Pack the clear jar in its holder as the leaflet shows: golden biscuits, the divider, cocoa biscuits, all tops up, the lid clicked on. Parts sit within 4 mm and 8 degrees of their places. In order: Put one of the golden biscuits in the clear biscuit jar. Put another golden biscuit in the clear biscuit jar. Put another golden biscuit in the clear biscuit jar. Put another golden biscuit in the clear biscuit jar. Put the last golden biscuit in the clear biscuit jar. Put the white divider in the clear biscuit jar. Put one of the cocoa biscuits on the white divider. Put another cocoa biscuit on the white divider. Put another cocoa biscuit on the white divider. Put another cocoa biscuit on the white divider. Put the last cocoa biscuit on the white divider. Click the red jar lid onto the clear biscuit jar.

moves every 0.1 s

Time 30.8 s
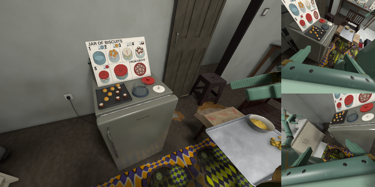C540 R557532298418551527550539578110e636550237 L404534293565556550564495423110e370551211 E479540

hold
E510501
E536504
E569507
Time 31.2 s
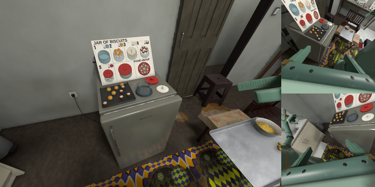C541 R561532294420551533555539574110e636549228 L409534300569556546558495419110e369551221 E483540

E596510
E605511
E592510
E560506
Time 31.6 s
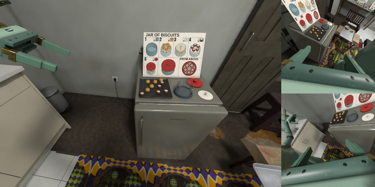C543 R582531266440551562580539546110e625549175 L444533331581556515521495402110e376550275 E506543

hold
hold
hold
hold
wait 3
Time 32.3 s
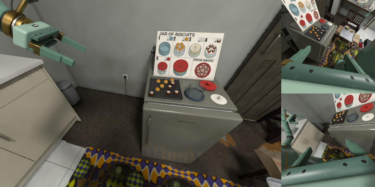C543 R584531260444551566583539541110e621548167 L451533335582556509514495401110e379550283 E510543

B502496500
B507490500
B512483500
B517477500
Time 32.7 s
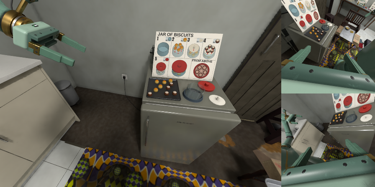C543 R584531260444551566583539541110e621548167 L451533335582556509514495401110e380550283 E510543

R501500500 L501500500 B521470500
B525465500
B528460500
B530457500
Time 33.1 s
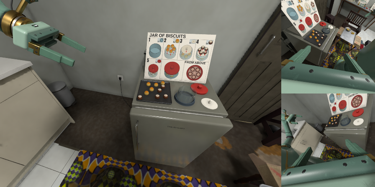C543 R584531260444551566583539541110e621548167 L451533335582556509514495401110e379550283 E510543

B531455500
B532454500
B531455500
B531456500
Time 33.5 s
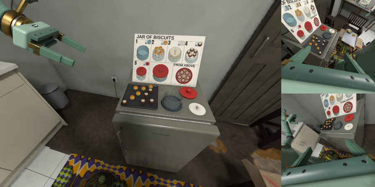C543 R584531260444551566583539541110e621548167 L451533335582556509514495401110e379550283 E510543

B529459500
B526463500
B522468500
B518474500
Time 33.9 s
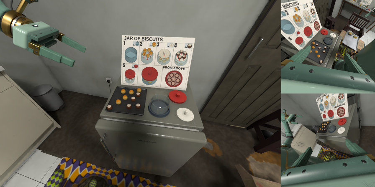C543 R584531260444551566583539541110e620548167 L451533335582557509514495401110e379550283 E510543

B513481500
B508488500
hold
hold
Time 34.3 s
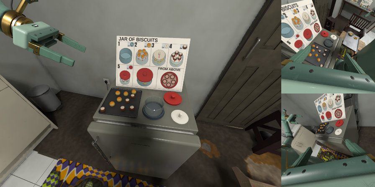C543 R584531260444551566583539541110e620548167 L451533335582557509514495401110e379550283 E510543

hold
hold
hold
hold
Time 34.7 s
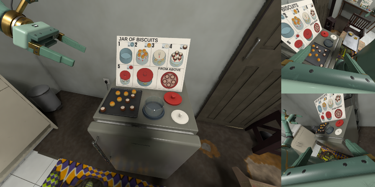C543 R584531260444551566583539541110e621548167 L451533335582556509514495401110e379550283 E510543

hold
R496509512499499497492 L506510505500500506492
R492518526499497494480 L513522511499501512481
R490526537498496492500 L519530516499501515500
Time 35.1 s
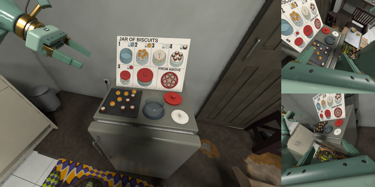C543 R583535266445554564583536542090e624546171 L453538337577563508514496401091e382549286 E510543

R489529541498496491489 L520532518499501517489
R488531543498495490500 L520533517499501518500
R488531543499495490488 L519533517499501518489
R488531544499496490500 L519534518499500518500
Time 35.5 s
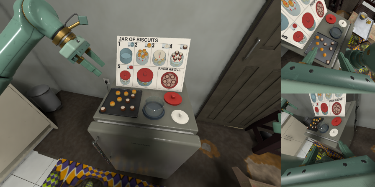C543 R577549285449564558584525548067e634537188 L463553345557582505513497401069e390547295 E510543

R488530544499496490489 L519533518499500518489
R488531544498496490500 L519532517499501518500
R488531544498496490489 L519531518500501518489
R488531544499496489500 L519532518500501518500
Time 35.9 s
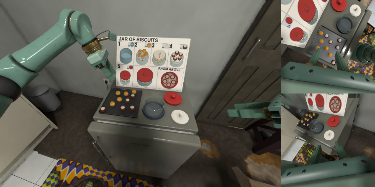C543 R571562304455572552584515553045e639536214 L470567353534594503512498401047e402544305 E510543

R489533542499495489495e496503559 L518532517499501518492
R490538538498495489500 L517533516499501518500
R492540532499495489500 L516533515500501518496
R494538523499496491500 L513536513500501518500
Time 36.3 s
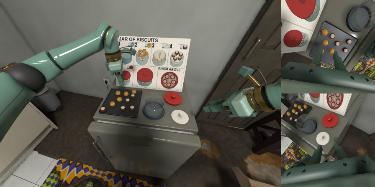C543 R567578319462580547581504559040e637539236 L477581360509600500511499401035e418541312 E510543

R497531514499497493500 L510537511500500518500
R499518506 L507533507500500515500
L505527504500501511500e526508504
L502516502500501506500e515508502
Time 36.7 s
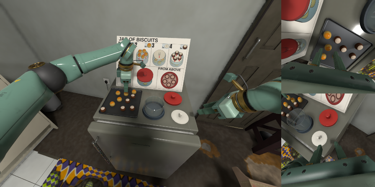C543 R567585322465582546580501560040e635541242 L480594363489599499510500400035e432542315 E510543

hold
hold
L500499499500500500500
hold
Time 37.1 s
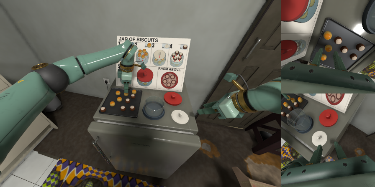C543 R567584321465582546580501560040e635541242 L480595363488599499510500400035e433543315 E510543

hold
hold
L500507499
L500514499
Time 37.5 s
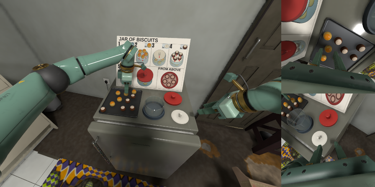C543 R567584321465582546580501560040e635541242 L480597363488599499510500400035e434543315 E510543

L500517499
L500515500
L500509499
L500503499
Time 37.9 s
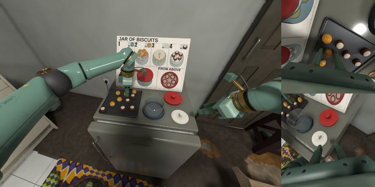C543 R567584321465582546580501560040e635541242 L480602363488599499510500400035e434547315 E510543

hold
hold
L500499500500500500489
hold
hold
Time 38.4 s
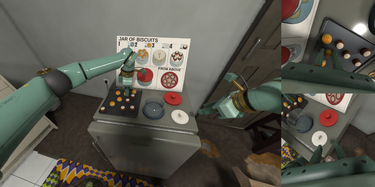C543 R567584321465582546580501560040e635541242 L480602363488599499510500400026e434547315 E510543

hold
L500498499
L501489498
L504477496
L508465492500501500500
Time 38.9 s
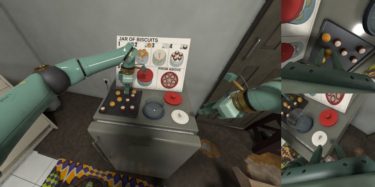C543 R567584321465582546580501560040e635541242 L481596362488599499510500400026e434544315 E510543

L514460486500503500500
L523469478500506500500
L532481471500510500500
L537492467499512500500e517499501
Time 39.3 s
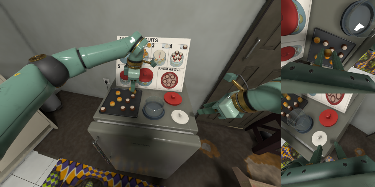C543 R567585321465582546580501560040e635541242 L492585353488599501499501400026e436537315 E510543

L538497466500513500500e520503501
L538501465500513500500
L536501467500513500500
L530503473499510500500
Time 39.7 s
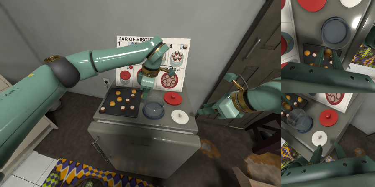C543 R567585321465582546580501560040e635541242 L508585339488599503480500402026e445537316 E510543

L521504481499507500500
L511503489
hold
hold
hold
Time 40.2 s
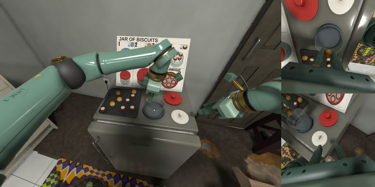C543 R567585321465582546580501560040e635541242 L512586335488599503476500403026e449538315 E510543

L501507501
L502516502
L501523501
L499526500
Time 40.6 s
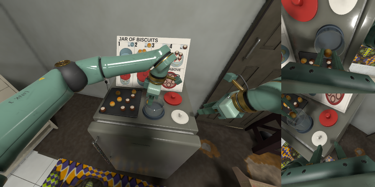C543 R567585321465582546580501560040e635541242 L512592336488599502476499403026e450541315 E510543

L498526500
L499521500501500500503
L500512500
hold
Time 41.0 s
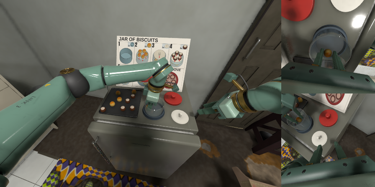C543 R567585321465582546580501560040e635541242 L512601336488599503476500403029e450547315 E510543

hold
hold
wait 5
L499498499
hold
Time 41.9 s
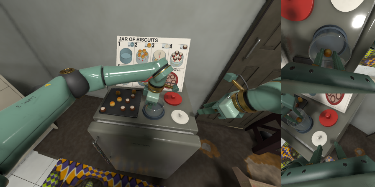C543 R567585321465582546580501560040e635541242 L512601336488599503476500403029e449547315 E510543

hold
L500500500
L500498500
L501487499
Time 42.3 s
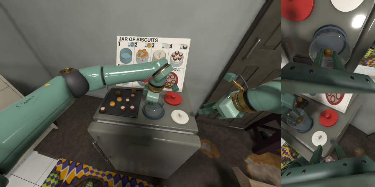C543 R567585321465582546580501560040e635541242 L512600336488599503476500403029e449547315 E510543

L501474499
L495466503500498499500
L486467509500494497503
L471478517500489495500
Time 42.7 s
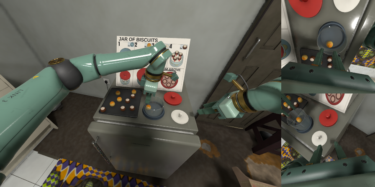C543 R567585322465582546580501560040e635541242 L508587338491600503482501402032e447539316 E510543

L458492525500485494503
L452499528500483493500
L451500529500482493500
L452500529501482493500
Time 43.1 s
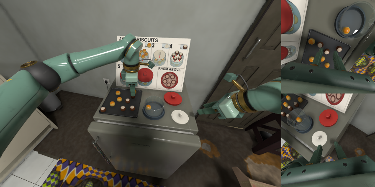C543 R567585321465582546580501560040e635541242 L491586349499600502503502400033e429541314 E510543

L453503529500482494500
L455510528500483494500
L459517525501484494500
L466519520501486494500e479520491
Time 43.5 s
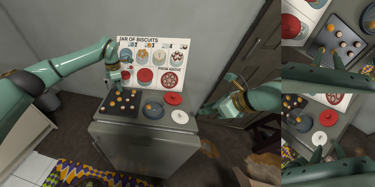C543 R567585321465582546580501560040e635541242 L471591361509600503530501405033e415545311 E510543

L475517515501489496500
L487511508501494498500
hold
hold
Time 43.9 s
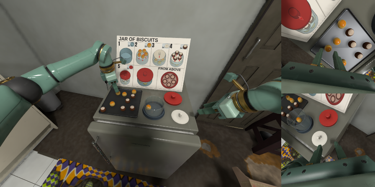C543 R567584321465582546580501560040e635541242 L466595364511599505538500407033e411550309 E510543

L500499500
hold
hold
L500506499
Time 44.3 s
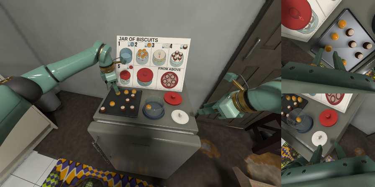C543 R567584321465582546580501560040e635541242 L466595364511599505538500407033e412550309 E510543

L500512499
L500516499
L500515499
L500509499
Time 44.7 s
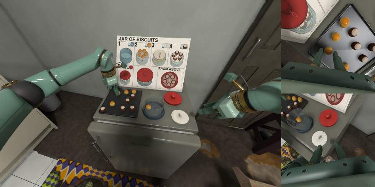C543 R567584321465582546580501560040e635541242 L466601364511599505538500407033e412553308 E510543

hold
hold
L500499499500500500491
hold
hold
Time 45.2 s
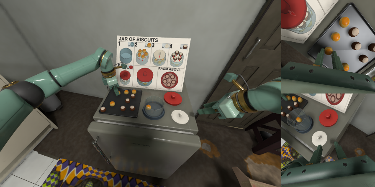C543 R567584321465582546580501560040e635541242 L466602364511599505538500407025e412553308 E510543

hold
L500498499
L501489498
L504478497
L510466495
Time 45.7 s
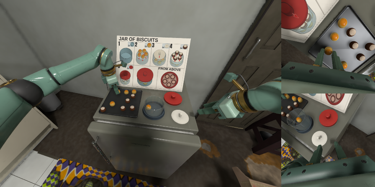C543 R567584321465582546580501560040e635541242 L466597363511599505538500407025e411551308 E510543

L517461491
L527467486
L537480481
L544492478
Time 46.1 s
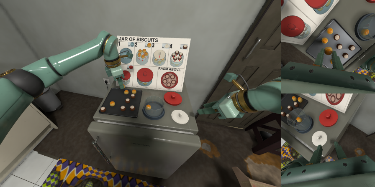C543 R567584321465582546580500560040e635541242 L475585359511599505538500407025e416544311 E510543

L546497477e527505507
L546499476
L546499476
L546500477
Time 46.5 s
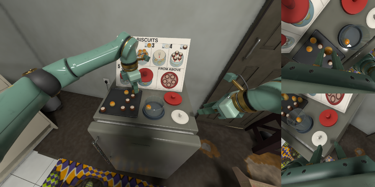C543 R567585322465582546580501560040e635541242 L497584349511599505538500407025e428546314 E510543

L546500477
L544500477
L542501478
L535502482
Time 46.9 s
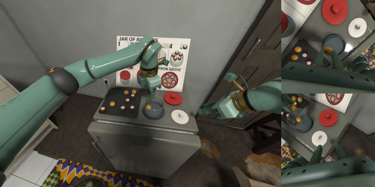C543 R567585321465582546580501560040e635541242 L513585341511599505538500407025e443546315 E510543

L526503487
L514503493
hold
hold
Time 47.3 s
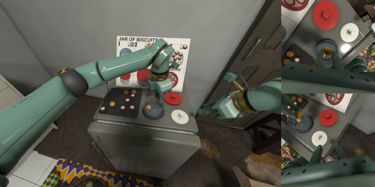C543 R567585321465582546580501560040e635541242 L523586337511599505538500407025e449547315 E510543

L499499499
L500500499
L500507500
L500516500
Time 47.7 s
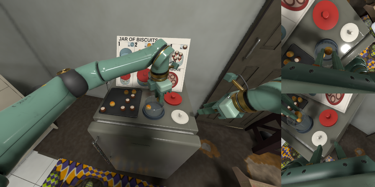C543 R567585322465582546580501560040e635541242 L523587337511599505538500407025e449547315 E510543

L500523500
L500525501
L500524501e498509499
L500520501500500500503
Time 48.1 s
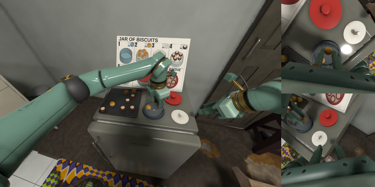C543 R567585321465582546580501560040e635541242 L523596337511599505538500407025e448552314 E510543

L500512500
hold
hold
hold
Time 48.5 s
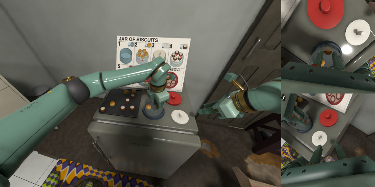C543 R567584321465582546580501560040e635541242 L523600337511599505538500407028e448553314 E510543

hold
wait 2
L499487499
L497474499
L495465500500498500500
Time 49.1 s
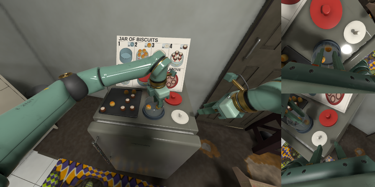C543 R567584321465582546580501560040e635541242 L522593337511599505538500407028e448550314 E510543

L492465502499495499500
L488476506498489499500
L484489510498484499503
L481498512497482499500
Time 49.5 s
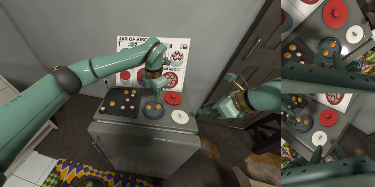C543 R567584321465582546580501560040e635541242 L517585340512599505553497415031e444545315 E510543

L481500513497482498500
L481499513497481498500
L482499513498481498500
L482499513498481499500
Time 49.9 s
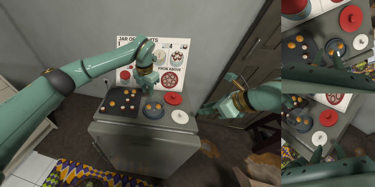C543 R567584321465582546580501560040e635541242 L510585345514599504572493431031e438546315 E510543

L481500513498481499500
L481500512497482498500e489507498
L482500512497482498503e489509497
L482500512498482499500
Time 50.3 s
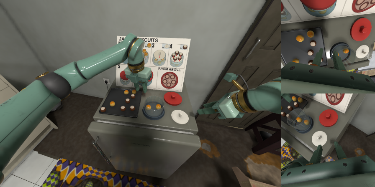C543 R567585322465582546580501560040e635541242 L501585351515599504589488456034e433549314 E510543

L482500513498481499500
L482499513498481498500
L481501512497481498500e487497498
L481502512497482499500
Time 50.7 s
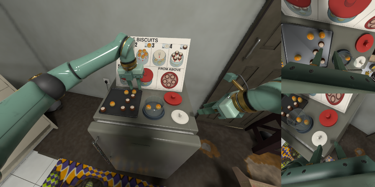C543 R567585322465582546580501560040e635541242 L493586356516599504597485482034e428550314 E510543

L482503513498482499500
L483507512498482498500
L482509512498481498500
L481511512497481498500
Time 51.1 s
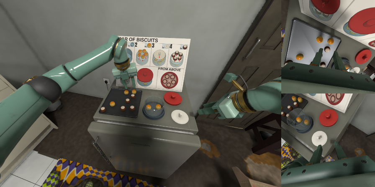C543 R567585322465582546580501560040e635541242 L486589362517598506598482509034e424552312 E510543

L482514512497482499500
L484514511498483499500e492505497
L485513509498484499500e492504497
L491508506499490499500e495503498
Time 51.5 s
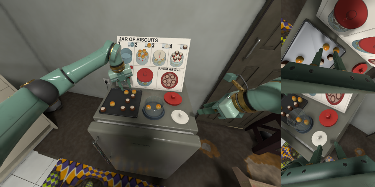C543 R567585322465582546580501560040e635541242 L479595366518598506593481533034e421554311 E510543

hold
hold
L500498499
hold
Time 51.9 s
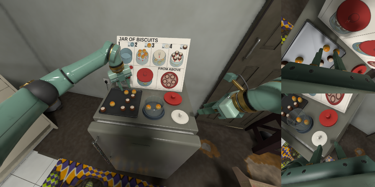C543 R567584321465582546580501560040e635541242 L479595366518598506592481534034e421554311 E510543

hold
L500506499
L500513499
L499517499
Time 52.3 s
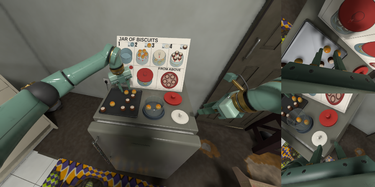C543 R567585321465582546580501560040e635541242 L479599366518598506592481534034e421556311 E510543

L499515499
L500509499
hold
hold
hold
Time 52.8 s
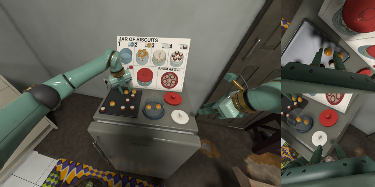C543 R567585321465582546580501560040e635541242 L479602366518598506592481534034e421558310 E510543

L499499500500500500490
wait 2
L500500499500500500497
hold
L500499499500500500496
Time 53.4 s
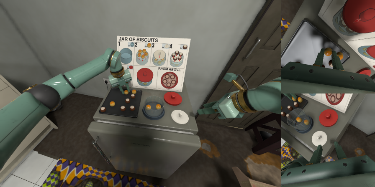C543 R567585321465582546580501560040e635541242 L479602366518598506592481534025e421558310 E510543

L501493499500500500509
L503482497
L506471494500502500500
L511461490500505500500
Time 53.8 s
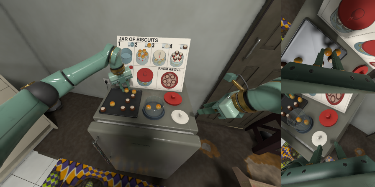C543 R567585321465582546580501560040e635541242 L480595365518598506593481533025e421555311 E510543

L516464486500509500500
L519475483500514500500
L521488482500517500500
L520495483500518500500
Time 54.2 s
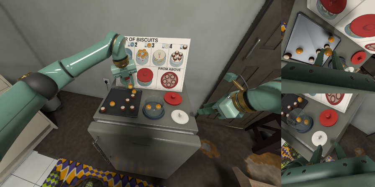C543 R567585321465582546580501560040e635541242 L488585359519598503597481516025e423548313 E510543

L520498483500518500500
L520499483500518500500
L520499483500518500500
L519499483500518500500
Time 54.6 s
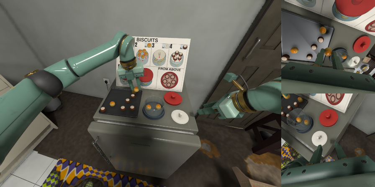C543 R567585321465582546580501560040e635541242 L496584352518598498598481490025e428547314 E510543

L519499483500518500500
L518500483500518500500
L519500483499518499500e514501502
L519499483499518499500e515501502
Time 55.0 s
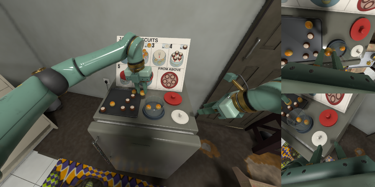C543 R567584321465582546580501560040e635541242 L504584345518598493592481465025e433546315 E510543

L519500483500518500500
L519499483500518500500
L519500483500518500500
L519500483500518500500
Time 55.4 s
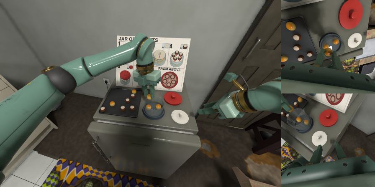C543 R567584321465582546580500560040e635541242 L512584338515598488579481442025e440545315 E510543

L518502484500517500500
L517503484500516500500
L513503488500512500500
L506501494
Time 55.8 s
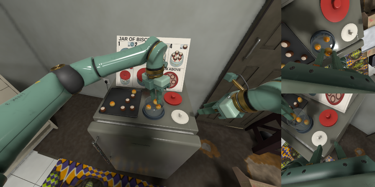C543 R567584321465582546580501560040e635541242 L519586332512598485564481426025e446544315 E510543

L501500499500501499500
hold
hold
L500506499
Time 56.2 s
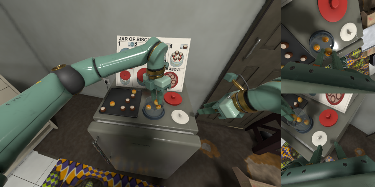C543 R567584321465582546580501560040e635541242 L520586332513598485563481425025e446544315 E510543

L500514499
L500521499
L501524499
L501522499
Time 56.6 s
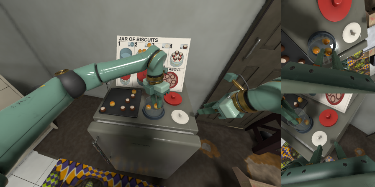C543 R567584321465582546580501560040e635541242 L520594332513598485563481425025e446549315 E510543

L500519499
L500513499
L500508499500500500510
L500503499500500500504
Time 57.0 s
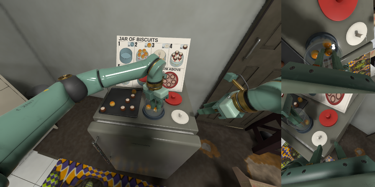C543 R567584321465582546580501560040e635541242 L520599332512598485563481425025e446552314 E510543

hold
L500499499495500496500
L500498499490500491500
L500497500487500489500
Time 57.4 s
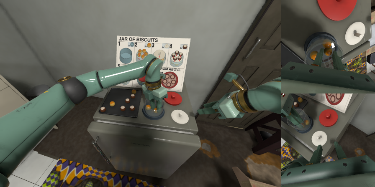C543 R567584321465582546580501560040e635541242 L520600331516597481563475426029e445554314 E510543

L500496500488500490500
L501497500493500493500
L500499499
hold
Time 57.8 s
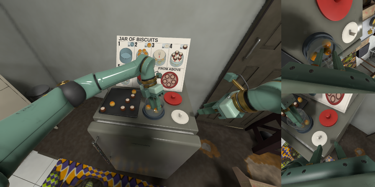C543 R567584321465582546580501560040e635541242 L520599331528591468558458431029e443557313 E510543

L500500499500500500488
hold
L500499500
hold
L500500499
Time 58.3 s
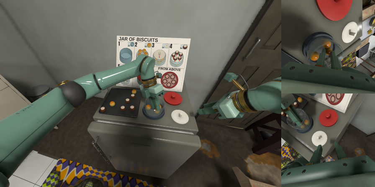C543 R567584321465582546580501560040e635541242 L520599331528591468558458431017e443557313 E510543

L501499497
L502498496e503503499
L502498497
hold
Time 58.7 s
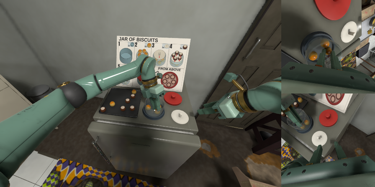C543 R567584322465582546580501560040e635541242 L521599331528591468558458431017e444558313 E510543

hold
hold
L500499499
L499493500
L497482503
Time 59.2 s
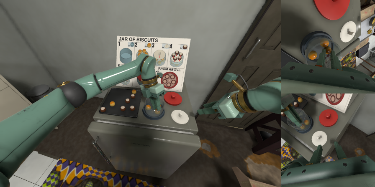C543 R567585321465582546580501560040e635541242 L521597331528591468558458431017e444557313 E510543

L493471507501501501500
L489466512502501503500
L484472519506501505506
L478487526511502508500
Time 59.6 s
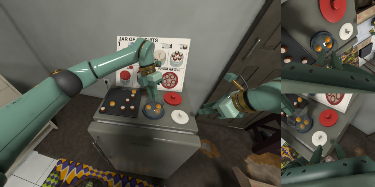C543 R567585322465582546580501560040e635541242 L516585337523594473559465427023e443547315 E510543

L474498531514503510507
L473500532515503511500
L473501533515503511504
L472503533515503512500
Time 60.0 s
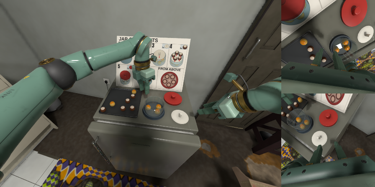C543 R567585322465582546580501560040e635541242 L504586351506600493559490420033e441539316 E510543

L472509534515503511500
L472515535515502510500
L474519532513502509500
L478519525510502508500e497510500
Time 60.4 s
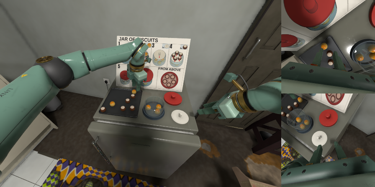C543 R567585321465582546580501560040e635541242 L494591363494599510557512418033e439538316 E510543

L486514516506501505503
L494507507503501502500
hold
L500499499
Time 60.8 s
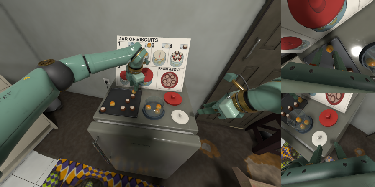C543 R567584321465582546580501560040e635541242 L490595367489598516554519418036e439540316 E510543

hold
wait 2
L500506500
L500512500
L500516499
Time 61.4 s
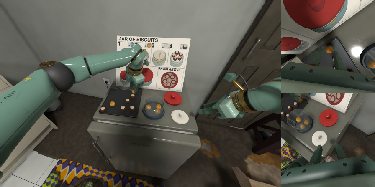C543 R567584321465582546580501560040e635541242 L490597368489598516555519418036e439542316 E510543

L501515499
L501509499
L500503499
hold
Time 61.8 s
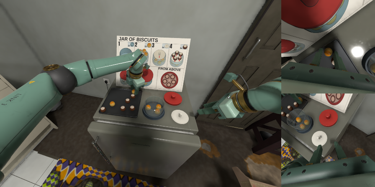C543 R567584321465582546580501560040e635541242 L490602367489598516555519418036e439544315 E510543

hold
L500500500500499500488
hold
L500499499500500500500
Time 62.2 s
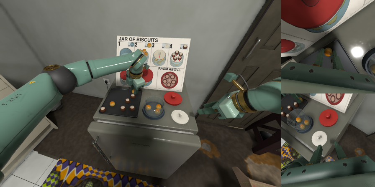C543 R567584321465582546580501560040e635541242 L490602367489598516555519419026e439544315 E510543

hold
L500493499
L502482497
L506470492500501500500
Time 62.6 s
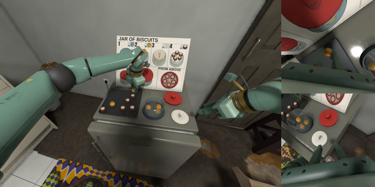C543 R567584321465582546580501560040e635541242 L491597366489598516555519419026e439542315 E510543

L511460487500504500500
L517463480500508500500
L524476473500513500500
L528490468500517500500
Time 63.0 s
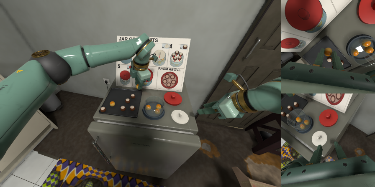C543 R567584321465582546580501560040e635541242 L499585358492598518543519412026e440534316 E510543

L529497467500519500500
L529499467500519500500
L529500467499518500500
L527501470499516500500e514504500
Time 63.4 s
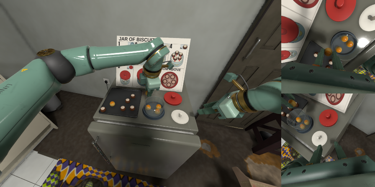C543 R567584321465582546580501560040e635541242 L512585344496598519518519404026e444533316 E510543

L523503475500514500500
L515504483500509500500
L506503491
L501501497499501500500
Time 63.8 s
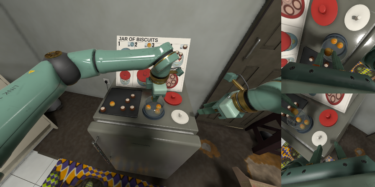C543 R567584321465582546580501560040e635541242 L517586338498598519507519402026e447534315 E510543

hold
hold
L500506500
L500514500
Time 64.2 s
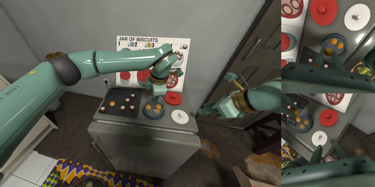C543 R567584321465582546580501560040e635541242 L517588338498598519507519402026e447535316 E510543

L500521500
L500523500
L500522500
L500518499
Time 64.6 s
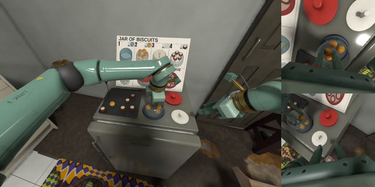C543 R567584321465582546580501560040e635541242 L517596339498598519507519402026e448541315 E510543

L500513499
L500509499500500499503
hold
L500500500502500500500
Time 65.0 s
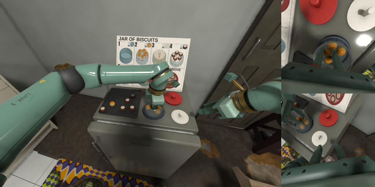C543 R567584321465582546580501560040e635541242 L517600338499598519507519402029e447543315 E510543

L500498500507500501500
L500497500513500501500
L500496500516500501500e500487500
L500497500516500501500e502483500
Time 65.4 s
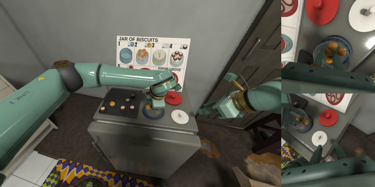C543 R567584321465582546580501560040e635541242 L517599339497593536507537407029e447541315 E510543

L500497500510500500500
L500499499504500500500
hold
L499500499500500500488
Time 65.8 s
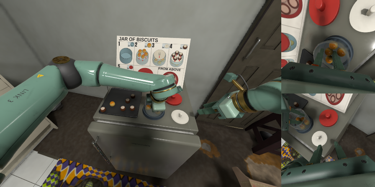C543 R567584321465582546580501560040e635541242 L518599339497591542507542410029e448538315 E510543

hold
hold
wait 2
L499500503
L499499505e501494500
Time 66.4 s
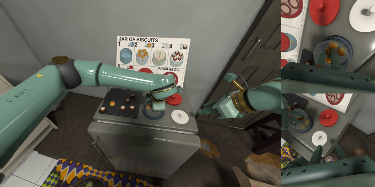C543 R567584321465582546580501560040e635541242 L517599339497591542507542410017e448538316 E510543

hold
L500499501
hold
hold
L500487496
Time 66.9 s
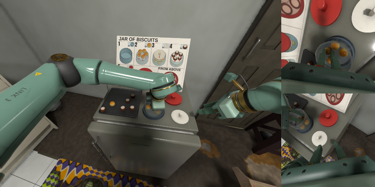C543 R567584321465582546580501560040e635541242 L517598340497591542507542410017e448536315 E510543

L499474493500500501503
L492466493497501501500
L481469494494503501504
L464480500489505501500
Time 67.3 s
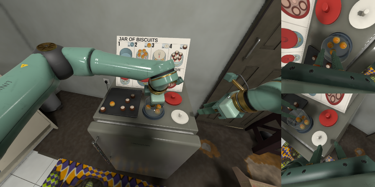C543 R567584321465582546580501560040e635541242 L514587338497592539505539408024e444528315 E510543

L450493505484507501505
L444500508481507501500
L443501508481508502505
L443502507481508502500
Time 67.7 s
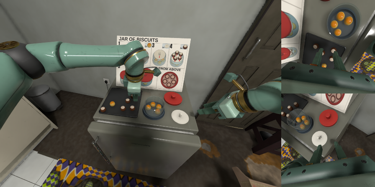C543 R567584321465582546580501560040e635541242 L492585340499599516494516401034e424528313 E510543

L443504507482507502500
L446511506482507502500
L452518504483507502500
L461521502486506501500
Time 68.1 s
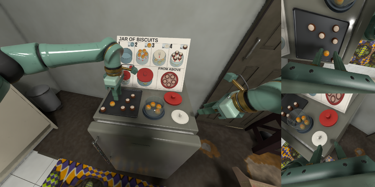C543 R567584321465582546580501560040e635541242 L470590342497600491483490402034e412529309 E510543

L471519502490504501500
L484512501495502501500
L495504500
hold
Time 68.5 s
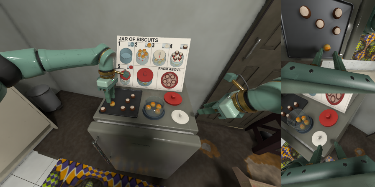C543 R567584321465582546580501560040e635541242 L462595343496598481480481404034e409531308 E510543

L500499499
L500500499500500500500
L500506500
L501512500
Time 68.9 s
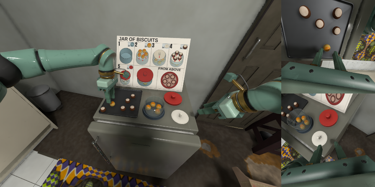C543 R567584321465582546580501560040e635541242 L462596343496598481480481404034e409532308 E510543

L501516499
L501515499
L501509499
hold
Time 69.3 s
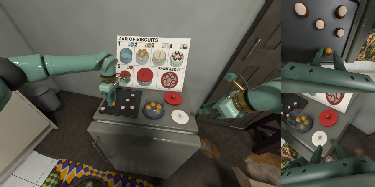C543 R567584321465582546580501560040e635541242 L463602343496598481480481404034e410535309 E510543

hold
hold
L499499500500500500491
hold
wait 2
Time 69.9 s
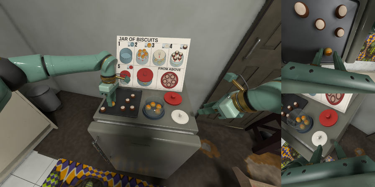C543 R567584321465582546580501560040e635541242 L463602343496598481480481404034e410535309 E510543

hold
L500500499500500500497
hold
hold
L501494499
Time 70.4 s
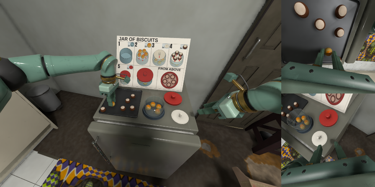C543 R567584321465582546580501560040e635541242 L463602343496598481480481404025e410535309 E510543

L503483499
L509470498
L515461496500502500500
L526464493500504500500
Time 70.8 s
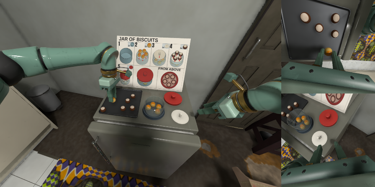C543 R567584321465582546580501560040e635541242 L465593342496598481479481404025e412529309 E510543

L538475491500507500500
L546488489500509500500
L550496488500510500500e540501511
L550499487500510500500
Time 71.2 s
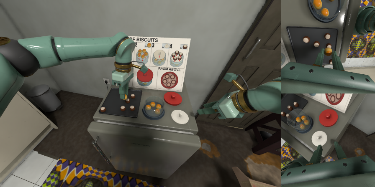C543 R567584321465582546580501560040e635541242 L484584338494598482468481407025e425526313 E510543

L551500487500510500500
L550500488500510500500
L550501488500511500500
L544502490500509499500
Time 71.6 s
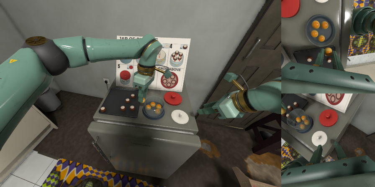C543 R567584321465582546580500560040e635541242 L503584334491598483456480412025e445526315 E510543

L534504492500507499500
L521504495500504499500
L509502497
L502500499
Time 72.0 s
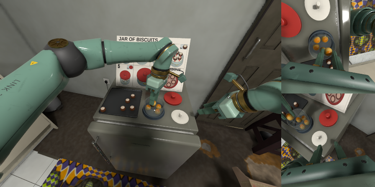C543 R567584321465582546580501560040e635541242 L516586331490598483448480417025e454527314 E510543

hold
hold
L500507500
L499514500
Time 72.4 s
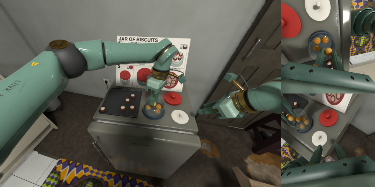C543 R567584321465582546580501560040e635541242 L516588331490598483448481417025e454527314 E510543

L499521499
L500523499
L500522499
L500518499
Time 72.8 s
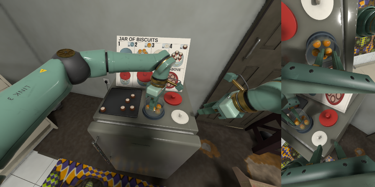C543 R567584321465582546580501560040e635541242 L516597331490598483448480417025e455533314 E510543

L499513499
L500509499501501500503
hold
L500501499499500501500
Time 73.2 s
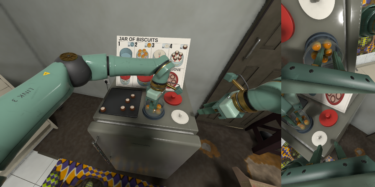C543 R567584321465582546580501560040e635541242 L516600331490598484448481417028e455535315 E510543

L499498499494500504500
L499497499489500507500
L500496500486500508500
L500496499487500508500
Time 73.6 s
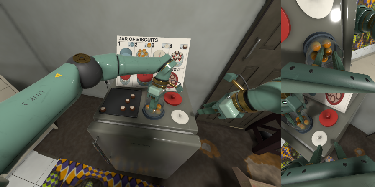C543 R567584321465582546580501560040e635541242 L515599331481593468451463421028e463535313 E510543

L500497499492500505500
hold
hold
L500500500501500500488
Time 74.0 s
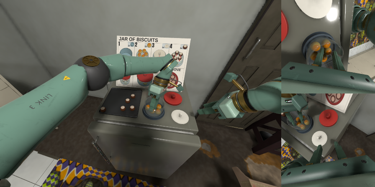C543 R567584321465582546580500560040e635541242 L515599331478591464452458423028e469535311 E510543

hold
L500499499
hold
hold
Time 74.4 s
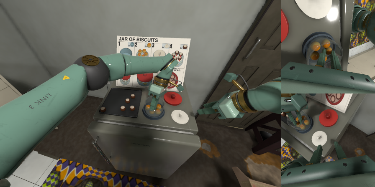C543 R567584321465582546580501560040e635541242 L516599331478591464452458423017e469535311 E510543

L498500497
L497499496
L498499496
L499499498
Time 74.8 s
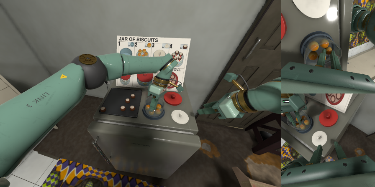C543 R567584321465582546580501560040e635541242 L515598329478591465452458423016e467535311 E510543

hold
hold
L501488502
L502476505500499500503
L501467507501498500500
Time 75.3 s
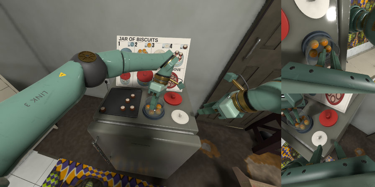C543 R567584321465582546580501560040e635541242 L515595330478591465452458423016e468532311 E510543

L497467509503496500503
L487478510506491499500
L479492510508487498504
L474499511510485497500e453501511
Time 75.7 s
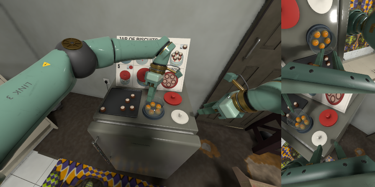C543 R567584321465582546580501560040e635541242 L511585335483594469461465415026e460526313 E510543

L474500510510485497504e454504508
L475501510510485498500
R498500500500500499496 L475501510510485498503
R489503501 L474503511510485497500
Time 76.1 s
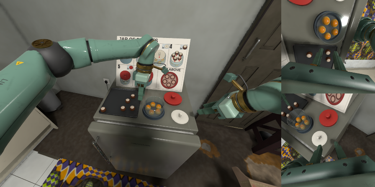C543 R567585322465582546580500560040e635541242 L500586339492598481480480404033e442527315 E510543

R478507503500500500490 L472506512510484497500
R466512505 L469513514510484497500
R460514506500500500488 L469518515509486498500
R467516505 L472519514508488498500
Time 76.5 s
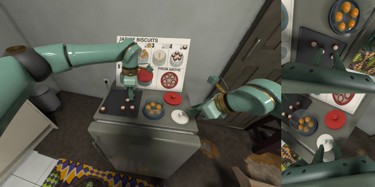C543 R554589324465582545580500560028e630544253 L488591345499600494502494400033e426531314 E510543

R480516503 L478517511506491499500
R491511500 L488509506504495499500
L496503502
hold
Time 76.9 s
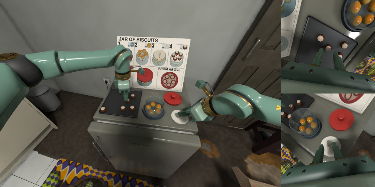C543 R548594324466582545580500560028e627547257 L482595348500600500510500401033e420534312 E510543

hold
hold
hold
R501506501
R502513503
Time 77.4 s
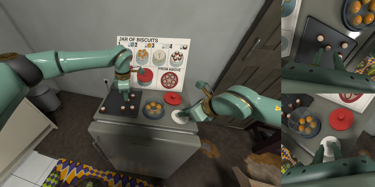C543 R549595325466582545580500560028e627547257 L482595348500600500510500401033e420534312 E510543

R501517502e499505501
R501515501
R500509499
R500503499
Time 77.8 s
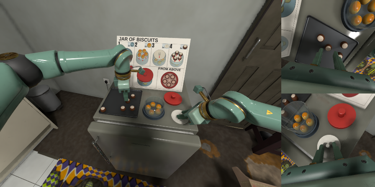C543 R549601325465582545580500560028e627549257 L482595348500600500510500401033e420534312 E510543

hold
hold
R500500499501500500480
hold
R500499499500500500500
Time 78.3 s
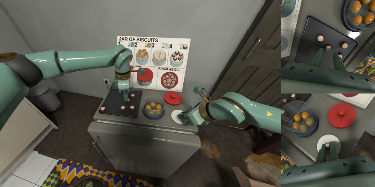C543 R549601325465582546580500560011e627549257 L482595348500600500510500401033e420534312 E510543

hold
R499492501
R497480501500500500496
R493466502500500500504
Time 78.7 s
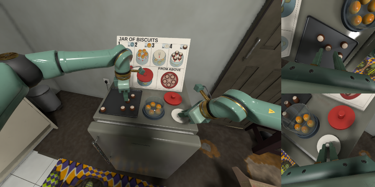C543 R549597325465582546580500560011e627548258 L482595348500600500510500401033e420534312 E510543

R488454503
R477458507
R463472512
R452488515e466491540
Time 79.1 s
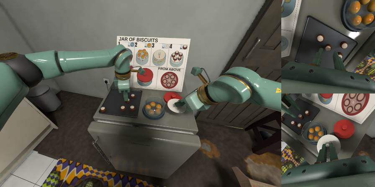C543 R539582328465582545580500560011e621541267 L482595348500600500510500401033e420534313 E510543

R448497516
R453503514
R463507511
R477508507
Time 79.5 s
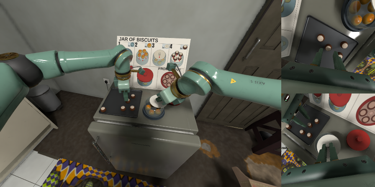C543 R520583334466582545580500560011e606540281 L482595348500600500510500401033e420534312 E510543

R490504502
hold
hold
hold
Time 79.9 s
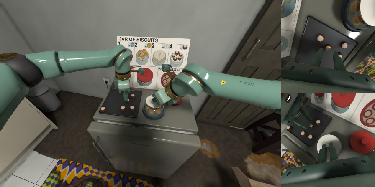C543 R517584335465582546580500560011e604541282 L482595348500600500510500401033e420534312 E510543

R501506500
R501512499
R501516499
R501516499
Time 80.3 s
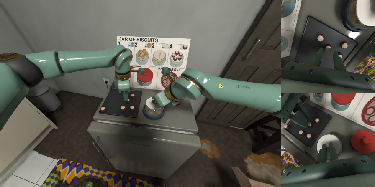C543 R518588335465582546580500560011e604544282 L482595348500600500510500401033e420534312 E510543

R500516499
R500514500501500500511
R500508499
hold
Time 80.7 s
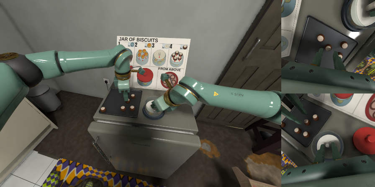C543 R518594335465582546580500560022e604547281 L482595348500600500510500401033e420534312 E510543

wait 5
R500499500
hold
hold
hold
R501487498
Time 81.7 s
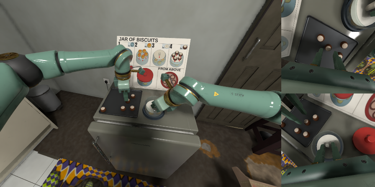C543 R518594335465582546580500560022e605547281 L482595348500600500510500401033e420534312 E510543

R503474497
R509464498
R517464500499500500505
R531477506
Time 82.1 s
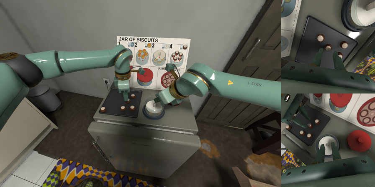C543 R522581334465582546580500560022e608540280 L482595348500600500510500401033e420534312 E510543

R544493513500500500509
R551502516
R552504517500500500503
R551504517
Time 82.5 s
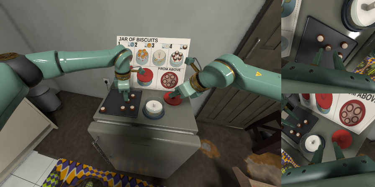C543 R541580341465582546580500560034e618540270 L482595348500600500510500401033e420534312 E510543

R551505517500500500504
R552505517
R551504517
R545503515
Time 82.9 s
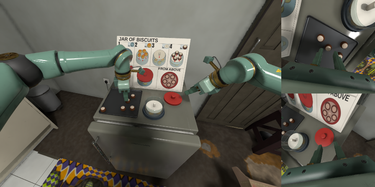C543 R563582348465582546580501560038e624542263 L482595348500600500510500401033e420534312 E510543

R537503512
R522501506
R508500502500501499503
R500499500
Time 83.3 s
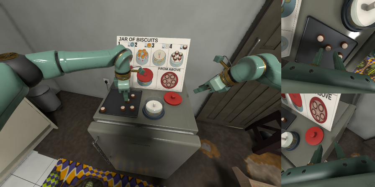C543 R573583352465582546580500560039e625542261 L482595348500600500510500401033e420534312 E510543

R499499500500500500500
hold
hold
hold
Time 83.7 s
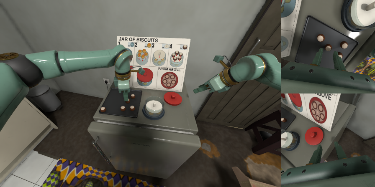C543 R573583352465582546580500560041e625542261 L482595348500600500510500401033e420534312 E510543

L500506500
L500512500
L500516500
L500515500
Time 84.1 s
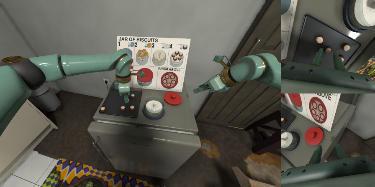C543 R573583352465582546580500560041e625542261 L482600348500600500510500401033e420537313 E510543

L500509499
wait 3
L500499500500500500491
hold
hold
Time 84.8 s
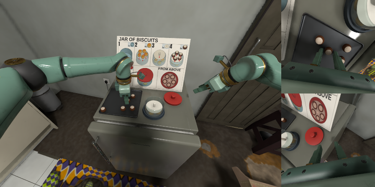C543 R573583352465582546580500560041e625542261 L482602348500600500510500401033e420538313 E510543

hold
hold
hold
L499500499500500500497
hold
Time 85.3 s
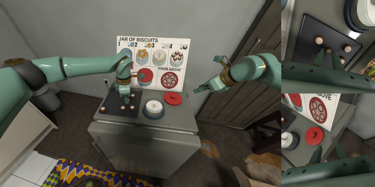C543 R573583352465582546580500560041e625542261 L482602348500600500510500401025e420538313 E510543

L501494499
L503483498
L508470496
L514460494500501500500
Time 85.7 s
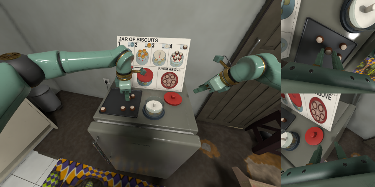C543 R573583352465582546580500560041e625542261 L484596348500600500510500401025e421534313 E510543

L525463490500505501500
L537475485500509501500
R500500499 L545489482500512500500
L548496481500513500500
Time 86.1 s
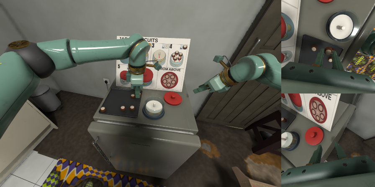C543 R573583352465582546580500560041e625542261 L498585343500600500499500400025e431528314 E510543

L549499481500513500500
L548500481500513500500
L543502483500512499500
L533504486500509499500
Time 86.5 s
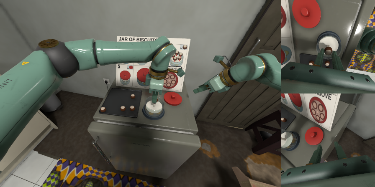C543 R573583352465582546580500560041e625542261 L519585335500600500479500402025e449527315 E510543

L521504491500505499500
L509502495
hold
hold
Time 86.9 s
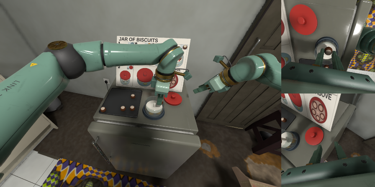C543 R573583352465582546580500560041e625542261 L523586333500600500476500403025e454528314 E510543

hold
L500507500e500508501
L501516500e502514502
Re500496501 L501520500
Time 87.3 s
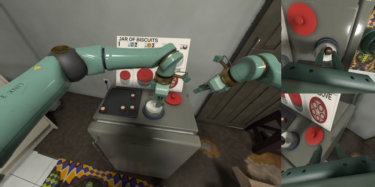C543 R573583351465582546580500560041e625542261 L523590333500600500476500403025e454530314 E510543

L501518500500500500503
L501510499
L500504499
hold
hold
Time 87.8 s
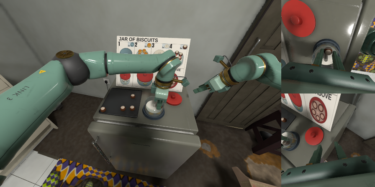C543 R573583352465582546580500560041e625541261 L523594333500600500476500403028e454534315 E510543

hold
hold
L500487499
L497475500500499500500
L487474500498494501500
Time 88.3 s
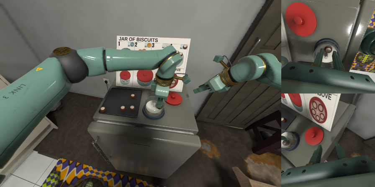C543 R573583352465582546580500560041e625541261 L523589333500600500477500403028e454531314 E510543

L475483500495487502503
L469492500494483502500
L467496501494482502500
L467499500494481502500
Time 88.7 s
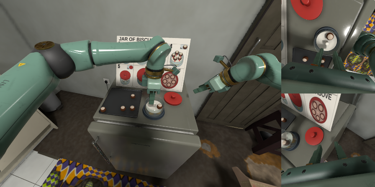C543 R573583352465582546580500560041e625541261 L512585333499600493498492400031e444528315 E510543

L467499500494481502500
L467500500494481502500
L468500501494481502503
L468503501493482502500
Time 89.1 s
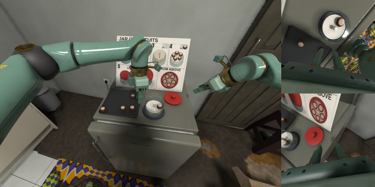C543 R573583352465582546580500560041e625541261 L498585334500599484526484405031e432530315 E510543

L467506501493482502500
L466512500494481502500
L466517501494481502500
L469520501494484502500e475518493
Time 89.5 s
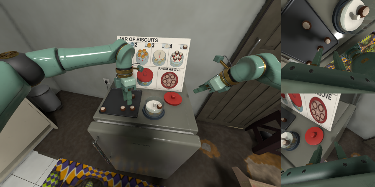C543 R573583352465582546580500560041e625541261 L484590334503597475551477417034e420534312 E510543

L475518501496487502500
L486511500498493501500
L495504499
hold
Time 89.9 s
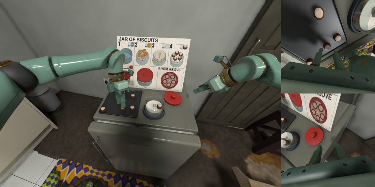C543 R573583352465582546580500560041e625541261 L477595334505596471561474425034e414539311 E510543

hold
L500506500
L500512499
L500516499
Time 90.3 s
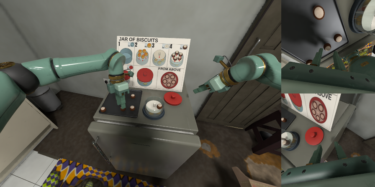C543 R573583352465582546580500560041e625541261 L477597334505596471561474425034e414540311 E510543

L500514499500499500500
L500509499
L500503500500500500500
hold
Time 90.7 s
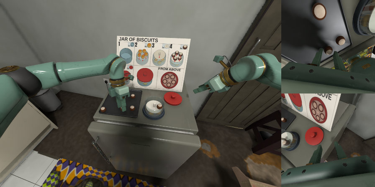C543 R573583352465582546580500560041e625541261 L477602334505596471561474425034e415543311 E510543

hold
L499499499500500500490
hold
L500499499500500500497
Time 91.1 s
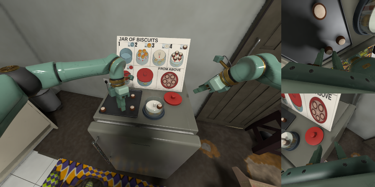C543 R573583352465582546580500560041e625541261 L477602334505596471561474425026e415543311 E510543

hold
L501497500
L502488500
L506476500
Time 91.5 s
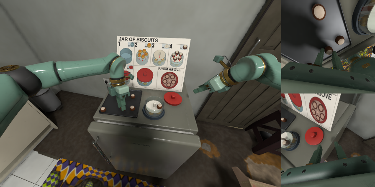C543 R573583352465582546580500560041e625541261 L477600334505596471561474425026e415541311 E510543

L513464500500498500500
L522459501500494500500
L535469502500489500500
L545484503500485500500
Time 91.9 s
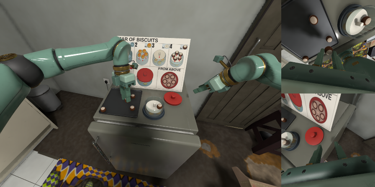C543 R573583352465582546580500560041e625541261 L487586335507596472567474430026e422535313 E510543

L549495504500482500500
L549498504500481500500
L549500503501481500500
L548501504501482500500
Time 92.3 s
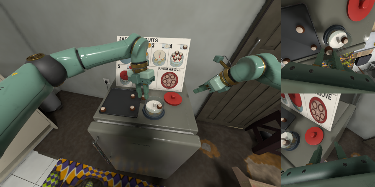C543 R573583352465582546580500560041e625541261 L507584337514596474583475450026e437536316 E510543

L541503503501484499500
L532505503501488499500
L517504501500493499500
hold
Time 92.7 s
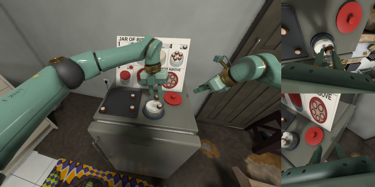C543 R573583352465582546580500560041e625541261 L520586338518596477590475465026e448538315 E510543

L500500500
hold
L500501500501500500500
L500507500
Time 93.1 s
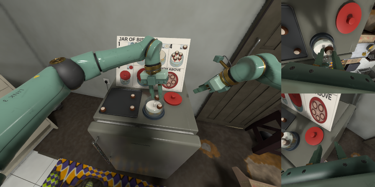C543 R573583352465582546580500560041e625541261 L520586339519596477590474466026e448539315 E510543

L500514501
L500518501
L500517501500500500503
L500511500
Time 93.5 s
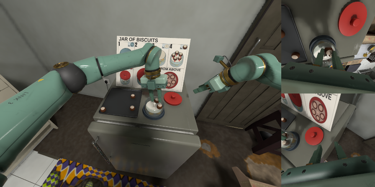C543 R573583352465582546580500560041e625541261 L520593339518596478590475466029e448543315 E510543

hold
hold
hold
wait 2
L499488499
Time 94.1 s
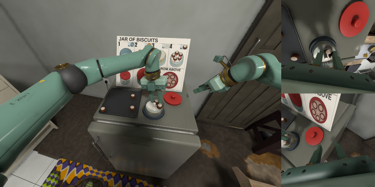C543 R573583352465582546580500560041e625541261 L521594339518596478590475466029e448543315 E510543

L497478499500499500500
L487476497500495500500e483493501
L474482495500489500503
L464490494500485500500
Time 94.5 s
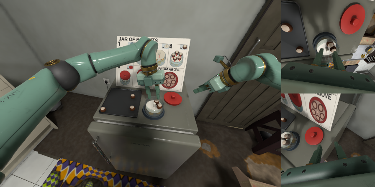C543 R573583352465582546580500560041e625541261 L515586338520596480593475473032e441540316 E510543

L460496493499483500500
L460500493499483500500
L461503494500482500503
L465510495500482500500
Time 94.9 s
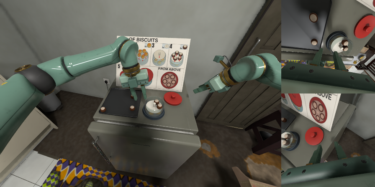C543 R573583352465582546580500560041e625541261 L499585336525596485597474496035e422544313 E510543

L471517495499483500500
L482522497499486500500
L490523498499489500500
L496515499500494500500
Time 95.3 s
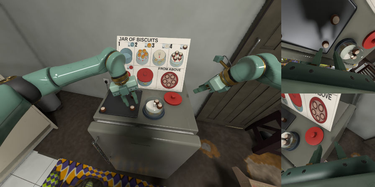C543 R573583352465582546580500560041e625541261 L491593334528596490595474517035e411550308 E510543

hold
hold
hold
L500506499
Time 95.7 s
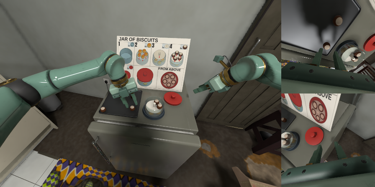C543 R573583352465582546580500560041e625541261 L490595334528596491595474519035e411551308 E510543

L500513499
L500517499
L500515500
L500509499
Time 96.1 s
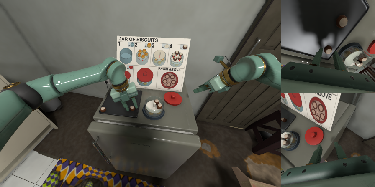C543 R573583352465582546580500560041e625541261 L490601334528596491595474519035e411554307 E510543

hold
hold
hold
L500500500500500500489
hold
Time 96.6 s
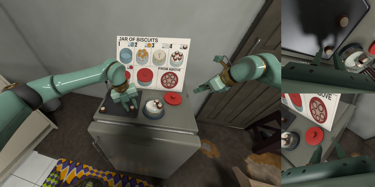C543 R573583352465582546580500560041e625541261 L490602334528596491595474519034e411555307 E510543

hold
hold
L499493499
L499482499
L502470500500498500500
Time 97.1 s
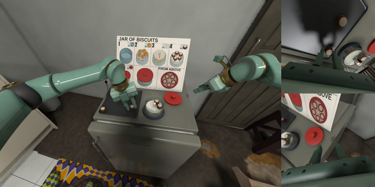C543 R573583352465582546580500560041e625541261 L490599334528596491595474519026e411553308 E510543

L506462501500495501500
L512464501500490500500
L518476502500486500500
L521488503500483500500
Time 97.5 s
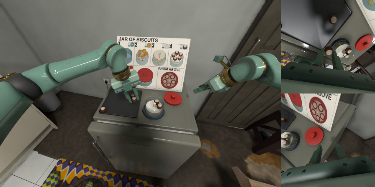C543 R573583352465582546580500560041e625541261 L495586335529596495592474531026e414547310 E510543

L523495503500482500500
L523497503500482500500
L522499503500482500500
L521500503500482499500
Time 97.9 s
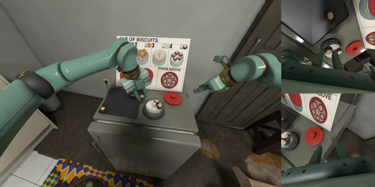C543 R573583352465582546580500560041e625541261 L504584337529596502581475554026e422548313 E510543

L521500503500482499500
L521501503501483500500
L520503502501484500500
L515504501500488500500
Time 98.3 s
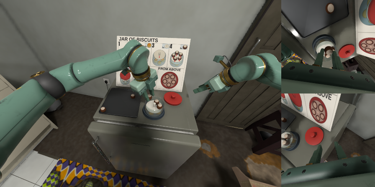C543 R573583352465582546580500560041e625541261 L513585338528596509565474572026e430549314 E510543

L507502501500494500500
L501500500
hold
hold
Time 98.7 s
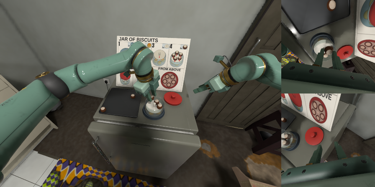C543 R573583352465582546580500560041e625541261 L515586338527596511561475575026e433549314 E510543

L499507500
L499515500
L499519500
L499517500500500500503
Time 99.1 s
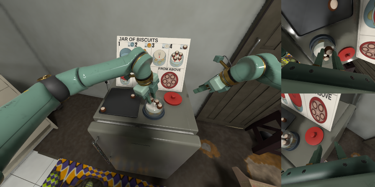C543 R573583352465582546580500560041e625541261 L515591339527596511561475575026e432552314 E510543

L499510499
L500504499
hold
hold
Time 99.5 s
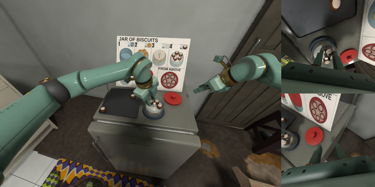C543 R573583352465582546580500560041e625541261 L514594339527596511561475575029e432554313 E510543

hold
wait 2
L500488499
L498477499500501500500
L488476498501505503500
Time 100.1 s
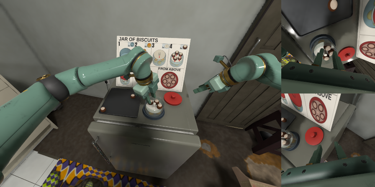C543 R573583352465582546580500560041e625541261 L514588338527596510562475574029e432551314 E510543

L476483497501510507500
L467491497501514509500
L465497497501515510503
L464500497501516510500
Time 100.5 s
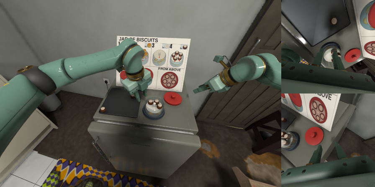C543 R573583352465582546580500560041e625541261 L501585337516598508578482560032e425544314 E510543

L464500497501516510500
L464499497501516510500
L464499497501515510500
L465500498501515510500
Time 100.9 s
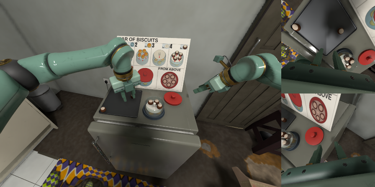C543 R573583352465582546580500560041e625541261 L488585336506600507590492543032e416538311 E510543

L465500498501515511500
L464500498501516511503
L465501498501516510500
L466505498501515510500
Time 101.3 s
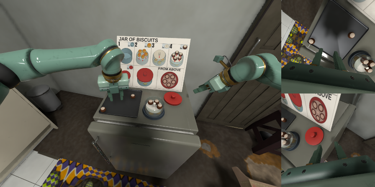C543 R573583352465582546580500560041e625541261 L471586335492599509598506518035e409533308 E510543

L467508498502515510500
L468512498502515510500
L470516498501515510500
L473518499501514509500
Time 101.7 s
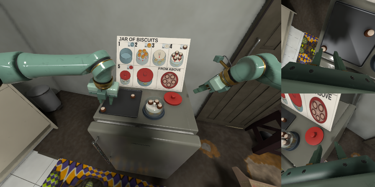C543 R573583352465582546580500560041e625541261 L458591335481597515598520497035e402531304 E510543

L477516499501512508500
L486509499501507505500
hold
hold
hold
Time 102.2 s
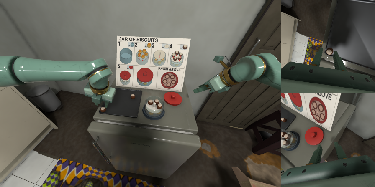C543 R573583352465582546580500560041e625541261 L453595335476596517596526489035e399531303 E510543

L500506500
L500513500
L500516500
L501514500
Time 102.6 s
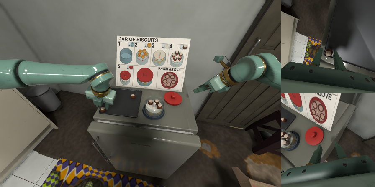C543 R573583352465582546580500560041e625541261 L453599335476596517596526489035e399534303 E510543

L500509499
hold
hold
hold
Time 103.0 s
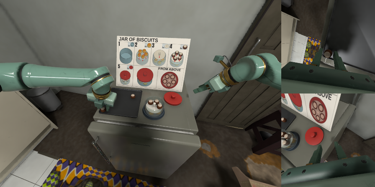C543 R573583352465582546580500560041e625541261 L453602335476596517596526489035e400535303 E510543

L500499500500500500489
hold
hold
hold
L502493499
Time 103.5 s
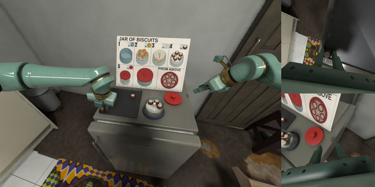C543 R573583352465582546580500560041e625541261 L453602335476596517596526489026e400535303 E510543

L504480499
L511468499500502500500
L520459499500506500500
L530464498500510500500
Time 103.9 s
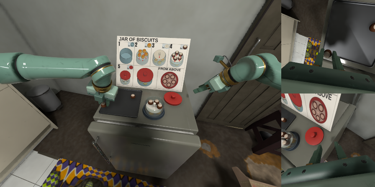C543 R573583352465582546580500560041e625541261 L458590335477596518596526485026e402529304 E510543

L538478498500515500500
L543492498500518500500
L544498498500520500500
L544499498500520500500
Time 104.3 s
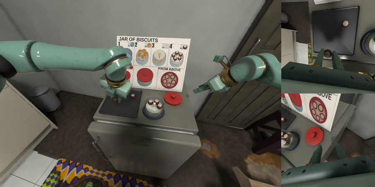C543 R573583352465582546580500560041e625541261 L473584334481596523590526466026e415525310 E510543

L543499498500520500500
L543499498500520500500
L543500498500520499500
L543501497500519499500
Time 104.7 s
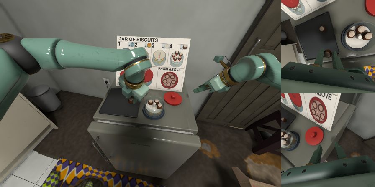C543 R573583352465582546580500560041e625541261 L493584334489596527575526439026e428524313 E510543

L543501497500519499500
L541502498500518499500
L536503498500516499500e526506502
L525503498500511500500e518508502
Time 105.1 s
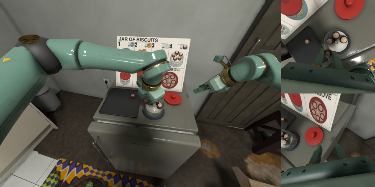C543 R573583352465582546580500560041e625541261 L510585333496596529557526422026e441525315 E510543

L512502499e508505501
hold
L499499500501501499500
hold
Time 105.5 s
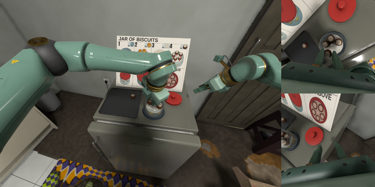C543 R573582352465582546580500560041e625541261 L513586333498596529553526419026e443526315 E510543

hold
L500507499
L499515499
L499518499
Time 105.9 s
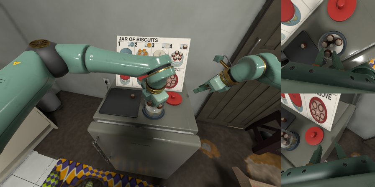C543 R573583352465582546580500560041e625541261 L513588333498596529553526419026e443528315 E510543

L499517499500500500503
L499510498
hold
L500500499
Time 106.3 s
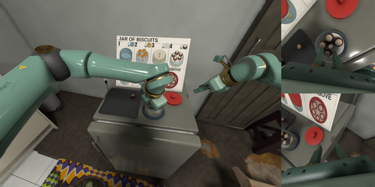C543 R573583351465582546580500560041e625541261 L513593332498596529553526419029e443531315 E510543

hold
hold
hold
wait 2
L500487500
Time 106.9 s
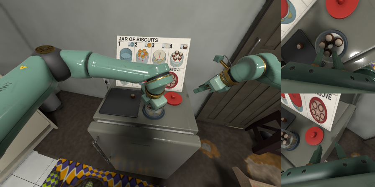C543 R573583352465582546580500560041e625541261 L513594332498596529553526419029e443531315 E510543

L498476502500498499500
L491476509499493496500
L484484517499488493504
L479492524499485491500
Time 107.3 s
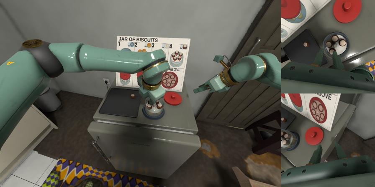C543 R573582352465582546580500560041e625541261 L511586335500596529559523422029e438528315 E510543

L478497526498484490500
L477501526498484490500
L476504527499484490500
L475512528499484491500
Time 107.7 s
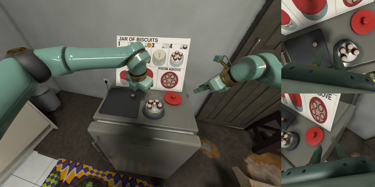C543 R573583351465582546580500560041e625541261 L500585347508596527579510440033e426532314 E510543

L474518529499485491503
L478520526499488493500
L482519520500491495500
L491511510
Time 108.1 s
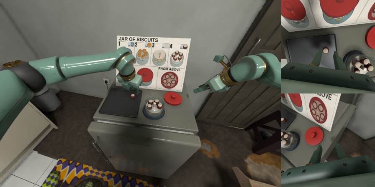C543 R573583351465582546580500560041e626541261 L491594358513595527589501455036e419540312 E510543

hold
L500499499500500499500
hold
L499500500500500500500
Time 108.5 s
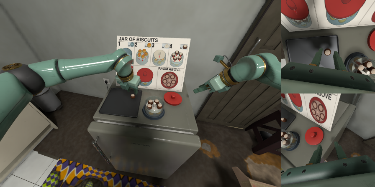C543 R573583352465582546580500560041e625541261 L490595359514595528590500456036e418541312 E510543

L500501500
L501506499
L501512499
L500515499
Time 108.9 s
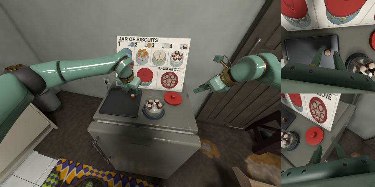C543 R573583352465582546580500560041e625541261 L490597359513595528590500456036e418543312 E510543

L500514499
L500509499
hold
hold
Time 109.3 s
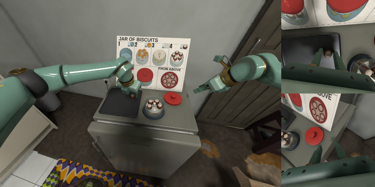C543 R573583351465582546580500560041e625541261 L490601359513595528590500456036e418545312 E510543

hold
L500499499500500500488
hold
hold
hold
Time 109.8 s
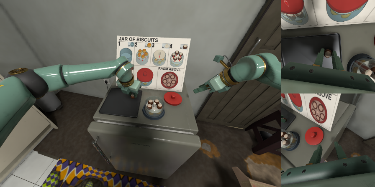C543 R573583351465582546580500560041e625541261 L490601358513595528590500456026e418545312 E510543

L501493499
L502482497
L506469493500499500500
L511460487500497500500
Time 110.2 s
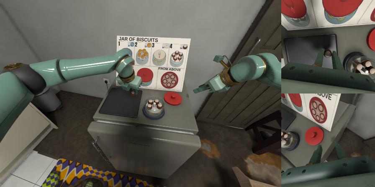C543 R573583351465582546580500560041e625541261 L492593357513595528590500457025e419541312 E510543

L519463479500492500500
L526476472500486500500
L530489468500483500500
L531496467500482501500
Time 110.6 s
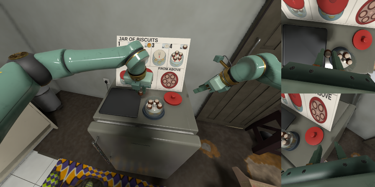C543 R573583351465582546580500560041e625541261 L503584345508595530597500476025e426535314 E510543

L531499467500481501500
L531501467500481500500
L528502469500483500500
L523504474500487500500
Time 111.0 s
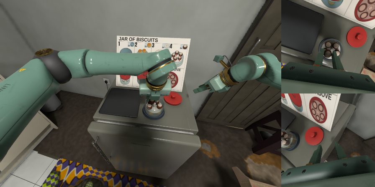C543 R573583351465582546580500560041e625541261 L515584333499595531600500502025e442533316 E510543

L515503483500492500500
L507502492
hold
hold
hold
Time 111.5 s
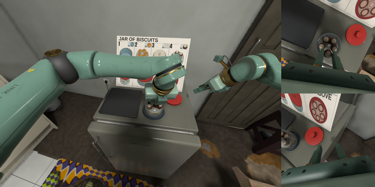C543 R573583351465582546580500560041e625541261 L518585330498595531600500506025e448533315 E510543

L500506499
L500513499500499500500
L500517498
L500515498500500499504
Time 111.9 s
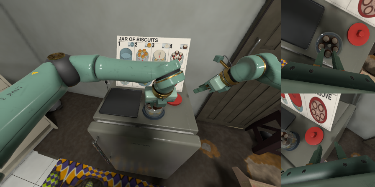C543 R573583351465582546580500560041e625541261 L518590329497595531600501507025e448536315 E510543

L500509499
L499503500500500500500
hold
L500499499
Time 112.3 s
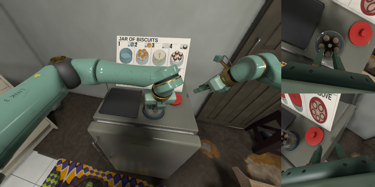C543 R573583351465582546580500560041e625541261 L518592329498595531600500507029e448538315 E510543

hold
hold
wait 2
L499489500500501500500
L496480501501503500506
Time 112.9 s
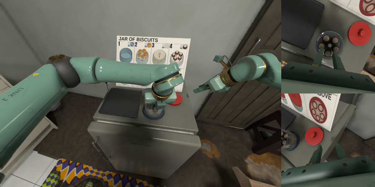C543 R573583351465582546580500560041e625541261 L518589329498595531600500506029e448537315 E510543

L490480503502508499500
L484488505503514498509
L480494506504517497500
L480497506504518497506
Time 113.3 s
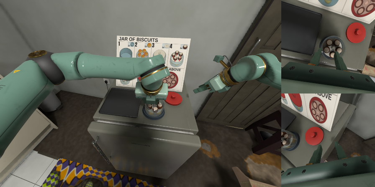C543 R573583351465582546580500560041e625541261 L511585331508593535599497486047e437534315 E510543

L480498506504517498500
L480497506504517498505
L480497506504518498500
L480497505504518498506
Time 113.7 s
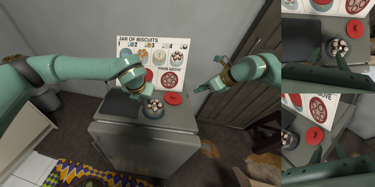C543 R573583351465582546580500560041e625541261 L503584334520591537592496461058e422536313 E510543

L481498505504517497500
R498500500 L481497505504517497506
R490502501 L480497505504517498500
R479505502 L480497505504517498505
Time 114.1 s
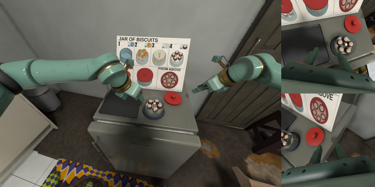C543 R570583352465582546580501560041e625541262 L495583336532588536579496439069e408538308 E510543

R467509504 L480498505504518497500
R460511506 L480497505504518497506
R457512506 L480497505504517497500
R459512505 L480498504504517498505
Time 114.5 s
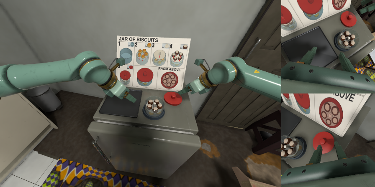C543 R554588354465582545580501560041e618544270 L487582338544584531561498421080e395540300 E510543

R469514503 L481497504504517498500
R482514502 L482497504504516498500
R493509500 L489498502502510498500
R498503500
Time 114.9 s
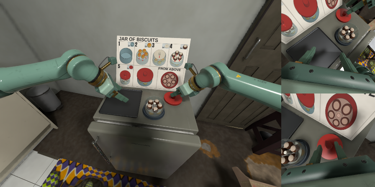C543 R547593355465582546580501560041e614546274 L481581340551582526545500411080e388541294 E510543

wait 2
R500499499
hold
L500500499
hold
L500500499
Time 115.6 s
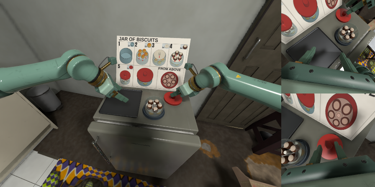C543 R547593355465582546580501560041e614547274 L481582340551582526546500411080e388542294 E510543

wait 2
R500505500
R500511500
R500514500
R500512500
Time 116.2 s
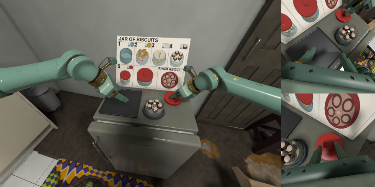C543 R547597355465582546580501560041e613548274 L481582340551582526546500411080e388542294 E510543

R500507500
R500503500
hold
hold
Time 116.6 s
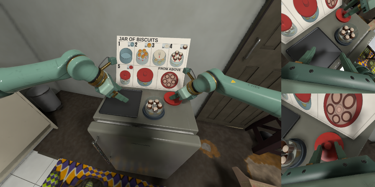C543 R547599356465582546580501560041e613550274 L481582340551582526546500411080e388542294 E510543

R500499499500500500471
hold
hold
hold
R499498499
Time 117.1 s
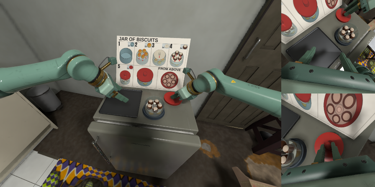C543 R547599355465582546580501560021e613550274 L481582340551582526546500411080e388542294 E510543

R498489499
R497477498
R495465496
R491458493
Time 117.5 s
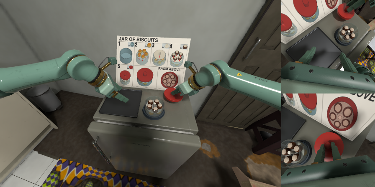C543 R545588354465582546580500560021e613546274 L481582340551582526546500411080e388542294 E510543

R481462487
R471471480
R465485475
R462495472
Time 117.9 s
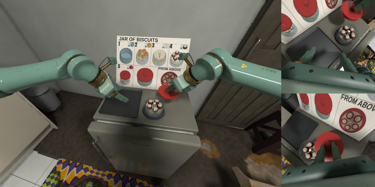C543 R533578346466582546580500560021e612539276 L481582340551582526546500411080e388542294 E510543

R461501472
R462503473
R470506478500500500500
R479508484
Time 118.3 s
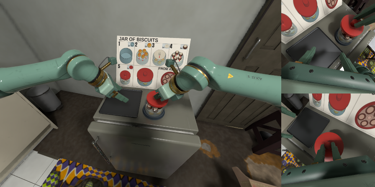C543 R520580336466582546580500560021e606539281 L481582340551582526546500411080e388542294 E510543

R489506491
R496502497
hold
hold
R501502499e501498499
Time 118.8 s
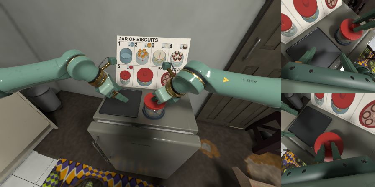C543 R517582334465582546580500560021e604540282 L481582340551582526546500411080e388542294 E510543

R501506499
R500508499
R500509499
R500508499
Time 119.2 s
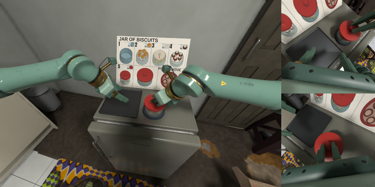C543 R518585334465582546580500560021e605541282 L481582340551582526546500411080e388542294 E510543

R500508499
R500509499
R500511499
R500511499
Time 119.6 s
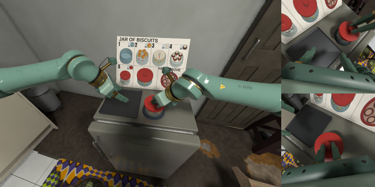C543 R518586335465581547580500560021e605542282 L481582340551582526546500411080e388542295 E510543

R500510499
R500506499
R500501499
R500497499
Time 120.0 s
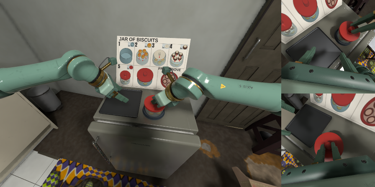C543 R518586334466582547580500560021e605542281 L481582340551582526546500411080e388542294 E510543

R500494499
R500493499
hold
R500498500
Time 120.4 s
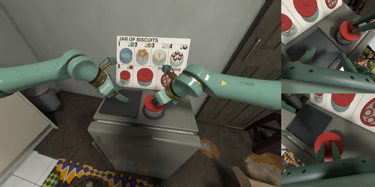C543 R518584334466582546580500560021e605541282 L481582340551582526546500411080e388542294 E510543

hold
hold
R500502499
R500505499501500500524
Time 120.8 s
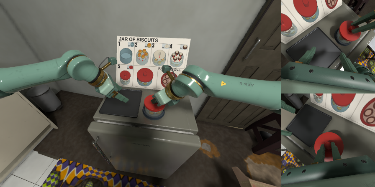C543 R518585334466582546580500560021e605541282 L481582340551582526546500411080e388542294 E510543

hold
R500500499500500500500
hold
R500498499
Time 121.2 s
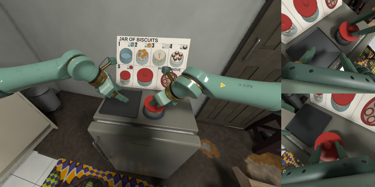C543 R518586334466582546580500560045e605542282 L481582340551582526546500411080e388542294 E510543

R503488497
R506475493500500500508
R514465489
R522461486500500500517
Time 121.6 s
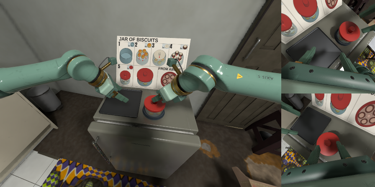C543 R521577332466582546580500560053e608537280 L481582340551582526546500411080e388542294 E510543

R532461485
R537464484500500500510
R535470485
R528477488
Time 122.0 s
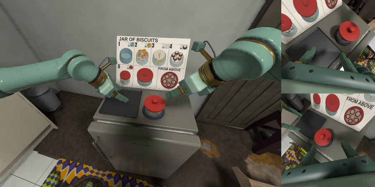C543 R536561325465581547580500560080e619530269 L481582340551582526546500411080e388542294 E510543

R516487494
R505495498
hold
hold
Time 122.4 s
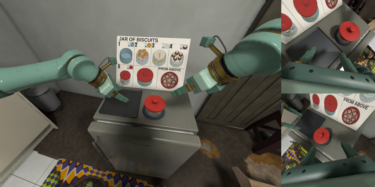C543 R538559324465582546580500560080e621529266 L481582340551582526546500411080e388542294 E510543

hold
hold
hold
hold
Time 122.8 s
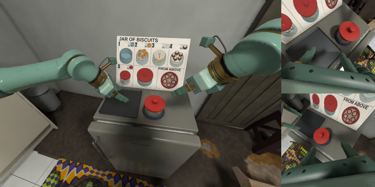C543 R538559324466582546580500560080e621529266 L481582340551582526546500411080e388542294 E510543

hold
hold
hold
hold
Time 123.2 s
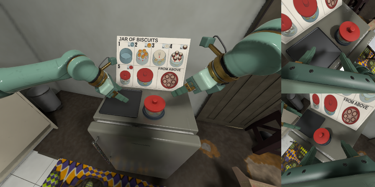C543 R538559324466582546580500560080e621529266 L481582340551582526546500411080e388542294 E510543

done
